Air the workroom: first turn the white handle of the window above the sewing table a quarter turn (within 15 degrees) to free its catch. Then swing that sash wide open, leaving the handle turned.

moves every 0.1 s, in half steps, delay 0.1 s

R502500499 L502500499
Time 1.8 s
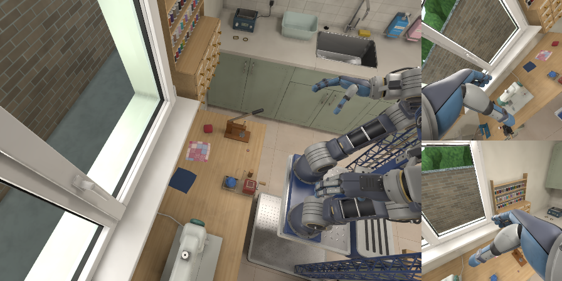C559 R592629363423554465457497590081t513490603i518589604m503590605r489590602e689668378 L583630291500600500596500473081t513510603i518411604m503411605r489410602e642655292

Re504502488
Re508504468 L502498499
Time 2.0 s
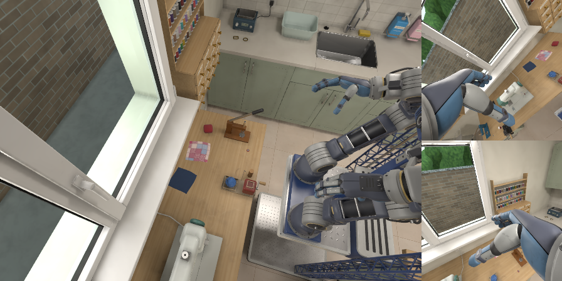C559 R592629363424554465457497590081t513490603i518589604m503590605r489590602e689668377 L583630291500600500596500473081t513510603i518411604m503411605r489410602e642655292

R502498499e510504454
Re509504451
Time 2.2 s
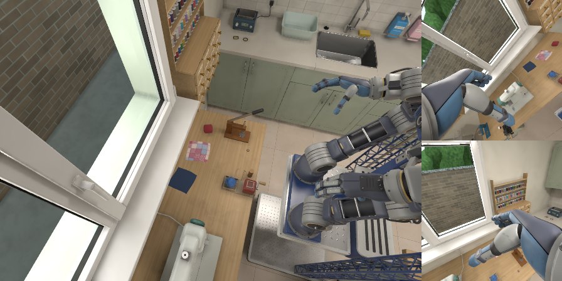C559 R592629363423554465457497590081t513490603i518589604m503590605r489590602e690668372 L583630291500600500596500473081t513510603i518411604m503411605r489410602e642655292

Re506504449
Re504506450
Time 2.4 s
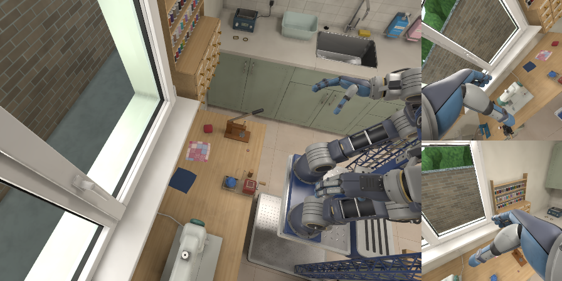C559 R592629363423554465457497590081t513490603i518589604m503590605r489590602e691669366 L583630291500600500596500473081t513510603i518411604m503411605r489410602e642655292

Re501504451 Lt500498501i500502501m500502500r500503500
R509494509499502503500 L484498497497498503500t500489501i500512501m500512500r500512500
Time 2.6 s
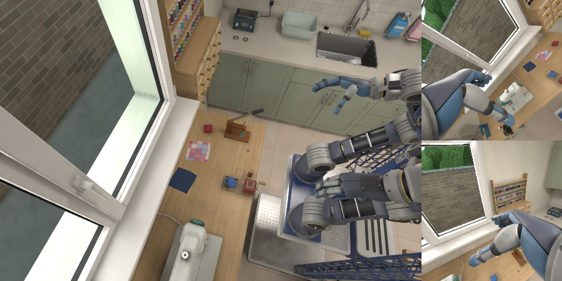C559 R592629363423554465457497590081t513490603i518589604m503590605r489590602e691669361 L583630291500600500596500473081t513510603i518411604m503411605r489411602e642655292

R520486521496506506500 L458498495494494508500t500489501r500512500
R532478533495510510500 L427498491492488513500t500487500i500512500m500512500r500512500
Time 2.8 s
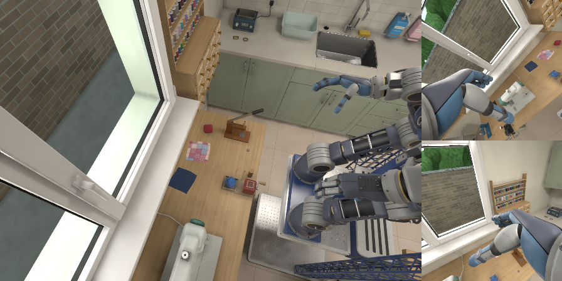C559 R593627365422552466459498591081t513490603i518589604m503590605r489590602e692670360 L578630291497600498597502475069t513502605i518421606m503420605r489420602e641654293

R539474542494512513500 L399496483487484517500t500494500i500502500m500503500r500505500
R547474545492512513500 L385496477482484521500t500490500i500505500m500504500r500506500
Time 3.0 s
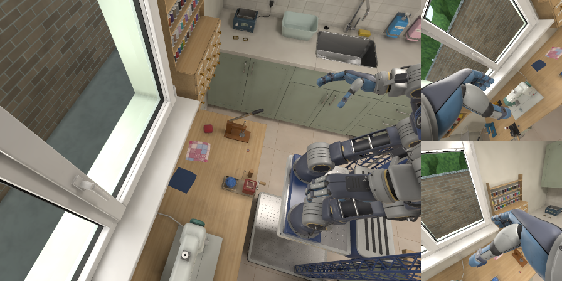C559 R597624370418548468463498593081t513490603i518589604m503590605r489590602e693671360 L568630289492599493598507480059t513496604i518425606m503424605r490425602e637653295

R549474545492514513500 L382496476478484522500t500496500i500504500m500505500r500505500
R551476544492514513500 L385496473476486523500t500497500r500504500
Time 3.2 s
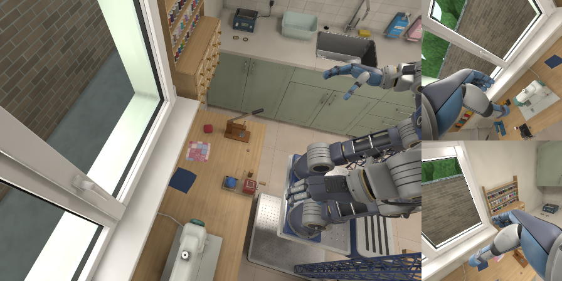C559 R602622375414542471467499595081t513490603i518589604m503590605r489590602e695673359 L554629286485598485598513485053t513492605i518428606m503426605r490428602e632652296

R552478542492514515500 L385496471474488523500t500495500i500502500m500502500
R556480540492512515500 L384496469472488524500t501484498i500508499m500504499
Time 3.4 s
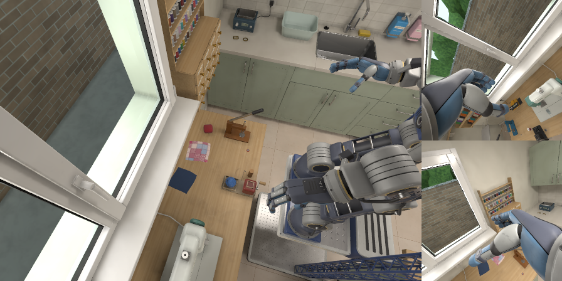C559 R607619379411537474472501596081t513490603i518589604m503590605r489590602e697675358 L542629282478594475597520488050t513491605i518429606m503428605r490429602e627651298

R558480540494512513500 L384496467470490523500t500501500i500501500m500501500
R559482537494514513500 L386496469468492523500
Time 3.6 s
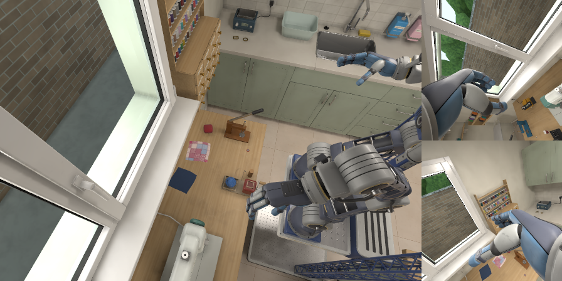C559 R613617384408532477476502597081t513490603i518589604m503590605r489590602e698676358 L529628279472589464596526489038t513483604i518433605m503430605r490429602e622651299

R560484535494514515500 L386496469466494524500
R563484532492512515500 L385498471461498523500
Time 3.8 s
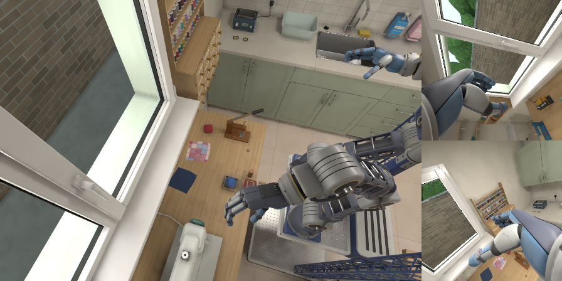C559 R619615388405526481481503598081t513490603i518589604m503590605r489590602e700678357 L516628275466581453594533488048t513490605i518430606m503430605r490429602e616651301

R563486532492512515500 L384500475459500522500
R553490526496512512500 L387502483459502522500
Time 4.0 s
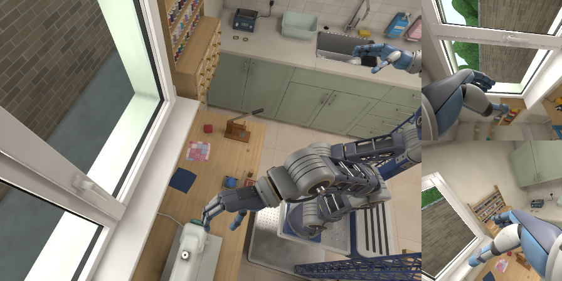C559 R626613392403520484485505599081t513490603i518589604m503590605r489590602e702680356 L503628272460570441591538483049t513491605i518430606m503430605r490429602e610651302

R541494520496510508500 L391504488458506520500
R525496511497504505500 L395508495458510518500
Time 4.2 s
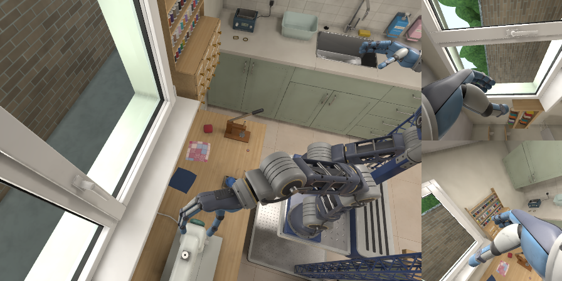C559 R630613394402517488489506599081t513490603i518589604m503590605r489590602e703681355 L491628270454557432588541475049t513492605i518430606m503430605r490429602e604652303

L397512501458512518500
R504498499 L402518510458514518500
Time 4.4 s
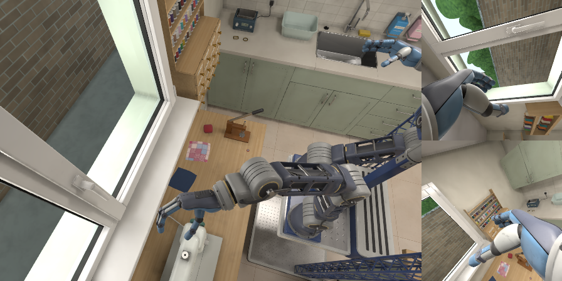C559 R632612395402516488489506599081t513490603i518589604m503590605r489590602e703682355 L479629270448543426584541465049t513492605i518430606m503430605r490429602e598653304

L406524517459518516500
L411532525460522513500
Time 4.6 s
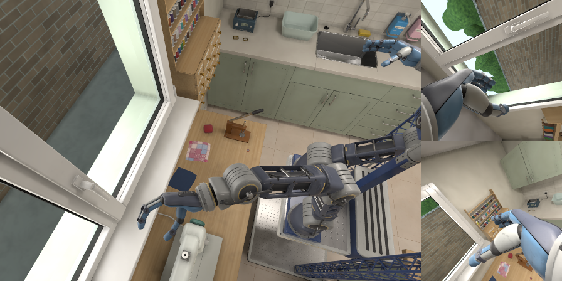C559 R632612394402516488489506599081t513490603i518589604m503590605r489590602e703681355 L469631271441528424579540454049t513492605i518430606m503430605r490429602e592654305

L415538529460524511500
L420546537461526509500
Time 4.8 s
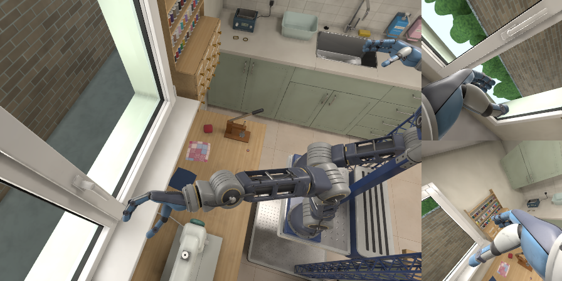C559 R631612394402516488489506599081t513490603i518589604m503590605r489590602e703681355 L459635275434515426573535441049t513492605i518430606m503430605r490429602e586656305

L425554542463528508500
L434564548466532507500
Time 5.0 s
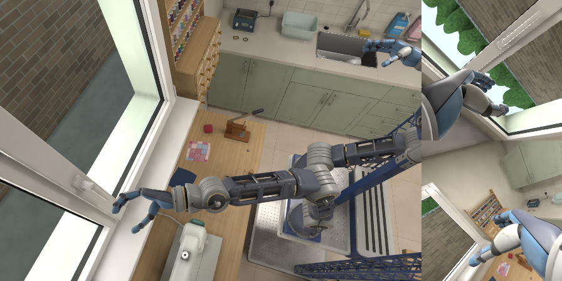C559 R631612394402516488489506599081t513490603i518589604m503590605r489590602e703681355 L450640279427503432566528430049t513492605i518430606m503430605r490429602e581659305

L439572550468534506500
L446578554470536506500
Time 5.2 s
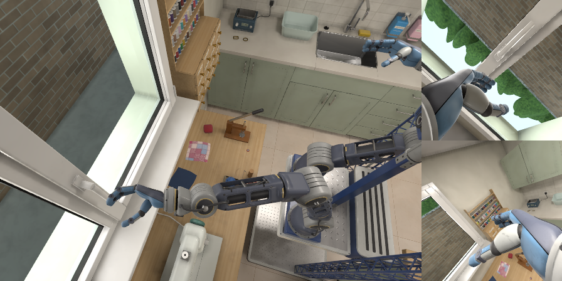C559 R631612394402516488489506599081t513490603i518589604m503590605r489590602e703681355 L443647285419493442556520420049t513492605i518430606m503430605r490429602e576661304

L453588556472536503500
L467584551475536502500
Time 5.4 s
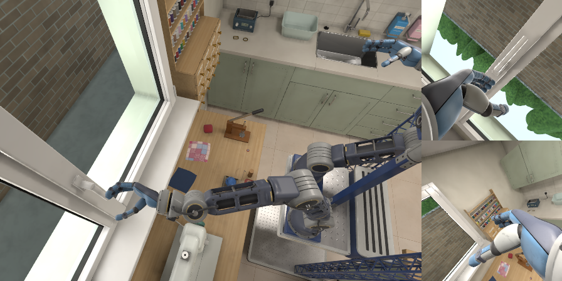C559 R631612394402516488489506599081t513490603i518589604m503590605r489590602e703681355 L437657291412487454544511411049t513492605i518430606m503430605r490429602e570664303

L479576543481532500500
L488560534487526500500
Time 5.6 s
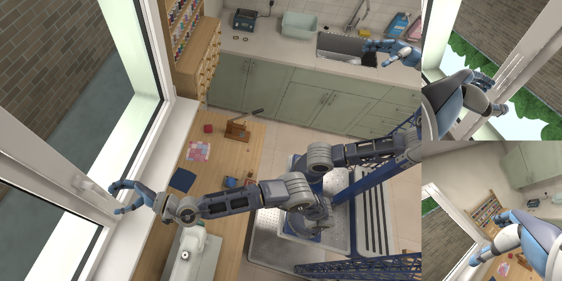C559 R631612394402516488489506599081t513490603i518589604m503590605r489590602e703681355 L434665297407484466533504406049t513492605i518430606m503430605r490429602e567667302

R504500501 L494544525489518499500
L498524513494510500500
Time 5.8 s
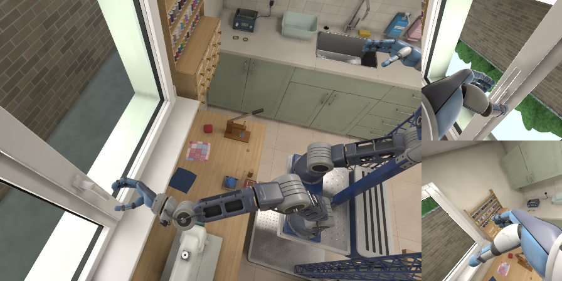C559 R631612394402516488489506599081t513490603i518589604m503590605r489590602e703681355 L433671300405483474527501404049t513492605i518430606m503430605r490429602e564668302

L500508506
hold
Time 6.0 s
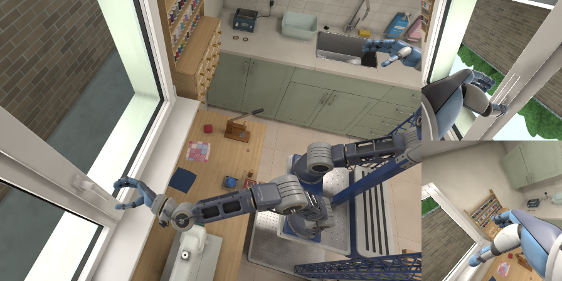C559 R631613395402516488489506599081t513490603i518589604m503590605r489590602e703681355 L433672301405482476525500403049t513492605i518430606m503430605r490429602e564669302

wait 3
R504498499 L504496499
R506498498 L506494498
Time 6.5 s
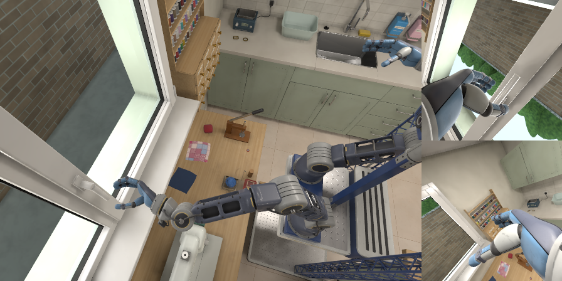C559 R631613395402516488489506599081t513490603i518589604m503590605r489590602e703681355 L433672301405483476525500403049t513492605i518430606m503430605r490429602e564669302

hold
hold
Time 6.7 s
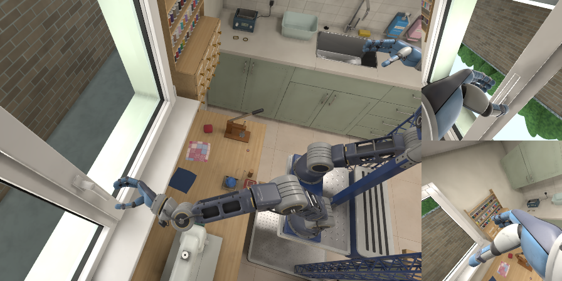C559 R632612394402516488489506599081t513490603i518589604m503590605r489590602e703681355 L433671301405483476525500403049t513492605i518430606m503430605r490429602e564669302

hold
L484512503t500495500i500505500m500505500r500505500
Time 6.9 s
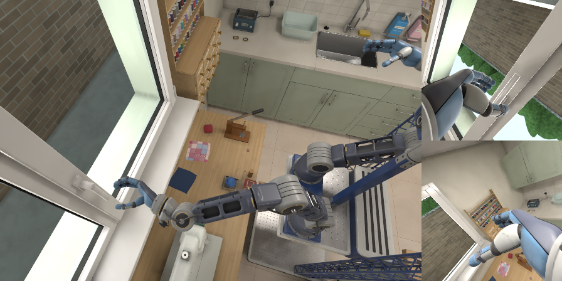C559 R632612394402516488489506599081t513490603i518589604m503590605r489590602e703681355 L433671301405483475525500403049t513492605i518430606m503430605r490429602e564669301

L466524507
L454530507i500505500m500505500r500505500
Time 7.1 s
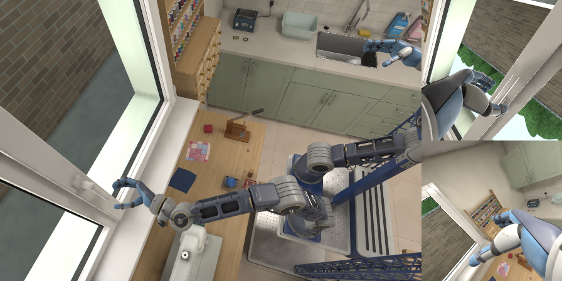C559 R632612394402516488489506599081t513490603i518589604m503590605r489590602e703682355 L429674301405483475525500403043t513489605i518434606m503433605r490433602e560671302

L453524505t500496500i500505500m500505500r500505500
L458518499t500496500i500506500m500505500r500505500
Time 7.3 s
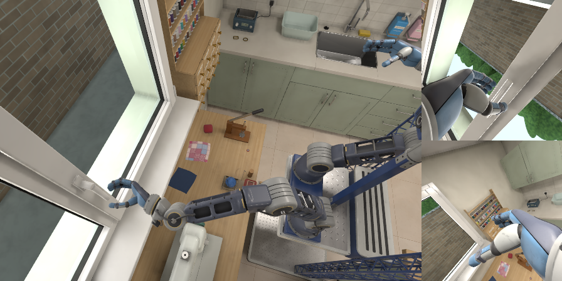C559 R632612394402516488489506599081t513490603i518589604m503590605r489590602e703681355 L424677302405483476525500403039t513487605i518436606m503435605r490435602e555676301

L467510496t500496500i500506500m500505500r500505500
L478504497t500496500i500506500m500505500r500505500
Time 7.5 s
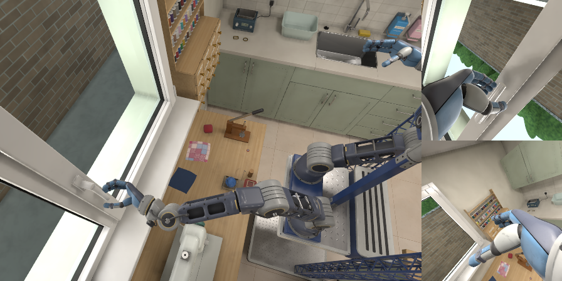C559 R632612394402516488489506599081t513490603i518589604m503590605r489590602e703681355 L420679302405483475525500403032t513484605i518440606m503439605r490438602e551680301

L487500498t500495500i500506500m500505500r500505500
Lt500495500i500506500m500505500r500505500
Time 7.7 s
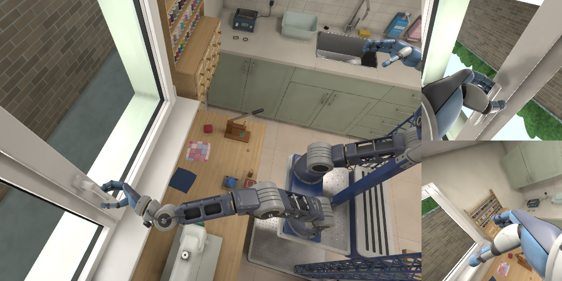C559 R632612394402516488489506599081t513490603i518589604m503590605r489590602e703681355 L418679301405483476525500403027t513482605i518443606m504442605r490442602e549682301

Lt500495500i500506500m500505500r500505500
L504498499t500495500i500506500m500505500r500505500
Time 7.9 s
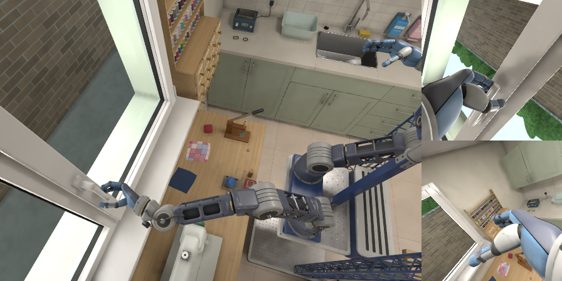C559 R632612394402516488489506599081t513490603i518589604m503590605r489590602e703681355 L418679301405483476525500403021t513479605i518447606m504445605r490445602e549682300

Lt500495500i500506500m500505500r500505500
Lt500495500i500506500m500505500r500505500
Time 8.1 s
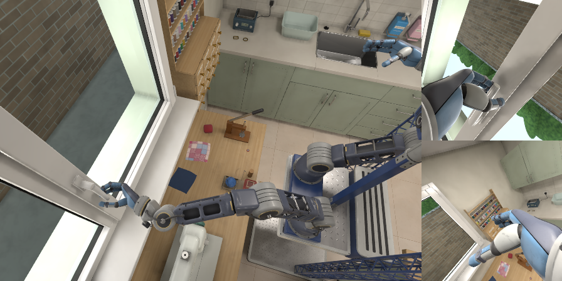C559 R632612394402516488489506599081t513490603i518589604m503590605r489590602e703681355 L418679301405483476525500403015t513476605i518450606m504448605r490447603e549682300

Lt500495500i500507500m500505500r500501500
Lt499495500i500501499m500506500
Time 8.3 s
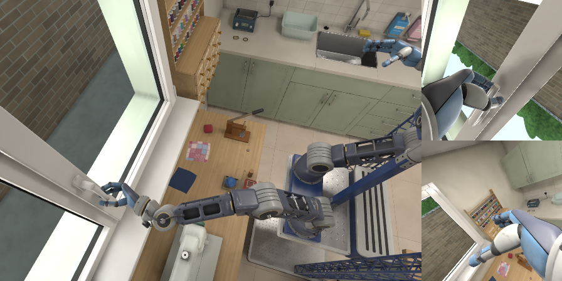C559 R632612394402516488489506599081t513490603i518589604m503590605r489590602e703681355 L418679302405483476525500403010t513473605i518452607m504451606r489449603e549682301

Lt499494500m500506500r500499499
Lt500494500m500506500
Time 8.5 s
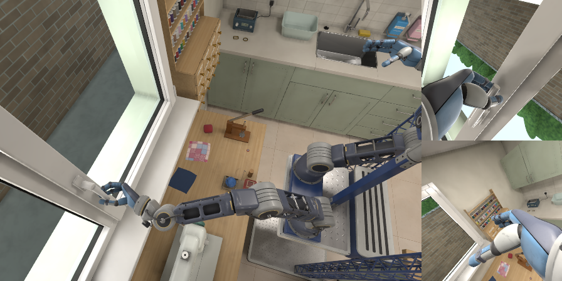C559 R632612394402516488489506599081t513490603i518589604m503590605r489590602e703681355 L418679302405483476525500403004t512470605i518453606m504454606r490448602e549682300

Lt500494500r500499500
Lt500497499i500501500m500502499
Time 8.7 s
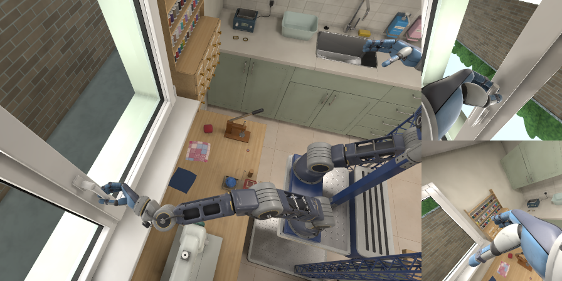C559 R632612394402516488489506599081t513490603i518589604m503590605r489590602e703681355 L418679301405483475525500403001t512468605i518452605m503456607r489447602e549682300

Lt501488495i499508497m500504497r500501500
L503498503t503477489i499514494m501508495r500503499
L507498515502502499500t504472484i499517492m501510494r500505498
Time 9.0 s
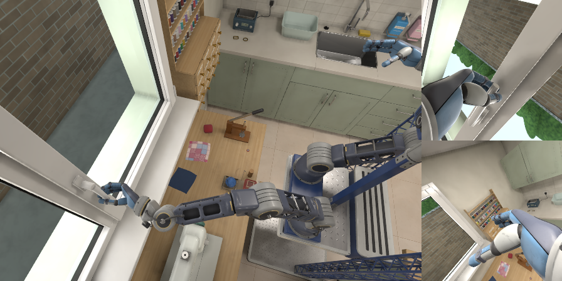C559 R632612394402516488489506599081t513490603i518589604m503590605r489590602e703681355 L417679301405483475525500403000t513466604i517454605m503456606r489448602e549682300

L514496529506502498500
L518494547514504497500
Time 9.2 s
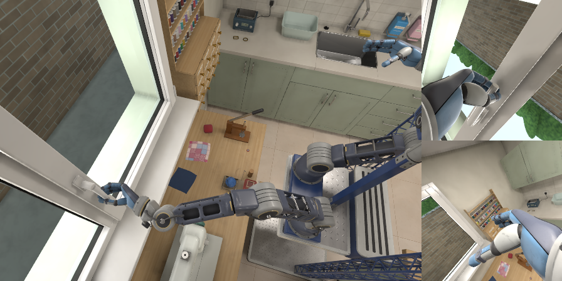C559 R632612394402516488489506599081t513490603i518589604m503590605r489590602e703681355 L417679301405483475525501403000t513465604i517456604m505458605r489449601e549682301

L523490564523508494500m499507496
L530482578534510493500
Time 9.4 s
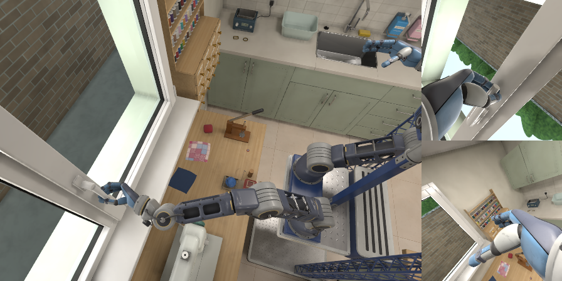C559 R631612394402516488489506599081t513490603i518589604m503590605r489590602e703682355 L417679303404487474526506403000t512468604i517458603m505460604r489450601e550681301

L531476580538510494500
L529468575538512494500
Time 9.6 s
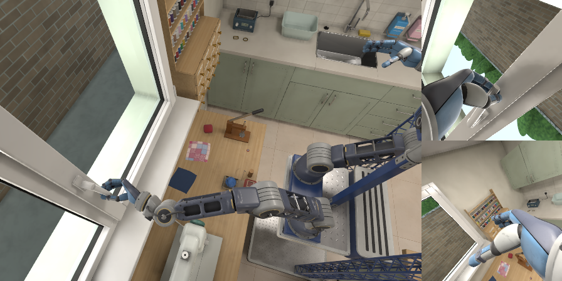C559 R632612394402516488489506599081t513490603i518589604m503590605r489590602e703682355 L419679307403493475524517404000t512469604i517459603m503460604r489451601e552680303

L527464567540512495500
L527460563540510495500
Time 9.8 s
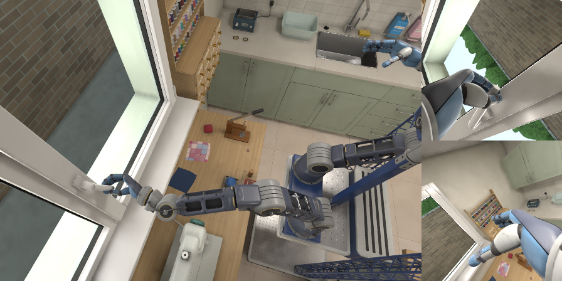C559 R632612394402516488489506599081t513490603i518589604m503590605r489590602e703682355 L420678311403500477522529407000t513469604i517459603m503460604r489452600e552679303

L527454563540510495500
L527450561539510497500
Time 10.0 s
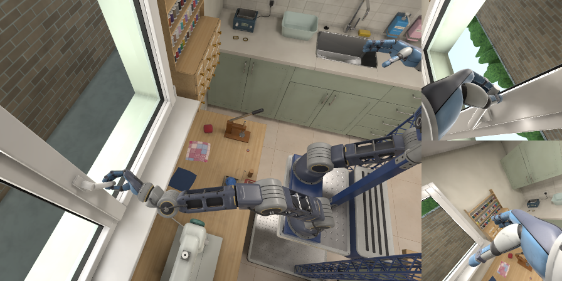C559 R632612394402516488489506599081t513490603i518589604m503590605r489590602e703682355 L420676314402506479521542412000t513470605i517459603m503460604r489452600e553678304

L525446557540510499500
L524442553542510499500
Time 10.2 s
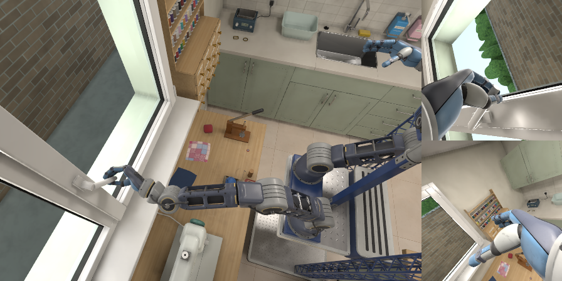C559 R632612394402516488489506599081t513490603i518589604m503590605r489590602e703682355 L421674318402511482521553418000t513470605i517460603m503461604r489452600e554677304

L523438549542508499500
L523436543542508499500
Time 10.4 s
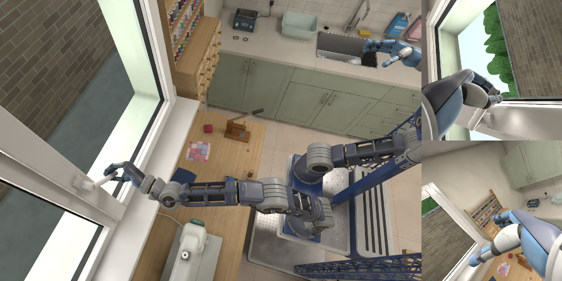C559 R632612394402516488489506599081t513490603i518589604m503590605r489590602e703682355 L422672320402515486520565426000t513470605i517460602m503461604r489452600e554677304

L522432539540508499500
L520430535540506499500
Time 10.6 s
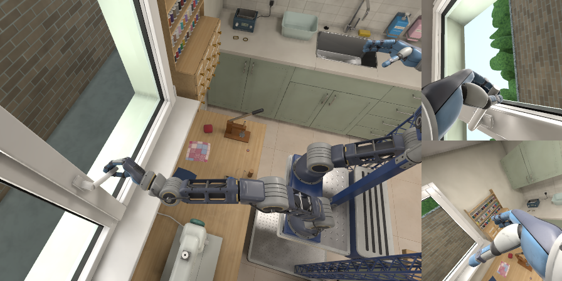C559 R632612394402516488489506599081t513490603i518589604m503590605r489590602e703682355 L422669323402519491520574436000t513470605i517461602m503462603r489452600e555676305

L521426531540504499500
L519426525542504501500
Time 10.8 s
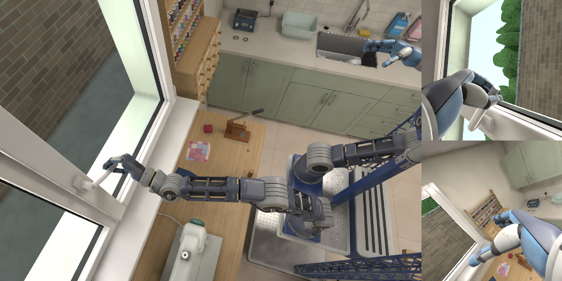C559 R632612394402516488489506599081t513490603i518589604m503590605r489590602e703681355 L423665325403522495522582447000t513470605i517461602m503462603r489452600e555676305

L520424521542504501500
L518424515540504501500
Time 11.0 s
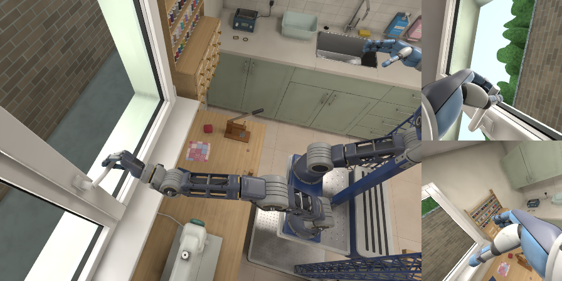C559 R632612394402516488489506599081t513490603i518589604m503590605r489590602e703681355 L423662326403524499523589460000t513470605i517461602m503462603r489452600e555676306

L518414511541502503500
L516416505540502501500
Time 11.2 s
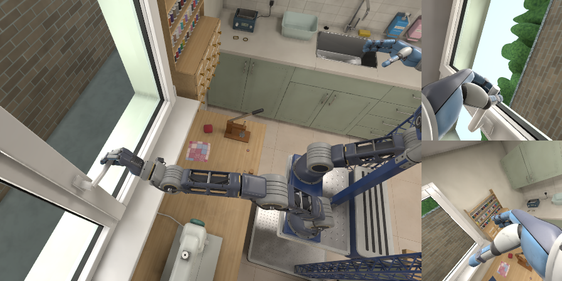C559 R632612394402516488489506599081t513490603i518589604m503590605r489590602e703682355 L423658327403525503523593472000t513470604i517461602m503462603r489452600e555676307

L516422499539502502500
L516438499525500504500
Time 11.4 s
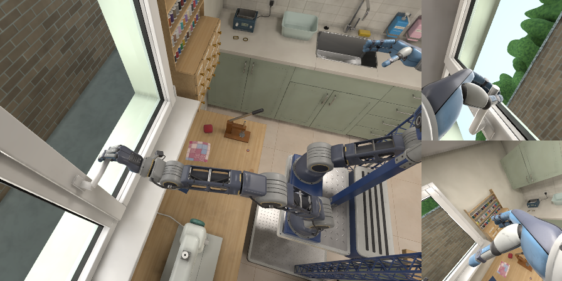C559 R632612394402516488489506599081t513490603i518589604m503590605r489590602e703682355 L423653327404526507525596486000t514473605i517462601m503463602r489452600e554677308

R504498501 L517446501511500507500t503463483i500505497
L517462501
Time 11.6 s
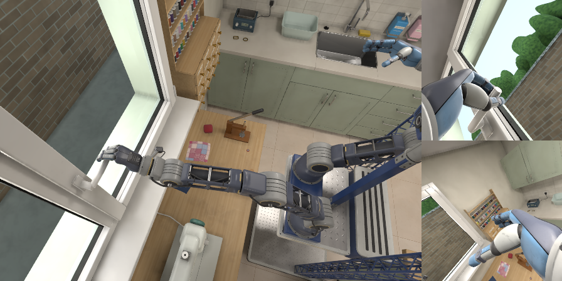C559 R632612394402516488489506599081t513490603i518589604m503590605r489590602e703681355 L423652327404526509525596493001t513478605i517465600m503464602r489452600e554677309

L516476499502500506500
L516476499
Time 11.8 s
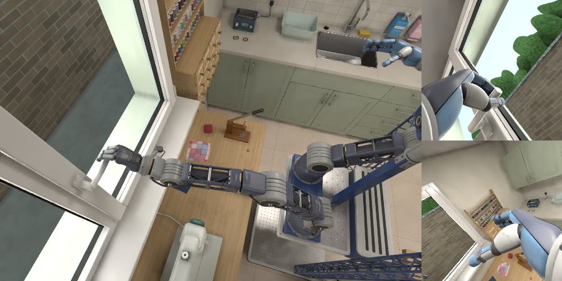C559 R632612394402516488489506599081t513490603i518589604m503590605r489590602e703681355 L423653327404525509524597493000t513476605i517464601m503463602r489452600e555676309

L515476499t504462483
Li500506497m501503498
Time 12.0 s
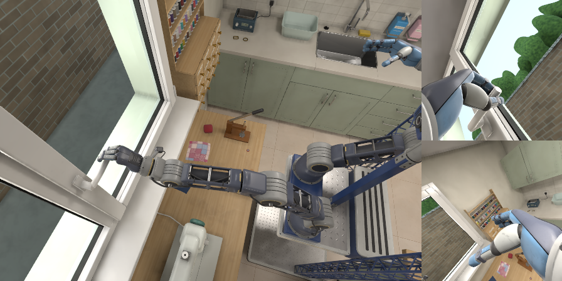C559 R632612394402516488489506599081t513490603i518589604m503590605r489590602e703681355 L424653327403524509523597493000t513475605i517463601m503462603r489452600e555676309

hold
L513476500
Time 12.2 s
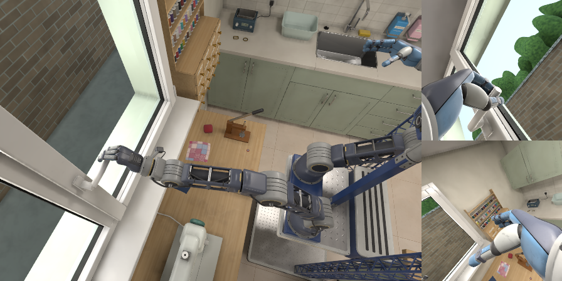C559 R632612394402516488489506599081t513490603i518589604m503590605r489590602e703681355 L424653327403524509523597493000t513475605i517463601m504462603r489452600e555676309

L519478500
L528482497500498500500
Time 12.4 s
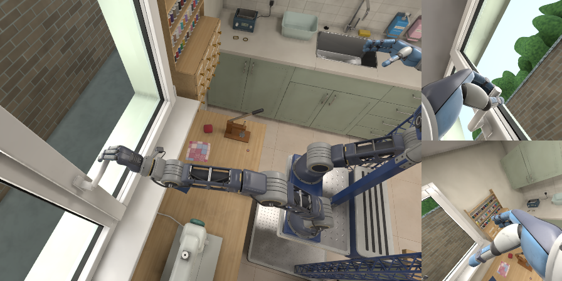C559 R632612394402516488489506599081t513490603i518589604m503590605r489590602e703681355 L424653327403524509523597494000t513475605i518463601m504462603r489452600e556676309

L545482496500496500500
L557482494500494500500
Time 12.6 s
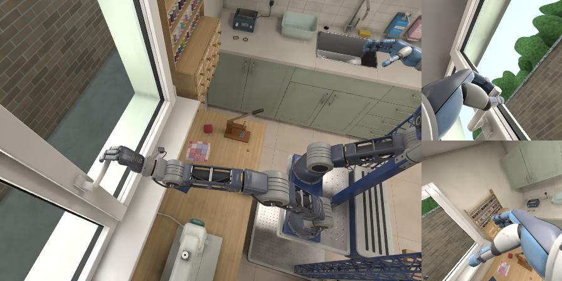C559 R632612394402516488489506599081t513490603i518589604m503590605r489590602e703681355 L426653327403523508523597494000t513474605i518462602m504462603r489452600e559672309

L574480494500492500500
L587482494500492500500
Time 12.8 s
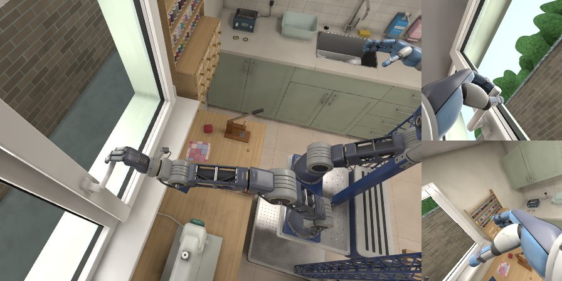C559 R632612394402516488489506599081t513490603i518589604m503590605r489590602e703681355 L432653326403523506523597495000t513474605i518462602m504462603r489452600e566667309

L599482494500490500500
L604482497500490500500
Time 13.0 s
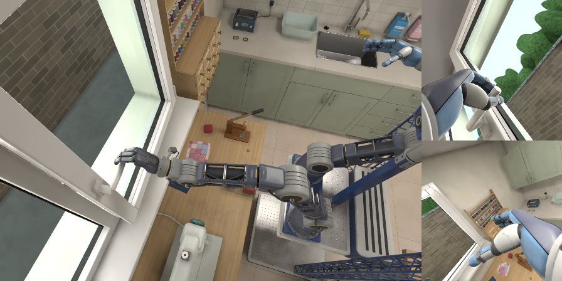C559 R632612394402516488489506599081t513490603i518589604m503590605r489590602e703681355 L441653325403523503523597495000t512473605i518462602m504462603r489452600e575662310

L608482502500490500500
L607482504499488498500
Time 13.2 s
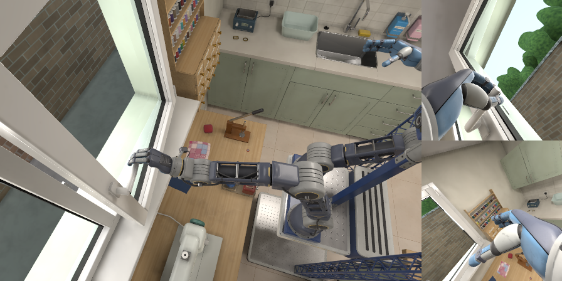C559 R632612394402516488489506599081t513490603i518589604m503590605r489590602e703681355 L451653324403523499523597496000t512473605i518462602m504463602r489452600e585657309

L606482509499488498500
L606482513500490500500
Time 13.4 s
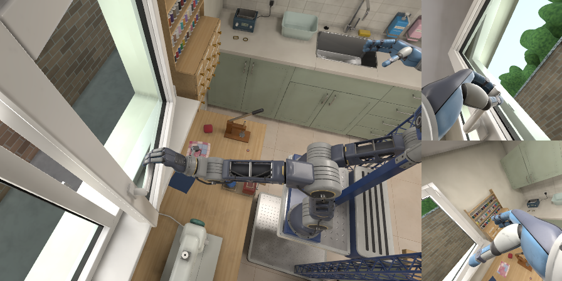C559 R632612394402516488489506599081t513490603i518589604m503590605r489590602e703681355 L461653324403523495524597497000t512473605i518462602m504463602r489452600e595654309

L607482517500490500500
L606482519499488498500
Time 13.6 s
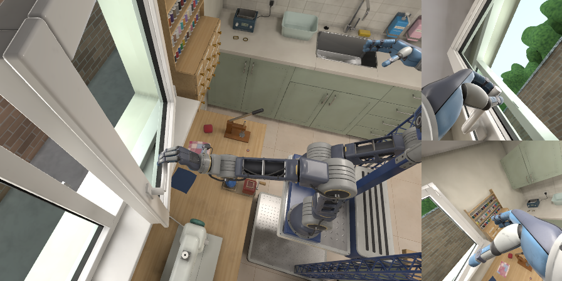C559 R632612394402516488489506599081t513490603i518589604m503590605r489590602e703681355 L472653325403523491523597499000t512473605i518462602m504463602r489452600e604652308

L605482524497488499500
L604482526498490501500
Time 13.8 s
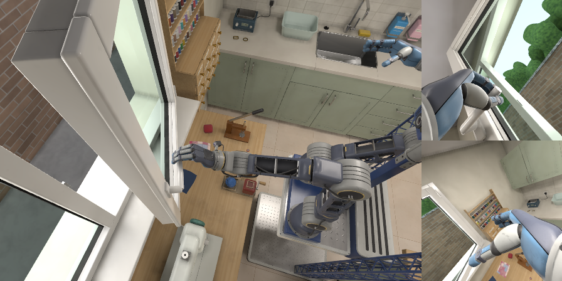C559 R632612394402516488489506599081t513490603i518589604m503590605r489590602e703681355 L482653327404524487524597499000t512474605i518462602m504463602r489452600e612651306

L603482531500490500500
L602480533500490500500
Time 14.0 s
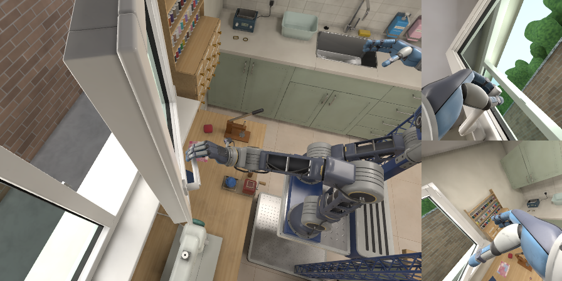C559 R632612394402516488489506599081t513490603i518589604m503590605r489590602e703681355 L492653329404523483523597500000t512474605i518462602m504464602r489452600e619651304

L599480538499490498500
L598480541499488498500
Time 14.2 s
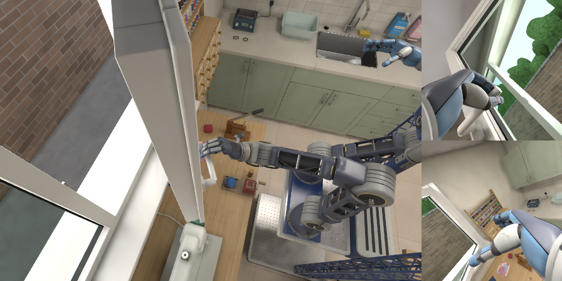C559 R632612394402516488489506599081t513490603i518589604m503590605r489590602e703681355 L502653332405523479523597501000t513474605i518462602m504464602r489452600e625651302

L597480545500490500500
L596480548500490500500
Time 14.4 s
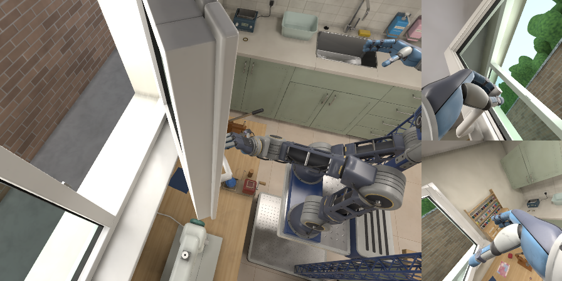C559 R632612394402516488489506599081t513490603i518589604m503590605r489590602e703681355 L512653336406523475524597502000t513474605i518462602m504464602r489452600e629651300

L587480547500490500500
L575480542500492500500
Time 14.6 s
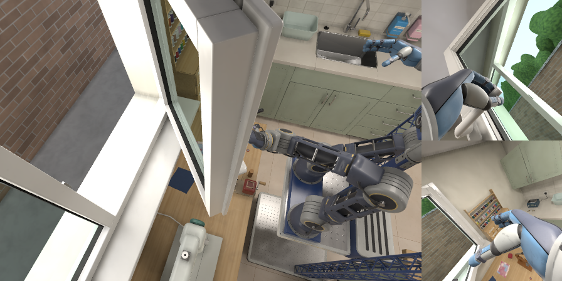C559 R632612394402516488489506599081t513490603i518589604m503590605r489590602e703681355 L521653341407523471523597503000t513475605i518462602m504464601r489452600e632652300

L556480534499494498500
L540480525
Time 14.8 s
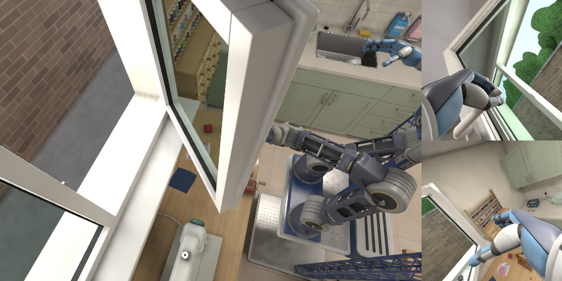C559 R632612395402516488489506599081t513490603i518589604m503590605r489590602e703681355 L528653345408523468523597504000t513475605i518462602m504464601r489452600e632652300

L523482513500500500500
hold
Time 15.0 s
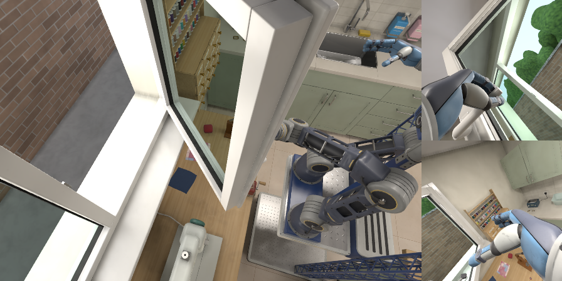C559 R632612395402516488489506599081t513490603i518589604m503590605r489590602e703681355 L531653347409523467524597504000t513476605i518462602m504465601r489452600e633652300

L505482503
hold
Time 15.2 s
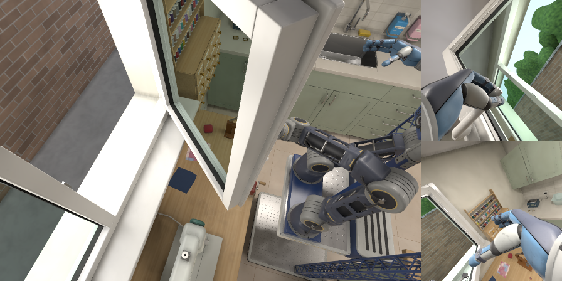C559 R632612395402516488489506599081t513490603i518589604m503590605r489590602e703681355 L531653347408523467523597504000t513476605i518462602m504465601r489452600e632652300

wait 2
Le488498489
L505480503e480498484
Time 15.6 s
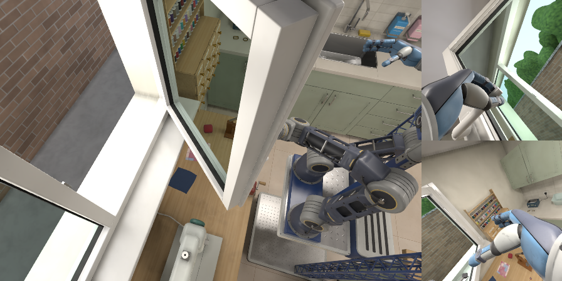C559 R632612395402516488489506599081t513490603i518589604m503590605r489590602e703681355 L531653347408523467523597504000t513476605i518462602m504465601r489452600e631652299

Le480500485
Le483500487
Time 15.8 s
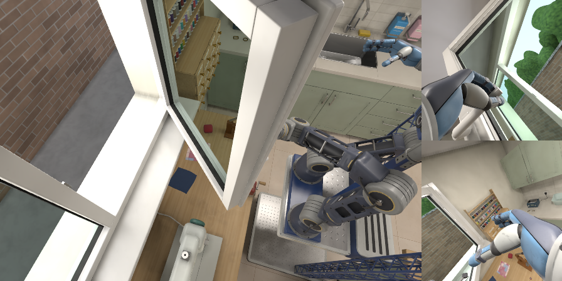C559 R632612394402516488489506599081t513490603i518589604m503590605r489590602e703681355 L531653347408523467523597504000t513476606i518462602m504465601r489452600e630652298

Le480500485
Le478500484
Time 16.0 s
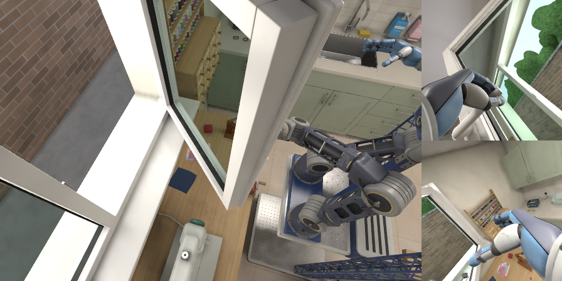C559 R632612395402516488489506599081t513490603i518589604m503590605r489590602e703681355 L531653347408523467523597504000t513476606i518462602m504465601r489452600e628651296

Le481500487
Le481500487
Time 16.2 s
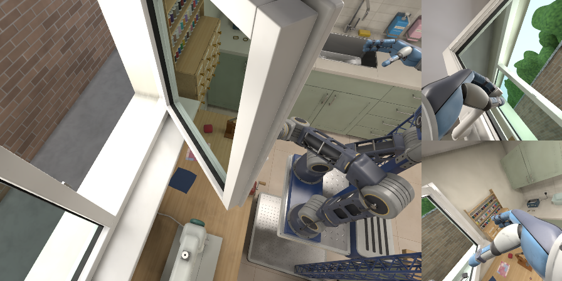C559 R632612395402516488489506599081t513490603i518589604m503590605r489590602e703681355 L531653347408523467523597504000t513477606i518462602m504465601r489452600e626651295

L504494501t502475492i499504498e481500487
L504498501t500496499i500501500e487500492
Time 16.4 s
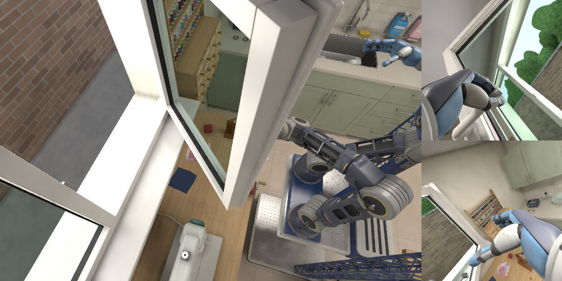C559 R632612395402516488489506599081t513490603i518589604m503590605r489590602e703681355 L531653347408523467523597504000t513476606i518462602m504465601r489452600e624651294

L503500501t500502500i500498500m500498500r500498500e495500497
L503504501t500504500i501497500m500496501r500496500e498502501
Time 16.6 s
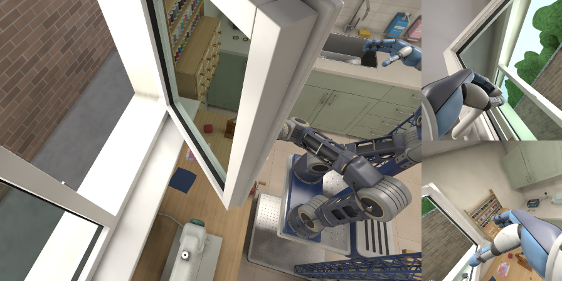C559 R632612395402516488489506599081t513490603i518589604m503590605r489590602e703681355 L531653347408522467522597504003t513478606i518461603m504465601r489452600e624651294

L508510504t500505499i501490501m501486503r500491501
L522510508t500512498i501479502m500479503r500489501
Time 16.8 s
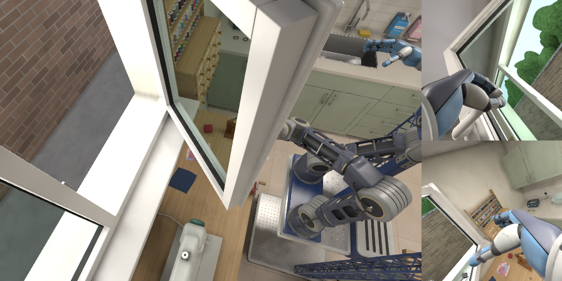C559 R632612395402516488489506599081t513490603i518589604m503590605r489590602e703681355 L532653347408523468522597504007t513480606i518459603m504462602r489449600e624651294

L539504510t500506499i501479501m500483502r500489501
L556498509502506499500t500502499i500478500m499487501r500493501
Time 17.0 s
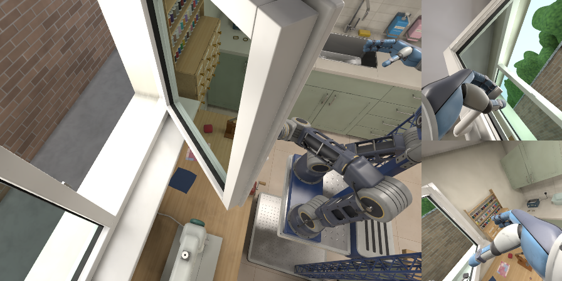C559 R632612395402516488489506599081t513490603i518589604m503590605r489590602e703681355 L534654348408523468523597504026t513486605i519446604m505448604r489442601e624651293

L566490501506514500500t500498500i499492501m499492501
L570478483508524499500t500498500i499500501
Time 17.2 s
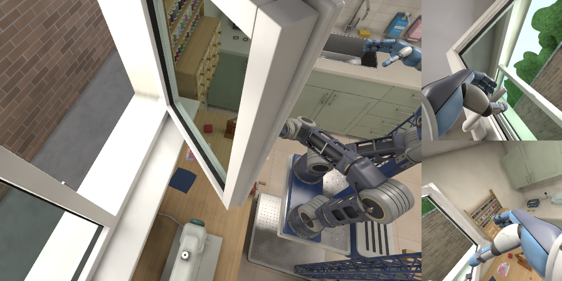C559 R632612395402516488489506599081t513490603i518589604m503590605r489590602e703681355 L541654349407523471523597504037t513487604i519434604m504441605r489438602e627652288

L568464458511532501500r500499500
L559452436511536503500i499503500m500498500e542552368
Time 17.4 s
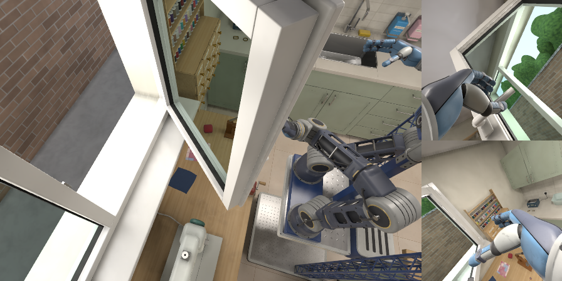C559 R632612395402516488489506599081t513490603i518589604m503590605r489590602e703681355 L548651347405524481524597505037t513486604i518435605m504438605r489437602e632656277

L547448421511536503500e532566363
L536448412513534502500e521578367
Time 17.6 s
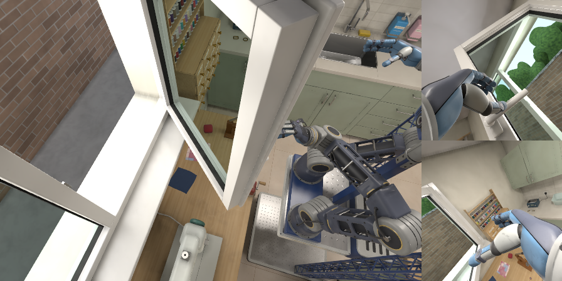C559 R632612394402516488489506599081t513490603i518589604m503590605r489590602e703681355 L554646340403524495523597506036t513485604i518436605m504437605r489437602e636663262

L527450411513534502500e507586377
L514454411511534501500e492590389
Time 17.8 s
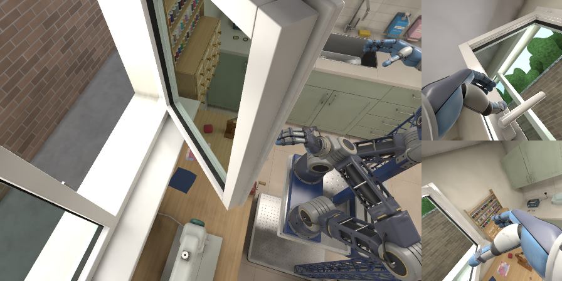C559 R632612394402516488489506599081t513490603i518589604m503590605r489590602e703682355 L557640331403523509524597508036t513485604i517436605m504437605r489436602e637672249

L504456412511536501500e480588401
L490454415513536502500e466582417
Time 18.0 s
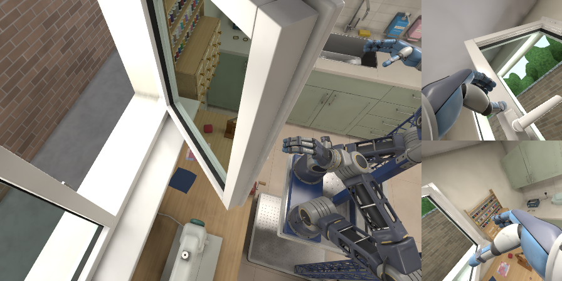C559 R632612394402516488489506599081t513490603i518589604m503590605r489590602e703681355 L558636322405522522525596509036t513485604i517436605m504436605r489436602e635681238

L477454419513534502500e454572433
L464454425511534503500e445562449
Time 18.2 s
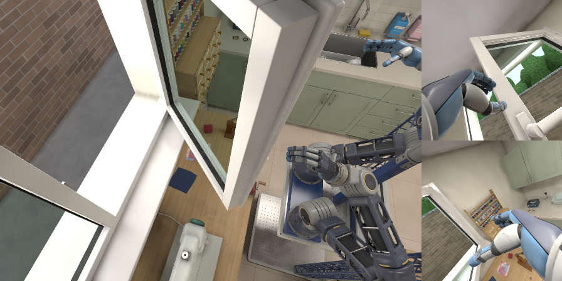C559 R632612394402516488489506599081t513490603i518589604m503590605r489590602e703681355 L557631314409520536525596511036t513485604i517436605m504436605r489436602e630689230

L454454431511534503500e436552460
L440454436513534502500e427540472
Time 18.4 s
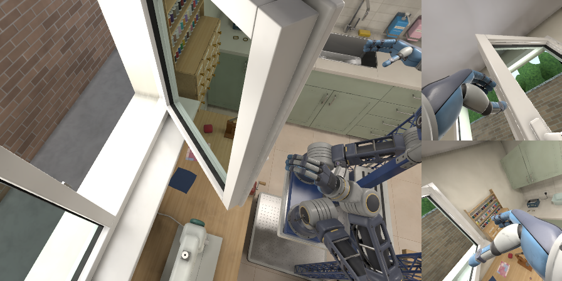C559 R632612394402516488489506599081t513490603i518589604m503590605r489590602e703681355 L553626306414518548526596511036t513485604i517436605m504436605r489436602e623695226

L432456441513536502500e420532482
L423460448511536503500e406528491
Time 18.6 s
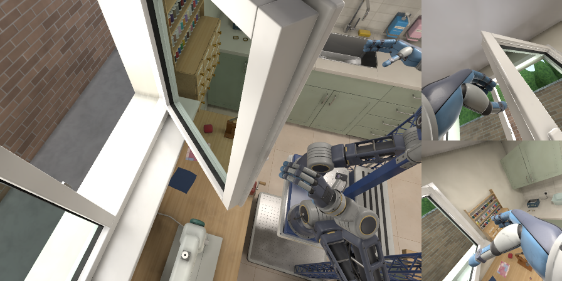C559 R632612394402516488489506599081t513490603i518589604m503590605r489590602e703681355 L546621300421515560527595512036t513485604i517436605m504436605r489436602e615699224

L416464456513534502500e384530501
L410470471513534502500
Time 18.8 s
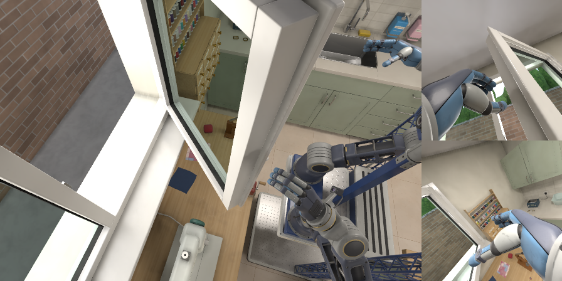C559 R632612394402516488489506599081t513490603i518589604m503590605r489590602e703681355 L538617295430511571528595513036t513485604i517436605m504436605r489436602e603702224

L409480493511534503500
L409490518511534503500
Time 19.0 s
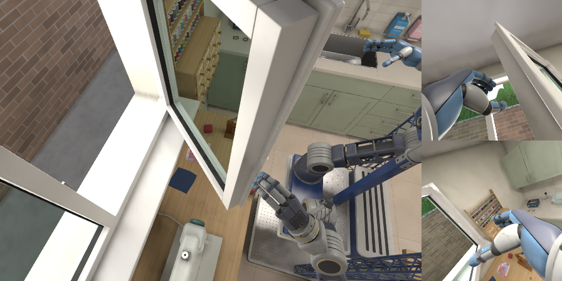C559 R632612394402516488489506599081t513490603i518589604m503590605r489590602e703681355 L528614292440507580530595514036t513485604i517436605m504436605r489436602e587706227

L420496539511530503500
L447500556509524501500
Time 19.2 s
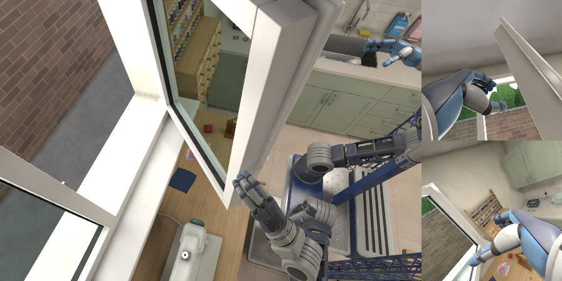C559 R632612394402516488489506599081t513490603i518589604m503590605r489590602e703681355 L519613296450503587531594514036t513485604i517436605m504436605r489436602e572709232

L476500561507514502500
L496498556503506501500
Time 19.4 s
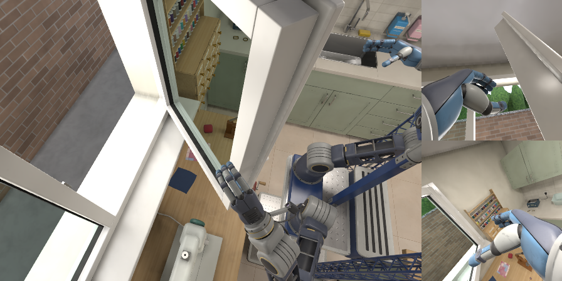C559 R632612394402516488489506599081t513490603i518589604m503590605r489590602e703681355 L514614302458501591532594514036t513485604i517436605m504436605r489436602e567710236

L511498547
L522498535
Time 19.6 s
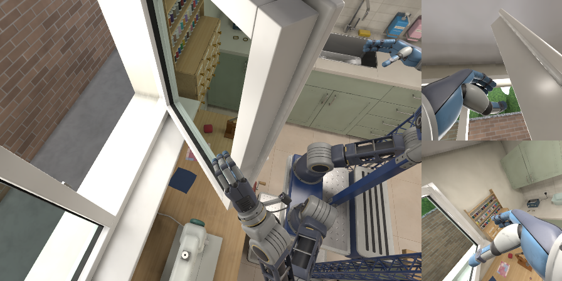C559 R632612394402516488489506599081t513490603i518589604m503590605r489590602e703681355 L514613308459500591531594514036t513485604i517436605m504436605r489436602e568707236

L531498523
L537498517
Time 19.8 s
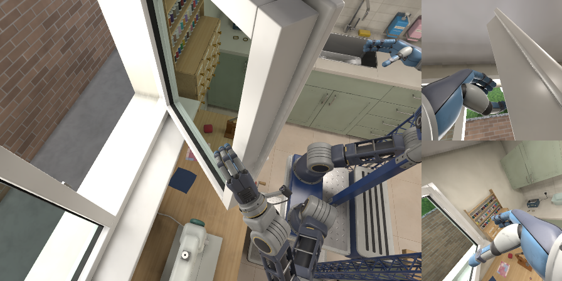C559 R632612394402516488489506599081t513490603i518589604m503590605r489590602e703681355 L516613311459500591531594514036t513485604i517436605m504436605r489436602e572705235

L541498516t500499500
L552496523
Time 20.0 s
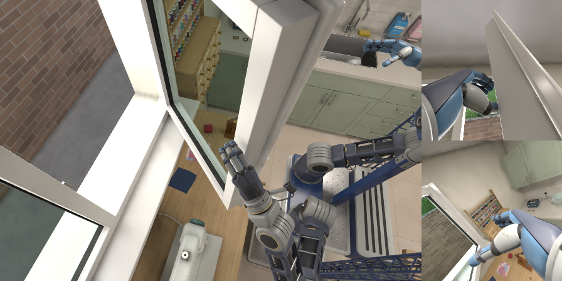C559 R632612394402516488489506599081t513490603i518589604m503590605r489590602e703681355 L519614312459500591531594514035t511484604i517436605m504436605r489436602e576702233

L561496526
L570498533500502500500t502501500
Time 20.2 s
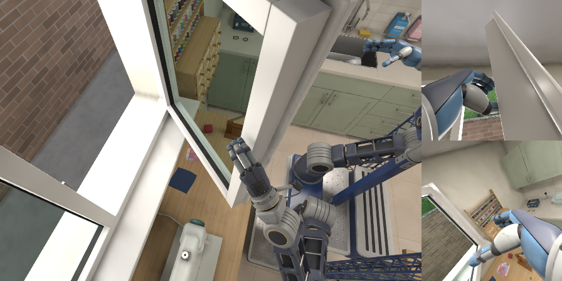C559 R632612394402516488489506599081t513490603i518589604m503590605r489590602e703681355 L525613315459500591531594515035t511484604i517436605m504436605r489436602e585698232

L580500543
L588500549
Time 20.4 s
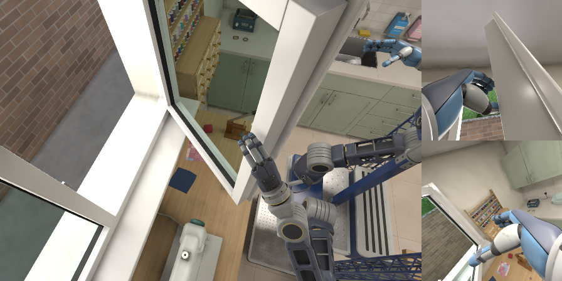C559 R632612394402516488489506599081t513490603i518589604m503590605r489590602e703681355 L532613319459500591531594514035t511484604i517436605m504436605r489436602e587697231

L594498553500502500500t503502501e476500510
L593496557t503502501e482488515
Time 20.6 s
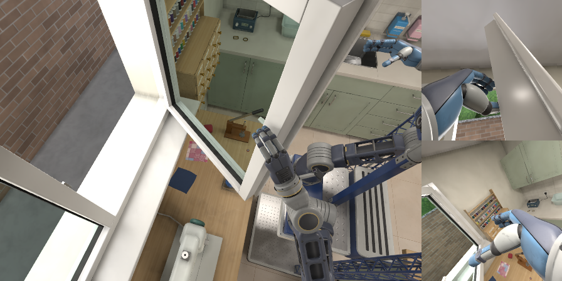C559 R632612394402516488489506599081t513490603i518589604m503590605r489590602e703681355 L542614324459500591531594514035t512484604i517436605m504436605r489436602e584697232

L592498560t503502501e490476520
L589500563500502500500e498468524
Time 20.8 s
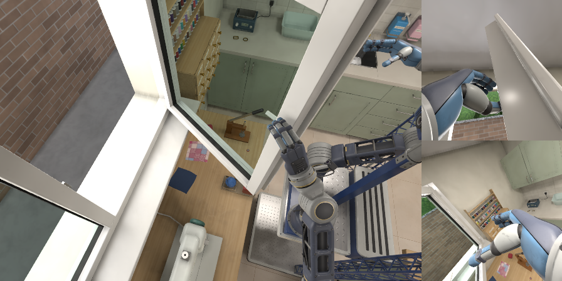C559 R632612394402516488489506599081t513490603i518589604m503590605r489590602e703681355 L551613330460500592531594514036t513485605i517436605m504436605r489436602e583695234

L585498566e501460529
L582498569500502500500e503452535
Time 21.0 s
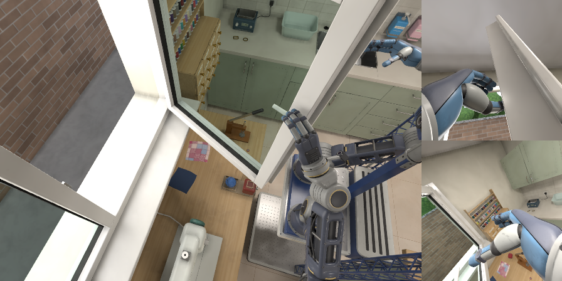C559 R632612394402516488489506599081t513490603i518589604m503590605r489590602e703681355 L560613337460500592531594514036t513485605i517436605m504436605r489436602e583691237

L578498569e506450538
L571500567e509450539
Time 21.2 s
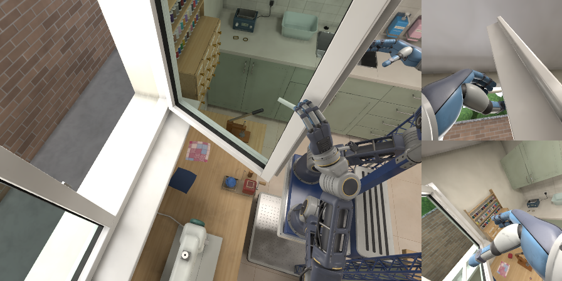C559 R632612394402516488489506599081t513490603i518589604m503590605r489590602e703681355 L569613345461500592531594513036t513485605i517436605m504436605r489436602e584685241

L563500563500502500500t500500499e511452540
L555498557t499499499e513456538
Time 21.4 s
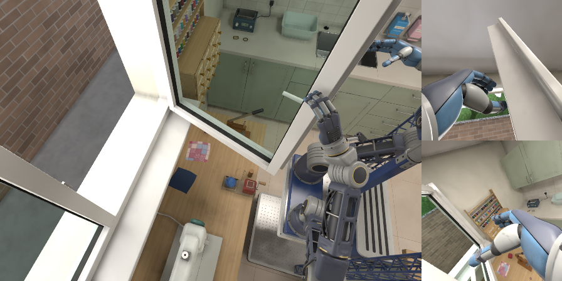C559 R632612394402516488489506599081t513490603i518589604m503590605r489590602e703681355 L576613352461500592531594513037t514485605i517436605m504436605r489436602e585680245

L547498552e513460538
L541498545
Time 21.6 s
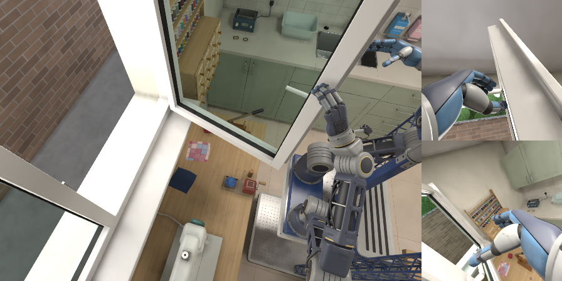C559 R632612394402516488489506599081t513490603i518589604m503590605r489590602e703681355 L581613358461500592531594513036t514485604i517436605m504436605r489436602e587676249

L534500539t499500500
L527500531
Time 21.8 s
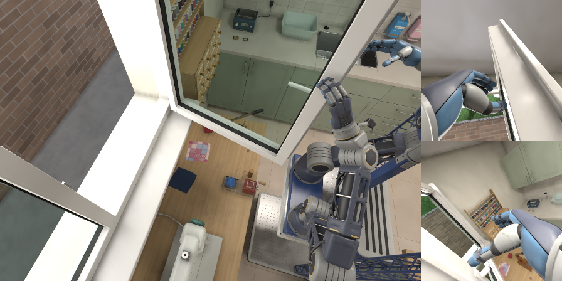C559 R632612394402516488489506599081t513490603i518589604m503590605r489590602e703681355 L585613363461500592532594513036t513485604i517436605m504436605r489436602e588672253

L521498525
L517498520500502500500e499488517
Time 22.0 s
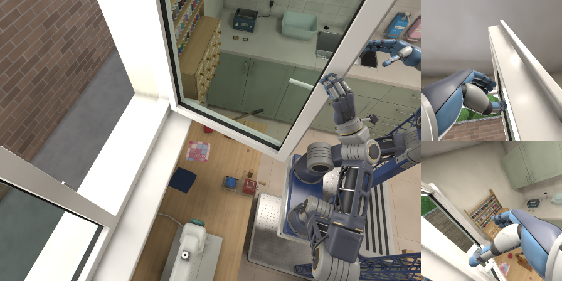C559 R632612394402516488489506599081t513490603i518589604m503590605r489590602e703681355 L588613366461500592531594513036t513485604i517436605m504436605r489436602e590670255

L513500513
hold
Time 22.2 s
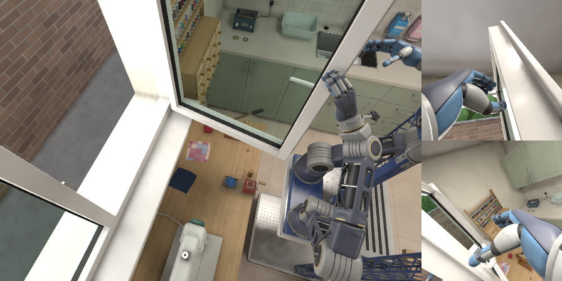C559 R632612394402516488489506599081t513490603i518589604m503590605r489590602e703681355 L589613368462500592532594513036t513485604i517436605m504436605r489436602e589669256

hold
hold
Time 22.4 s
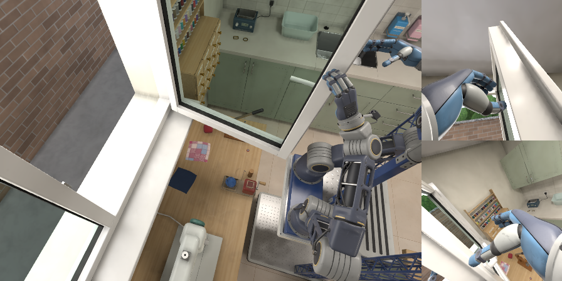C559 R632612394402516488489506599081t513490603i518589604m503590605r489590602e703681355 L590613368462500592532594513036t513485604i517436605m504436605r489436602e589669256

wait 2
L500500500
hold
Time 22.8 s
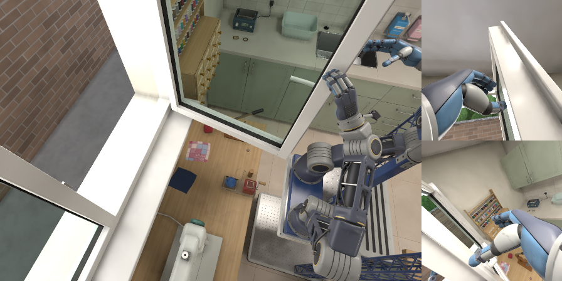C559 R632612394402516488489506599081t513490603i518589604m503590605r489590602e703681355 L589613368462500592532594513036t513485604i517436605m504436605r489436602e589669256

hold
L492500475t500504500i500496500m500496500r500496500
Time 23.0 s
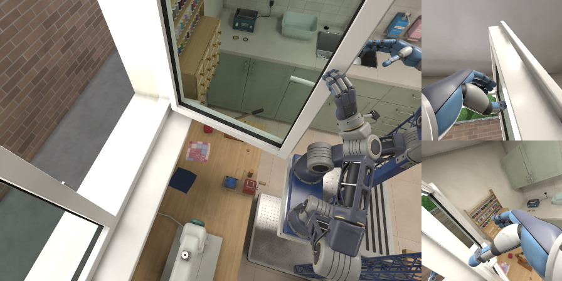C559 R632612394402516488489506599081t513490603i518589604m503590605r489590602e703681355 L589614368462500592532594513036t513485604i517436605m504436605r489436602e589669256

L481500449t500515500i500485500m500485500r500486500e487532462
L470498422r500486500e483550444
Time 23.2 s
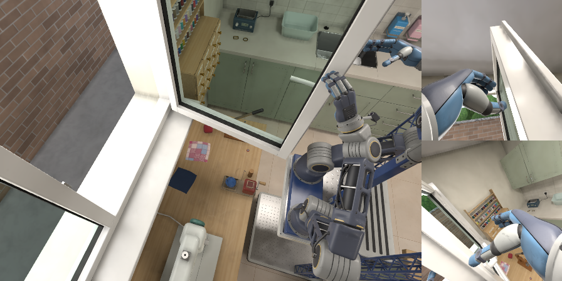C559 R632612394402516488489506599081t513490603i518589604m503590605r489590602e703681355 L587614363462500592532594513045t513489604i517431605m504432605r489432602e588673252

L465498408t500511500r500489500e485562437
L466500412e493560441
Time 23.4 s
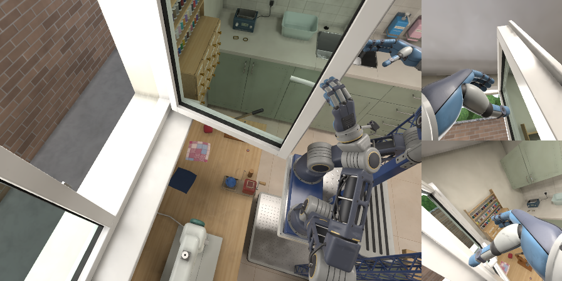C559 R632612394402516488489506599081t513490603i518589604m503590605r489590602e703681355 L583614353462500593532594513063t513498604i517422605m504422605r489423602e587679245

L472500429e497548454
L487498460
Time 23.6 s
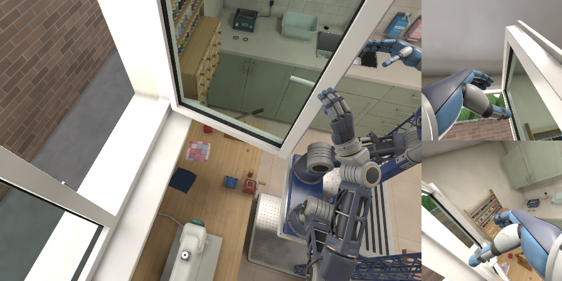C559 R632612394402516488489506599081t513490603i518589604m503590605r489590602e703681355 L580614345462500593532594513066t513500604i517422605m504422605r489421602e586685240

L497498486
hold
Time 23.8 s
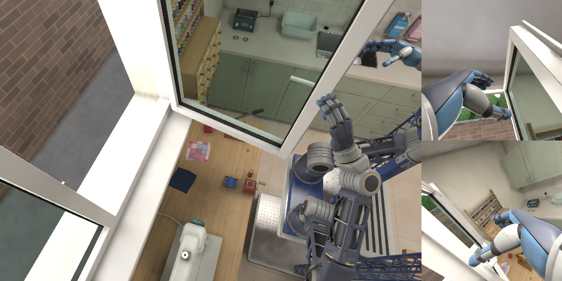C559 R632612394402516488489506599081t513490603i518589604m503590605r489590602e703681355 L580614344462500593532594513066t513500604i517422605m504422605r489421602e586686239

hold
hold
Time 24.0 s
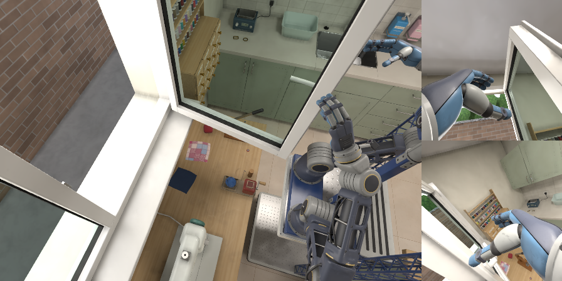C559 R632612394402516488489506599081t513490603i518589604m503590605r489590602e703681355 L580614344462500593532594513066t513500604i517422605m504422605r489421602e586686239

hold
hold
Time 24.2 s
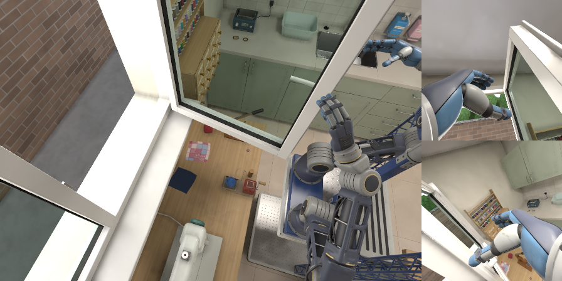C559 R632612394402516488489506599081t513490603i518589604m503590605r489590602e703681355 L580614344462500593532594513066t513500604i517422605m504422605r489421602e586686239

hold
hold
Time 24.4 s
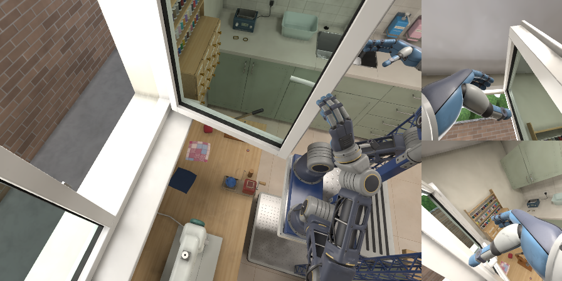C559 R632612394402516488489506599081t513490603i518589604m503590605r489590602e703681355 L580614344462500593532594513066t513500604i517422605m504422605r489421602e586686239

hold
hold
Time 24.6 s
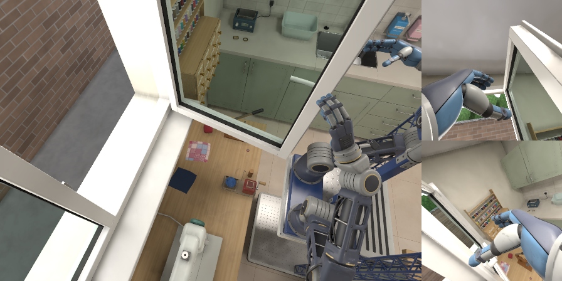C559 R632612394402516488489506599081t513490603i518589604m503590605r489590602e703681355 L580614344462500593532594513066t513500604i517422605m504422605r489421602e586686239

done
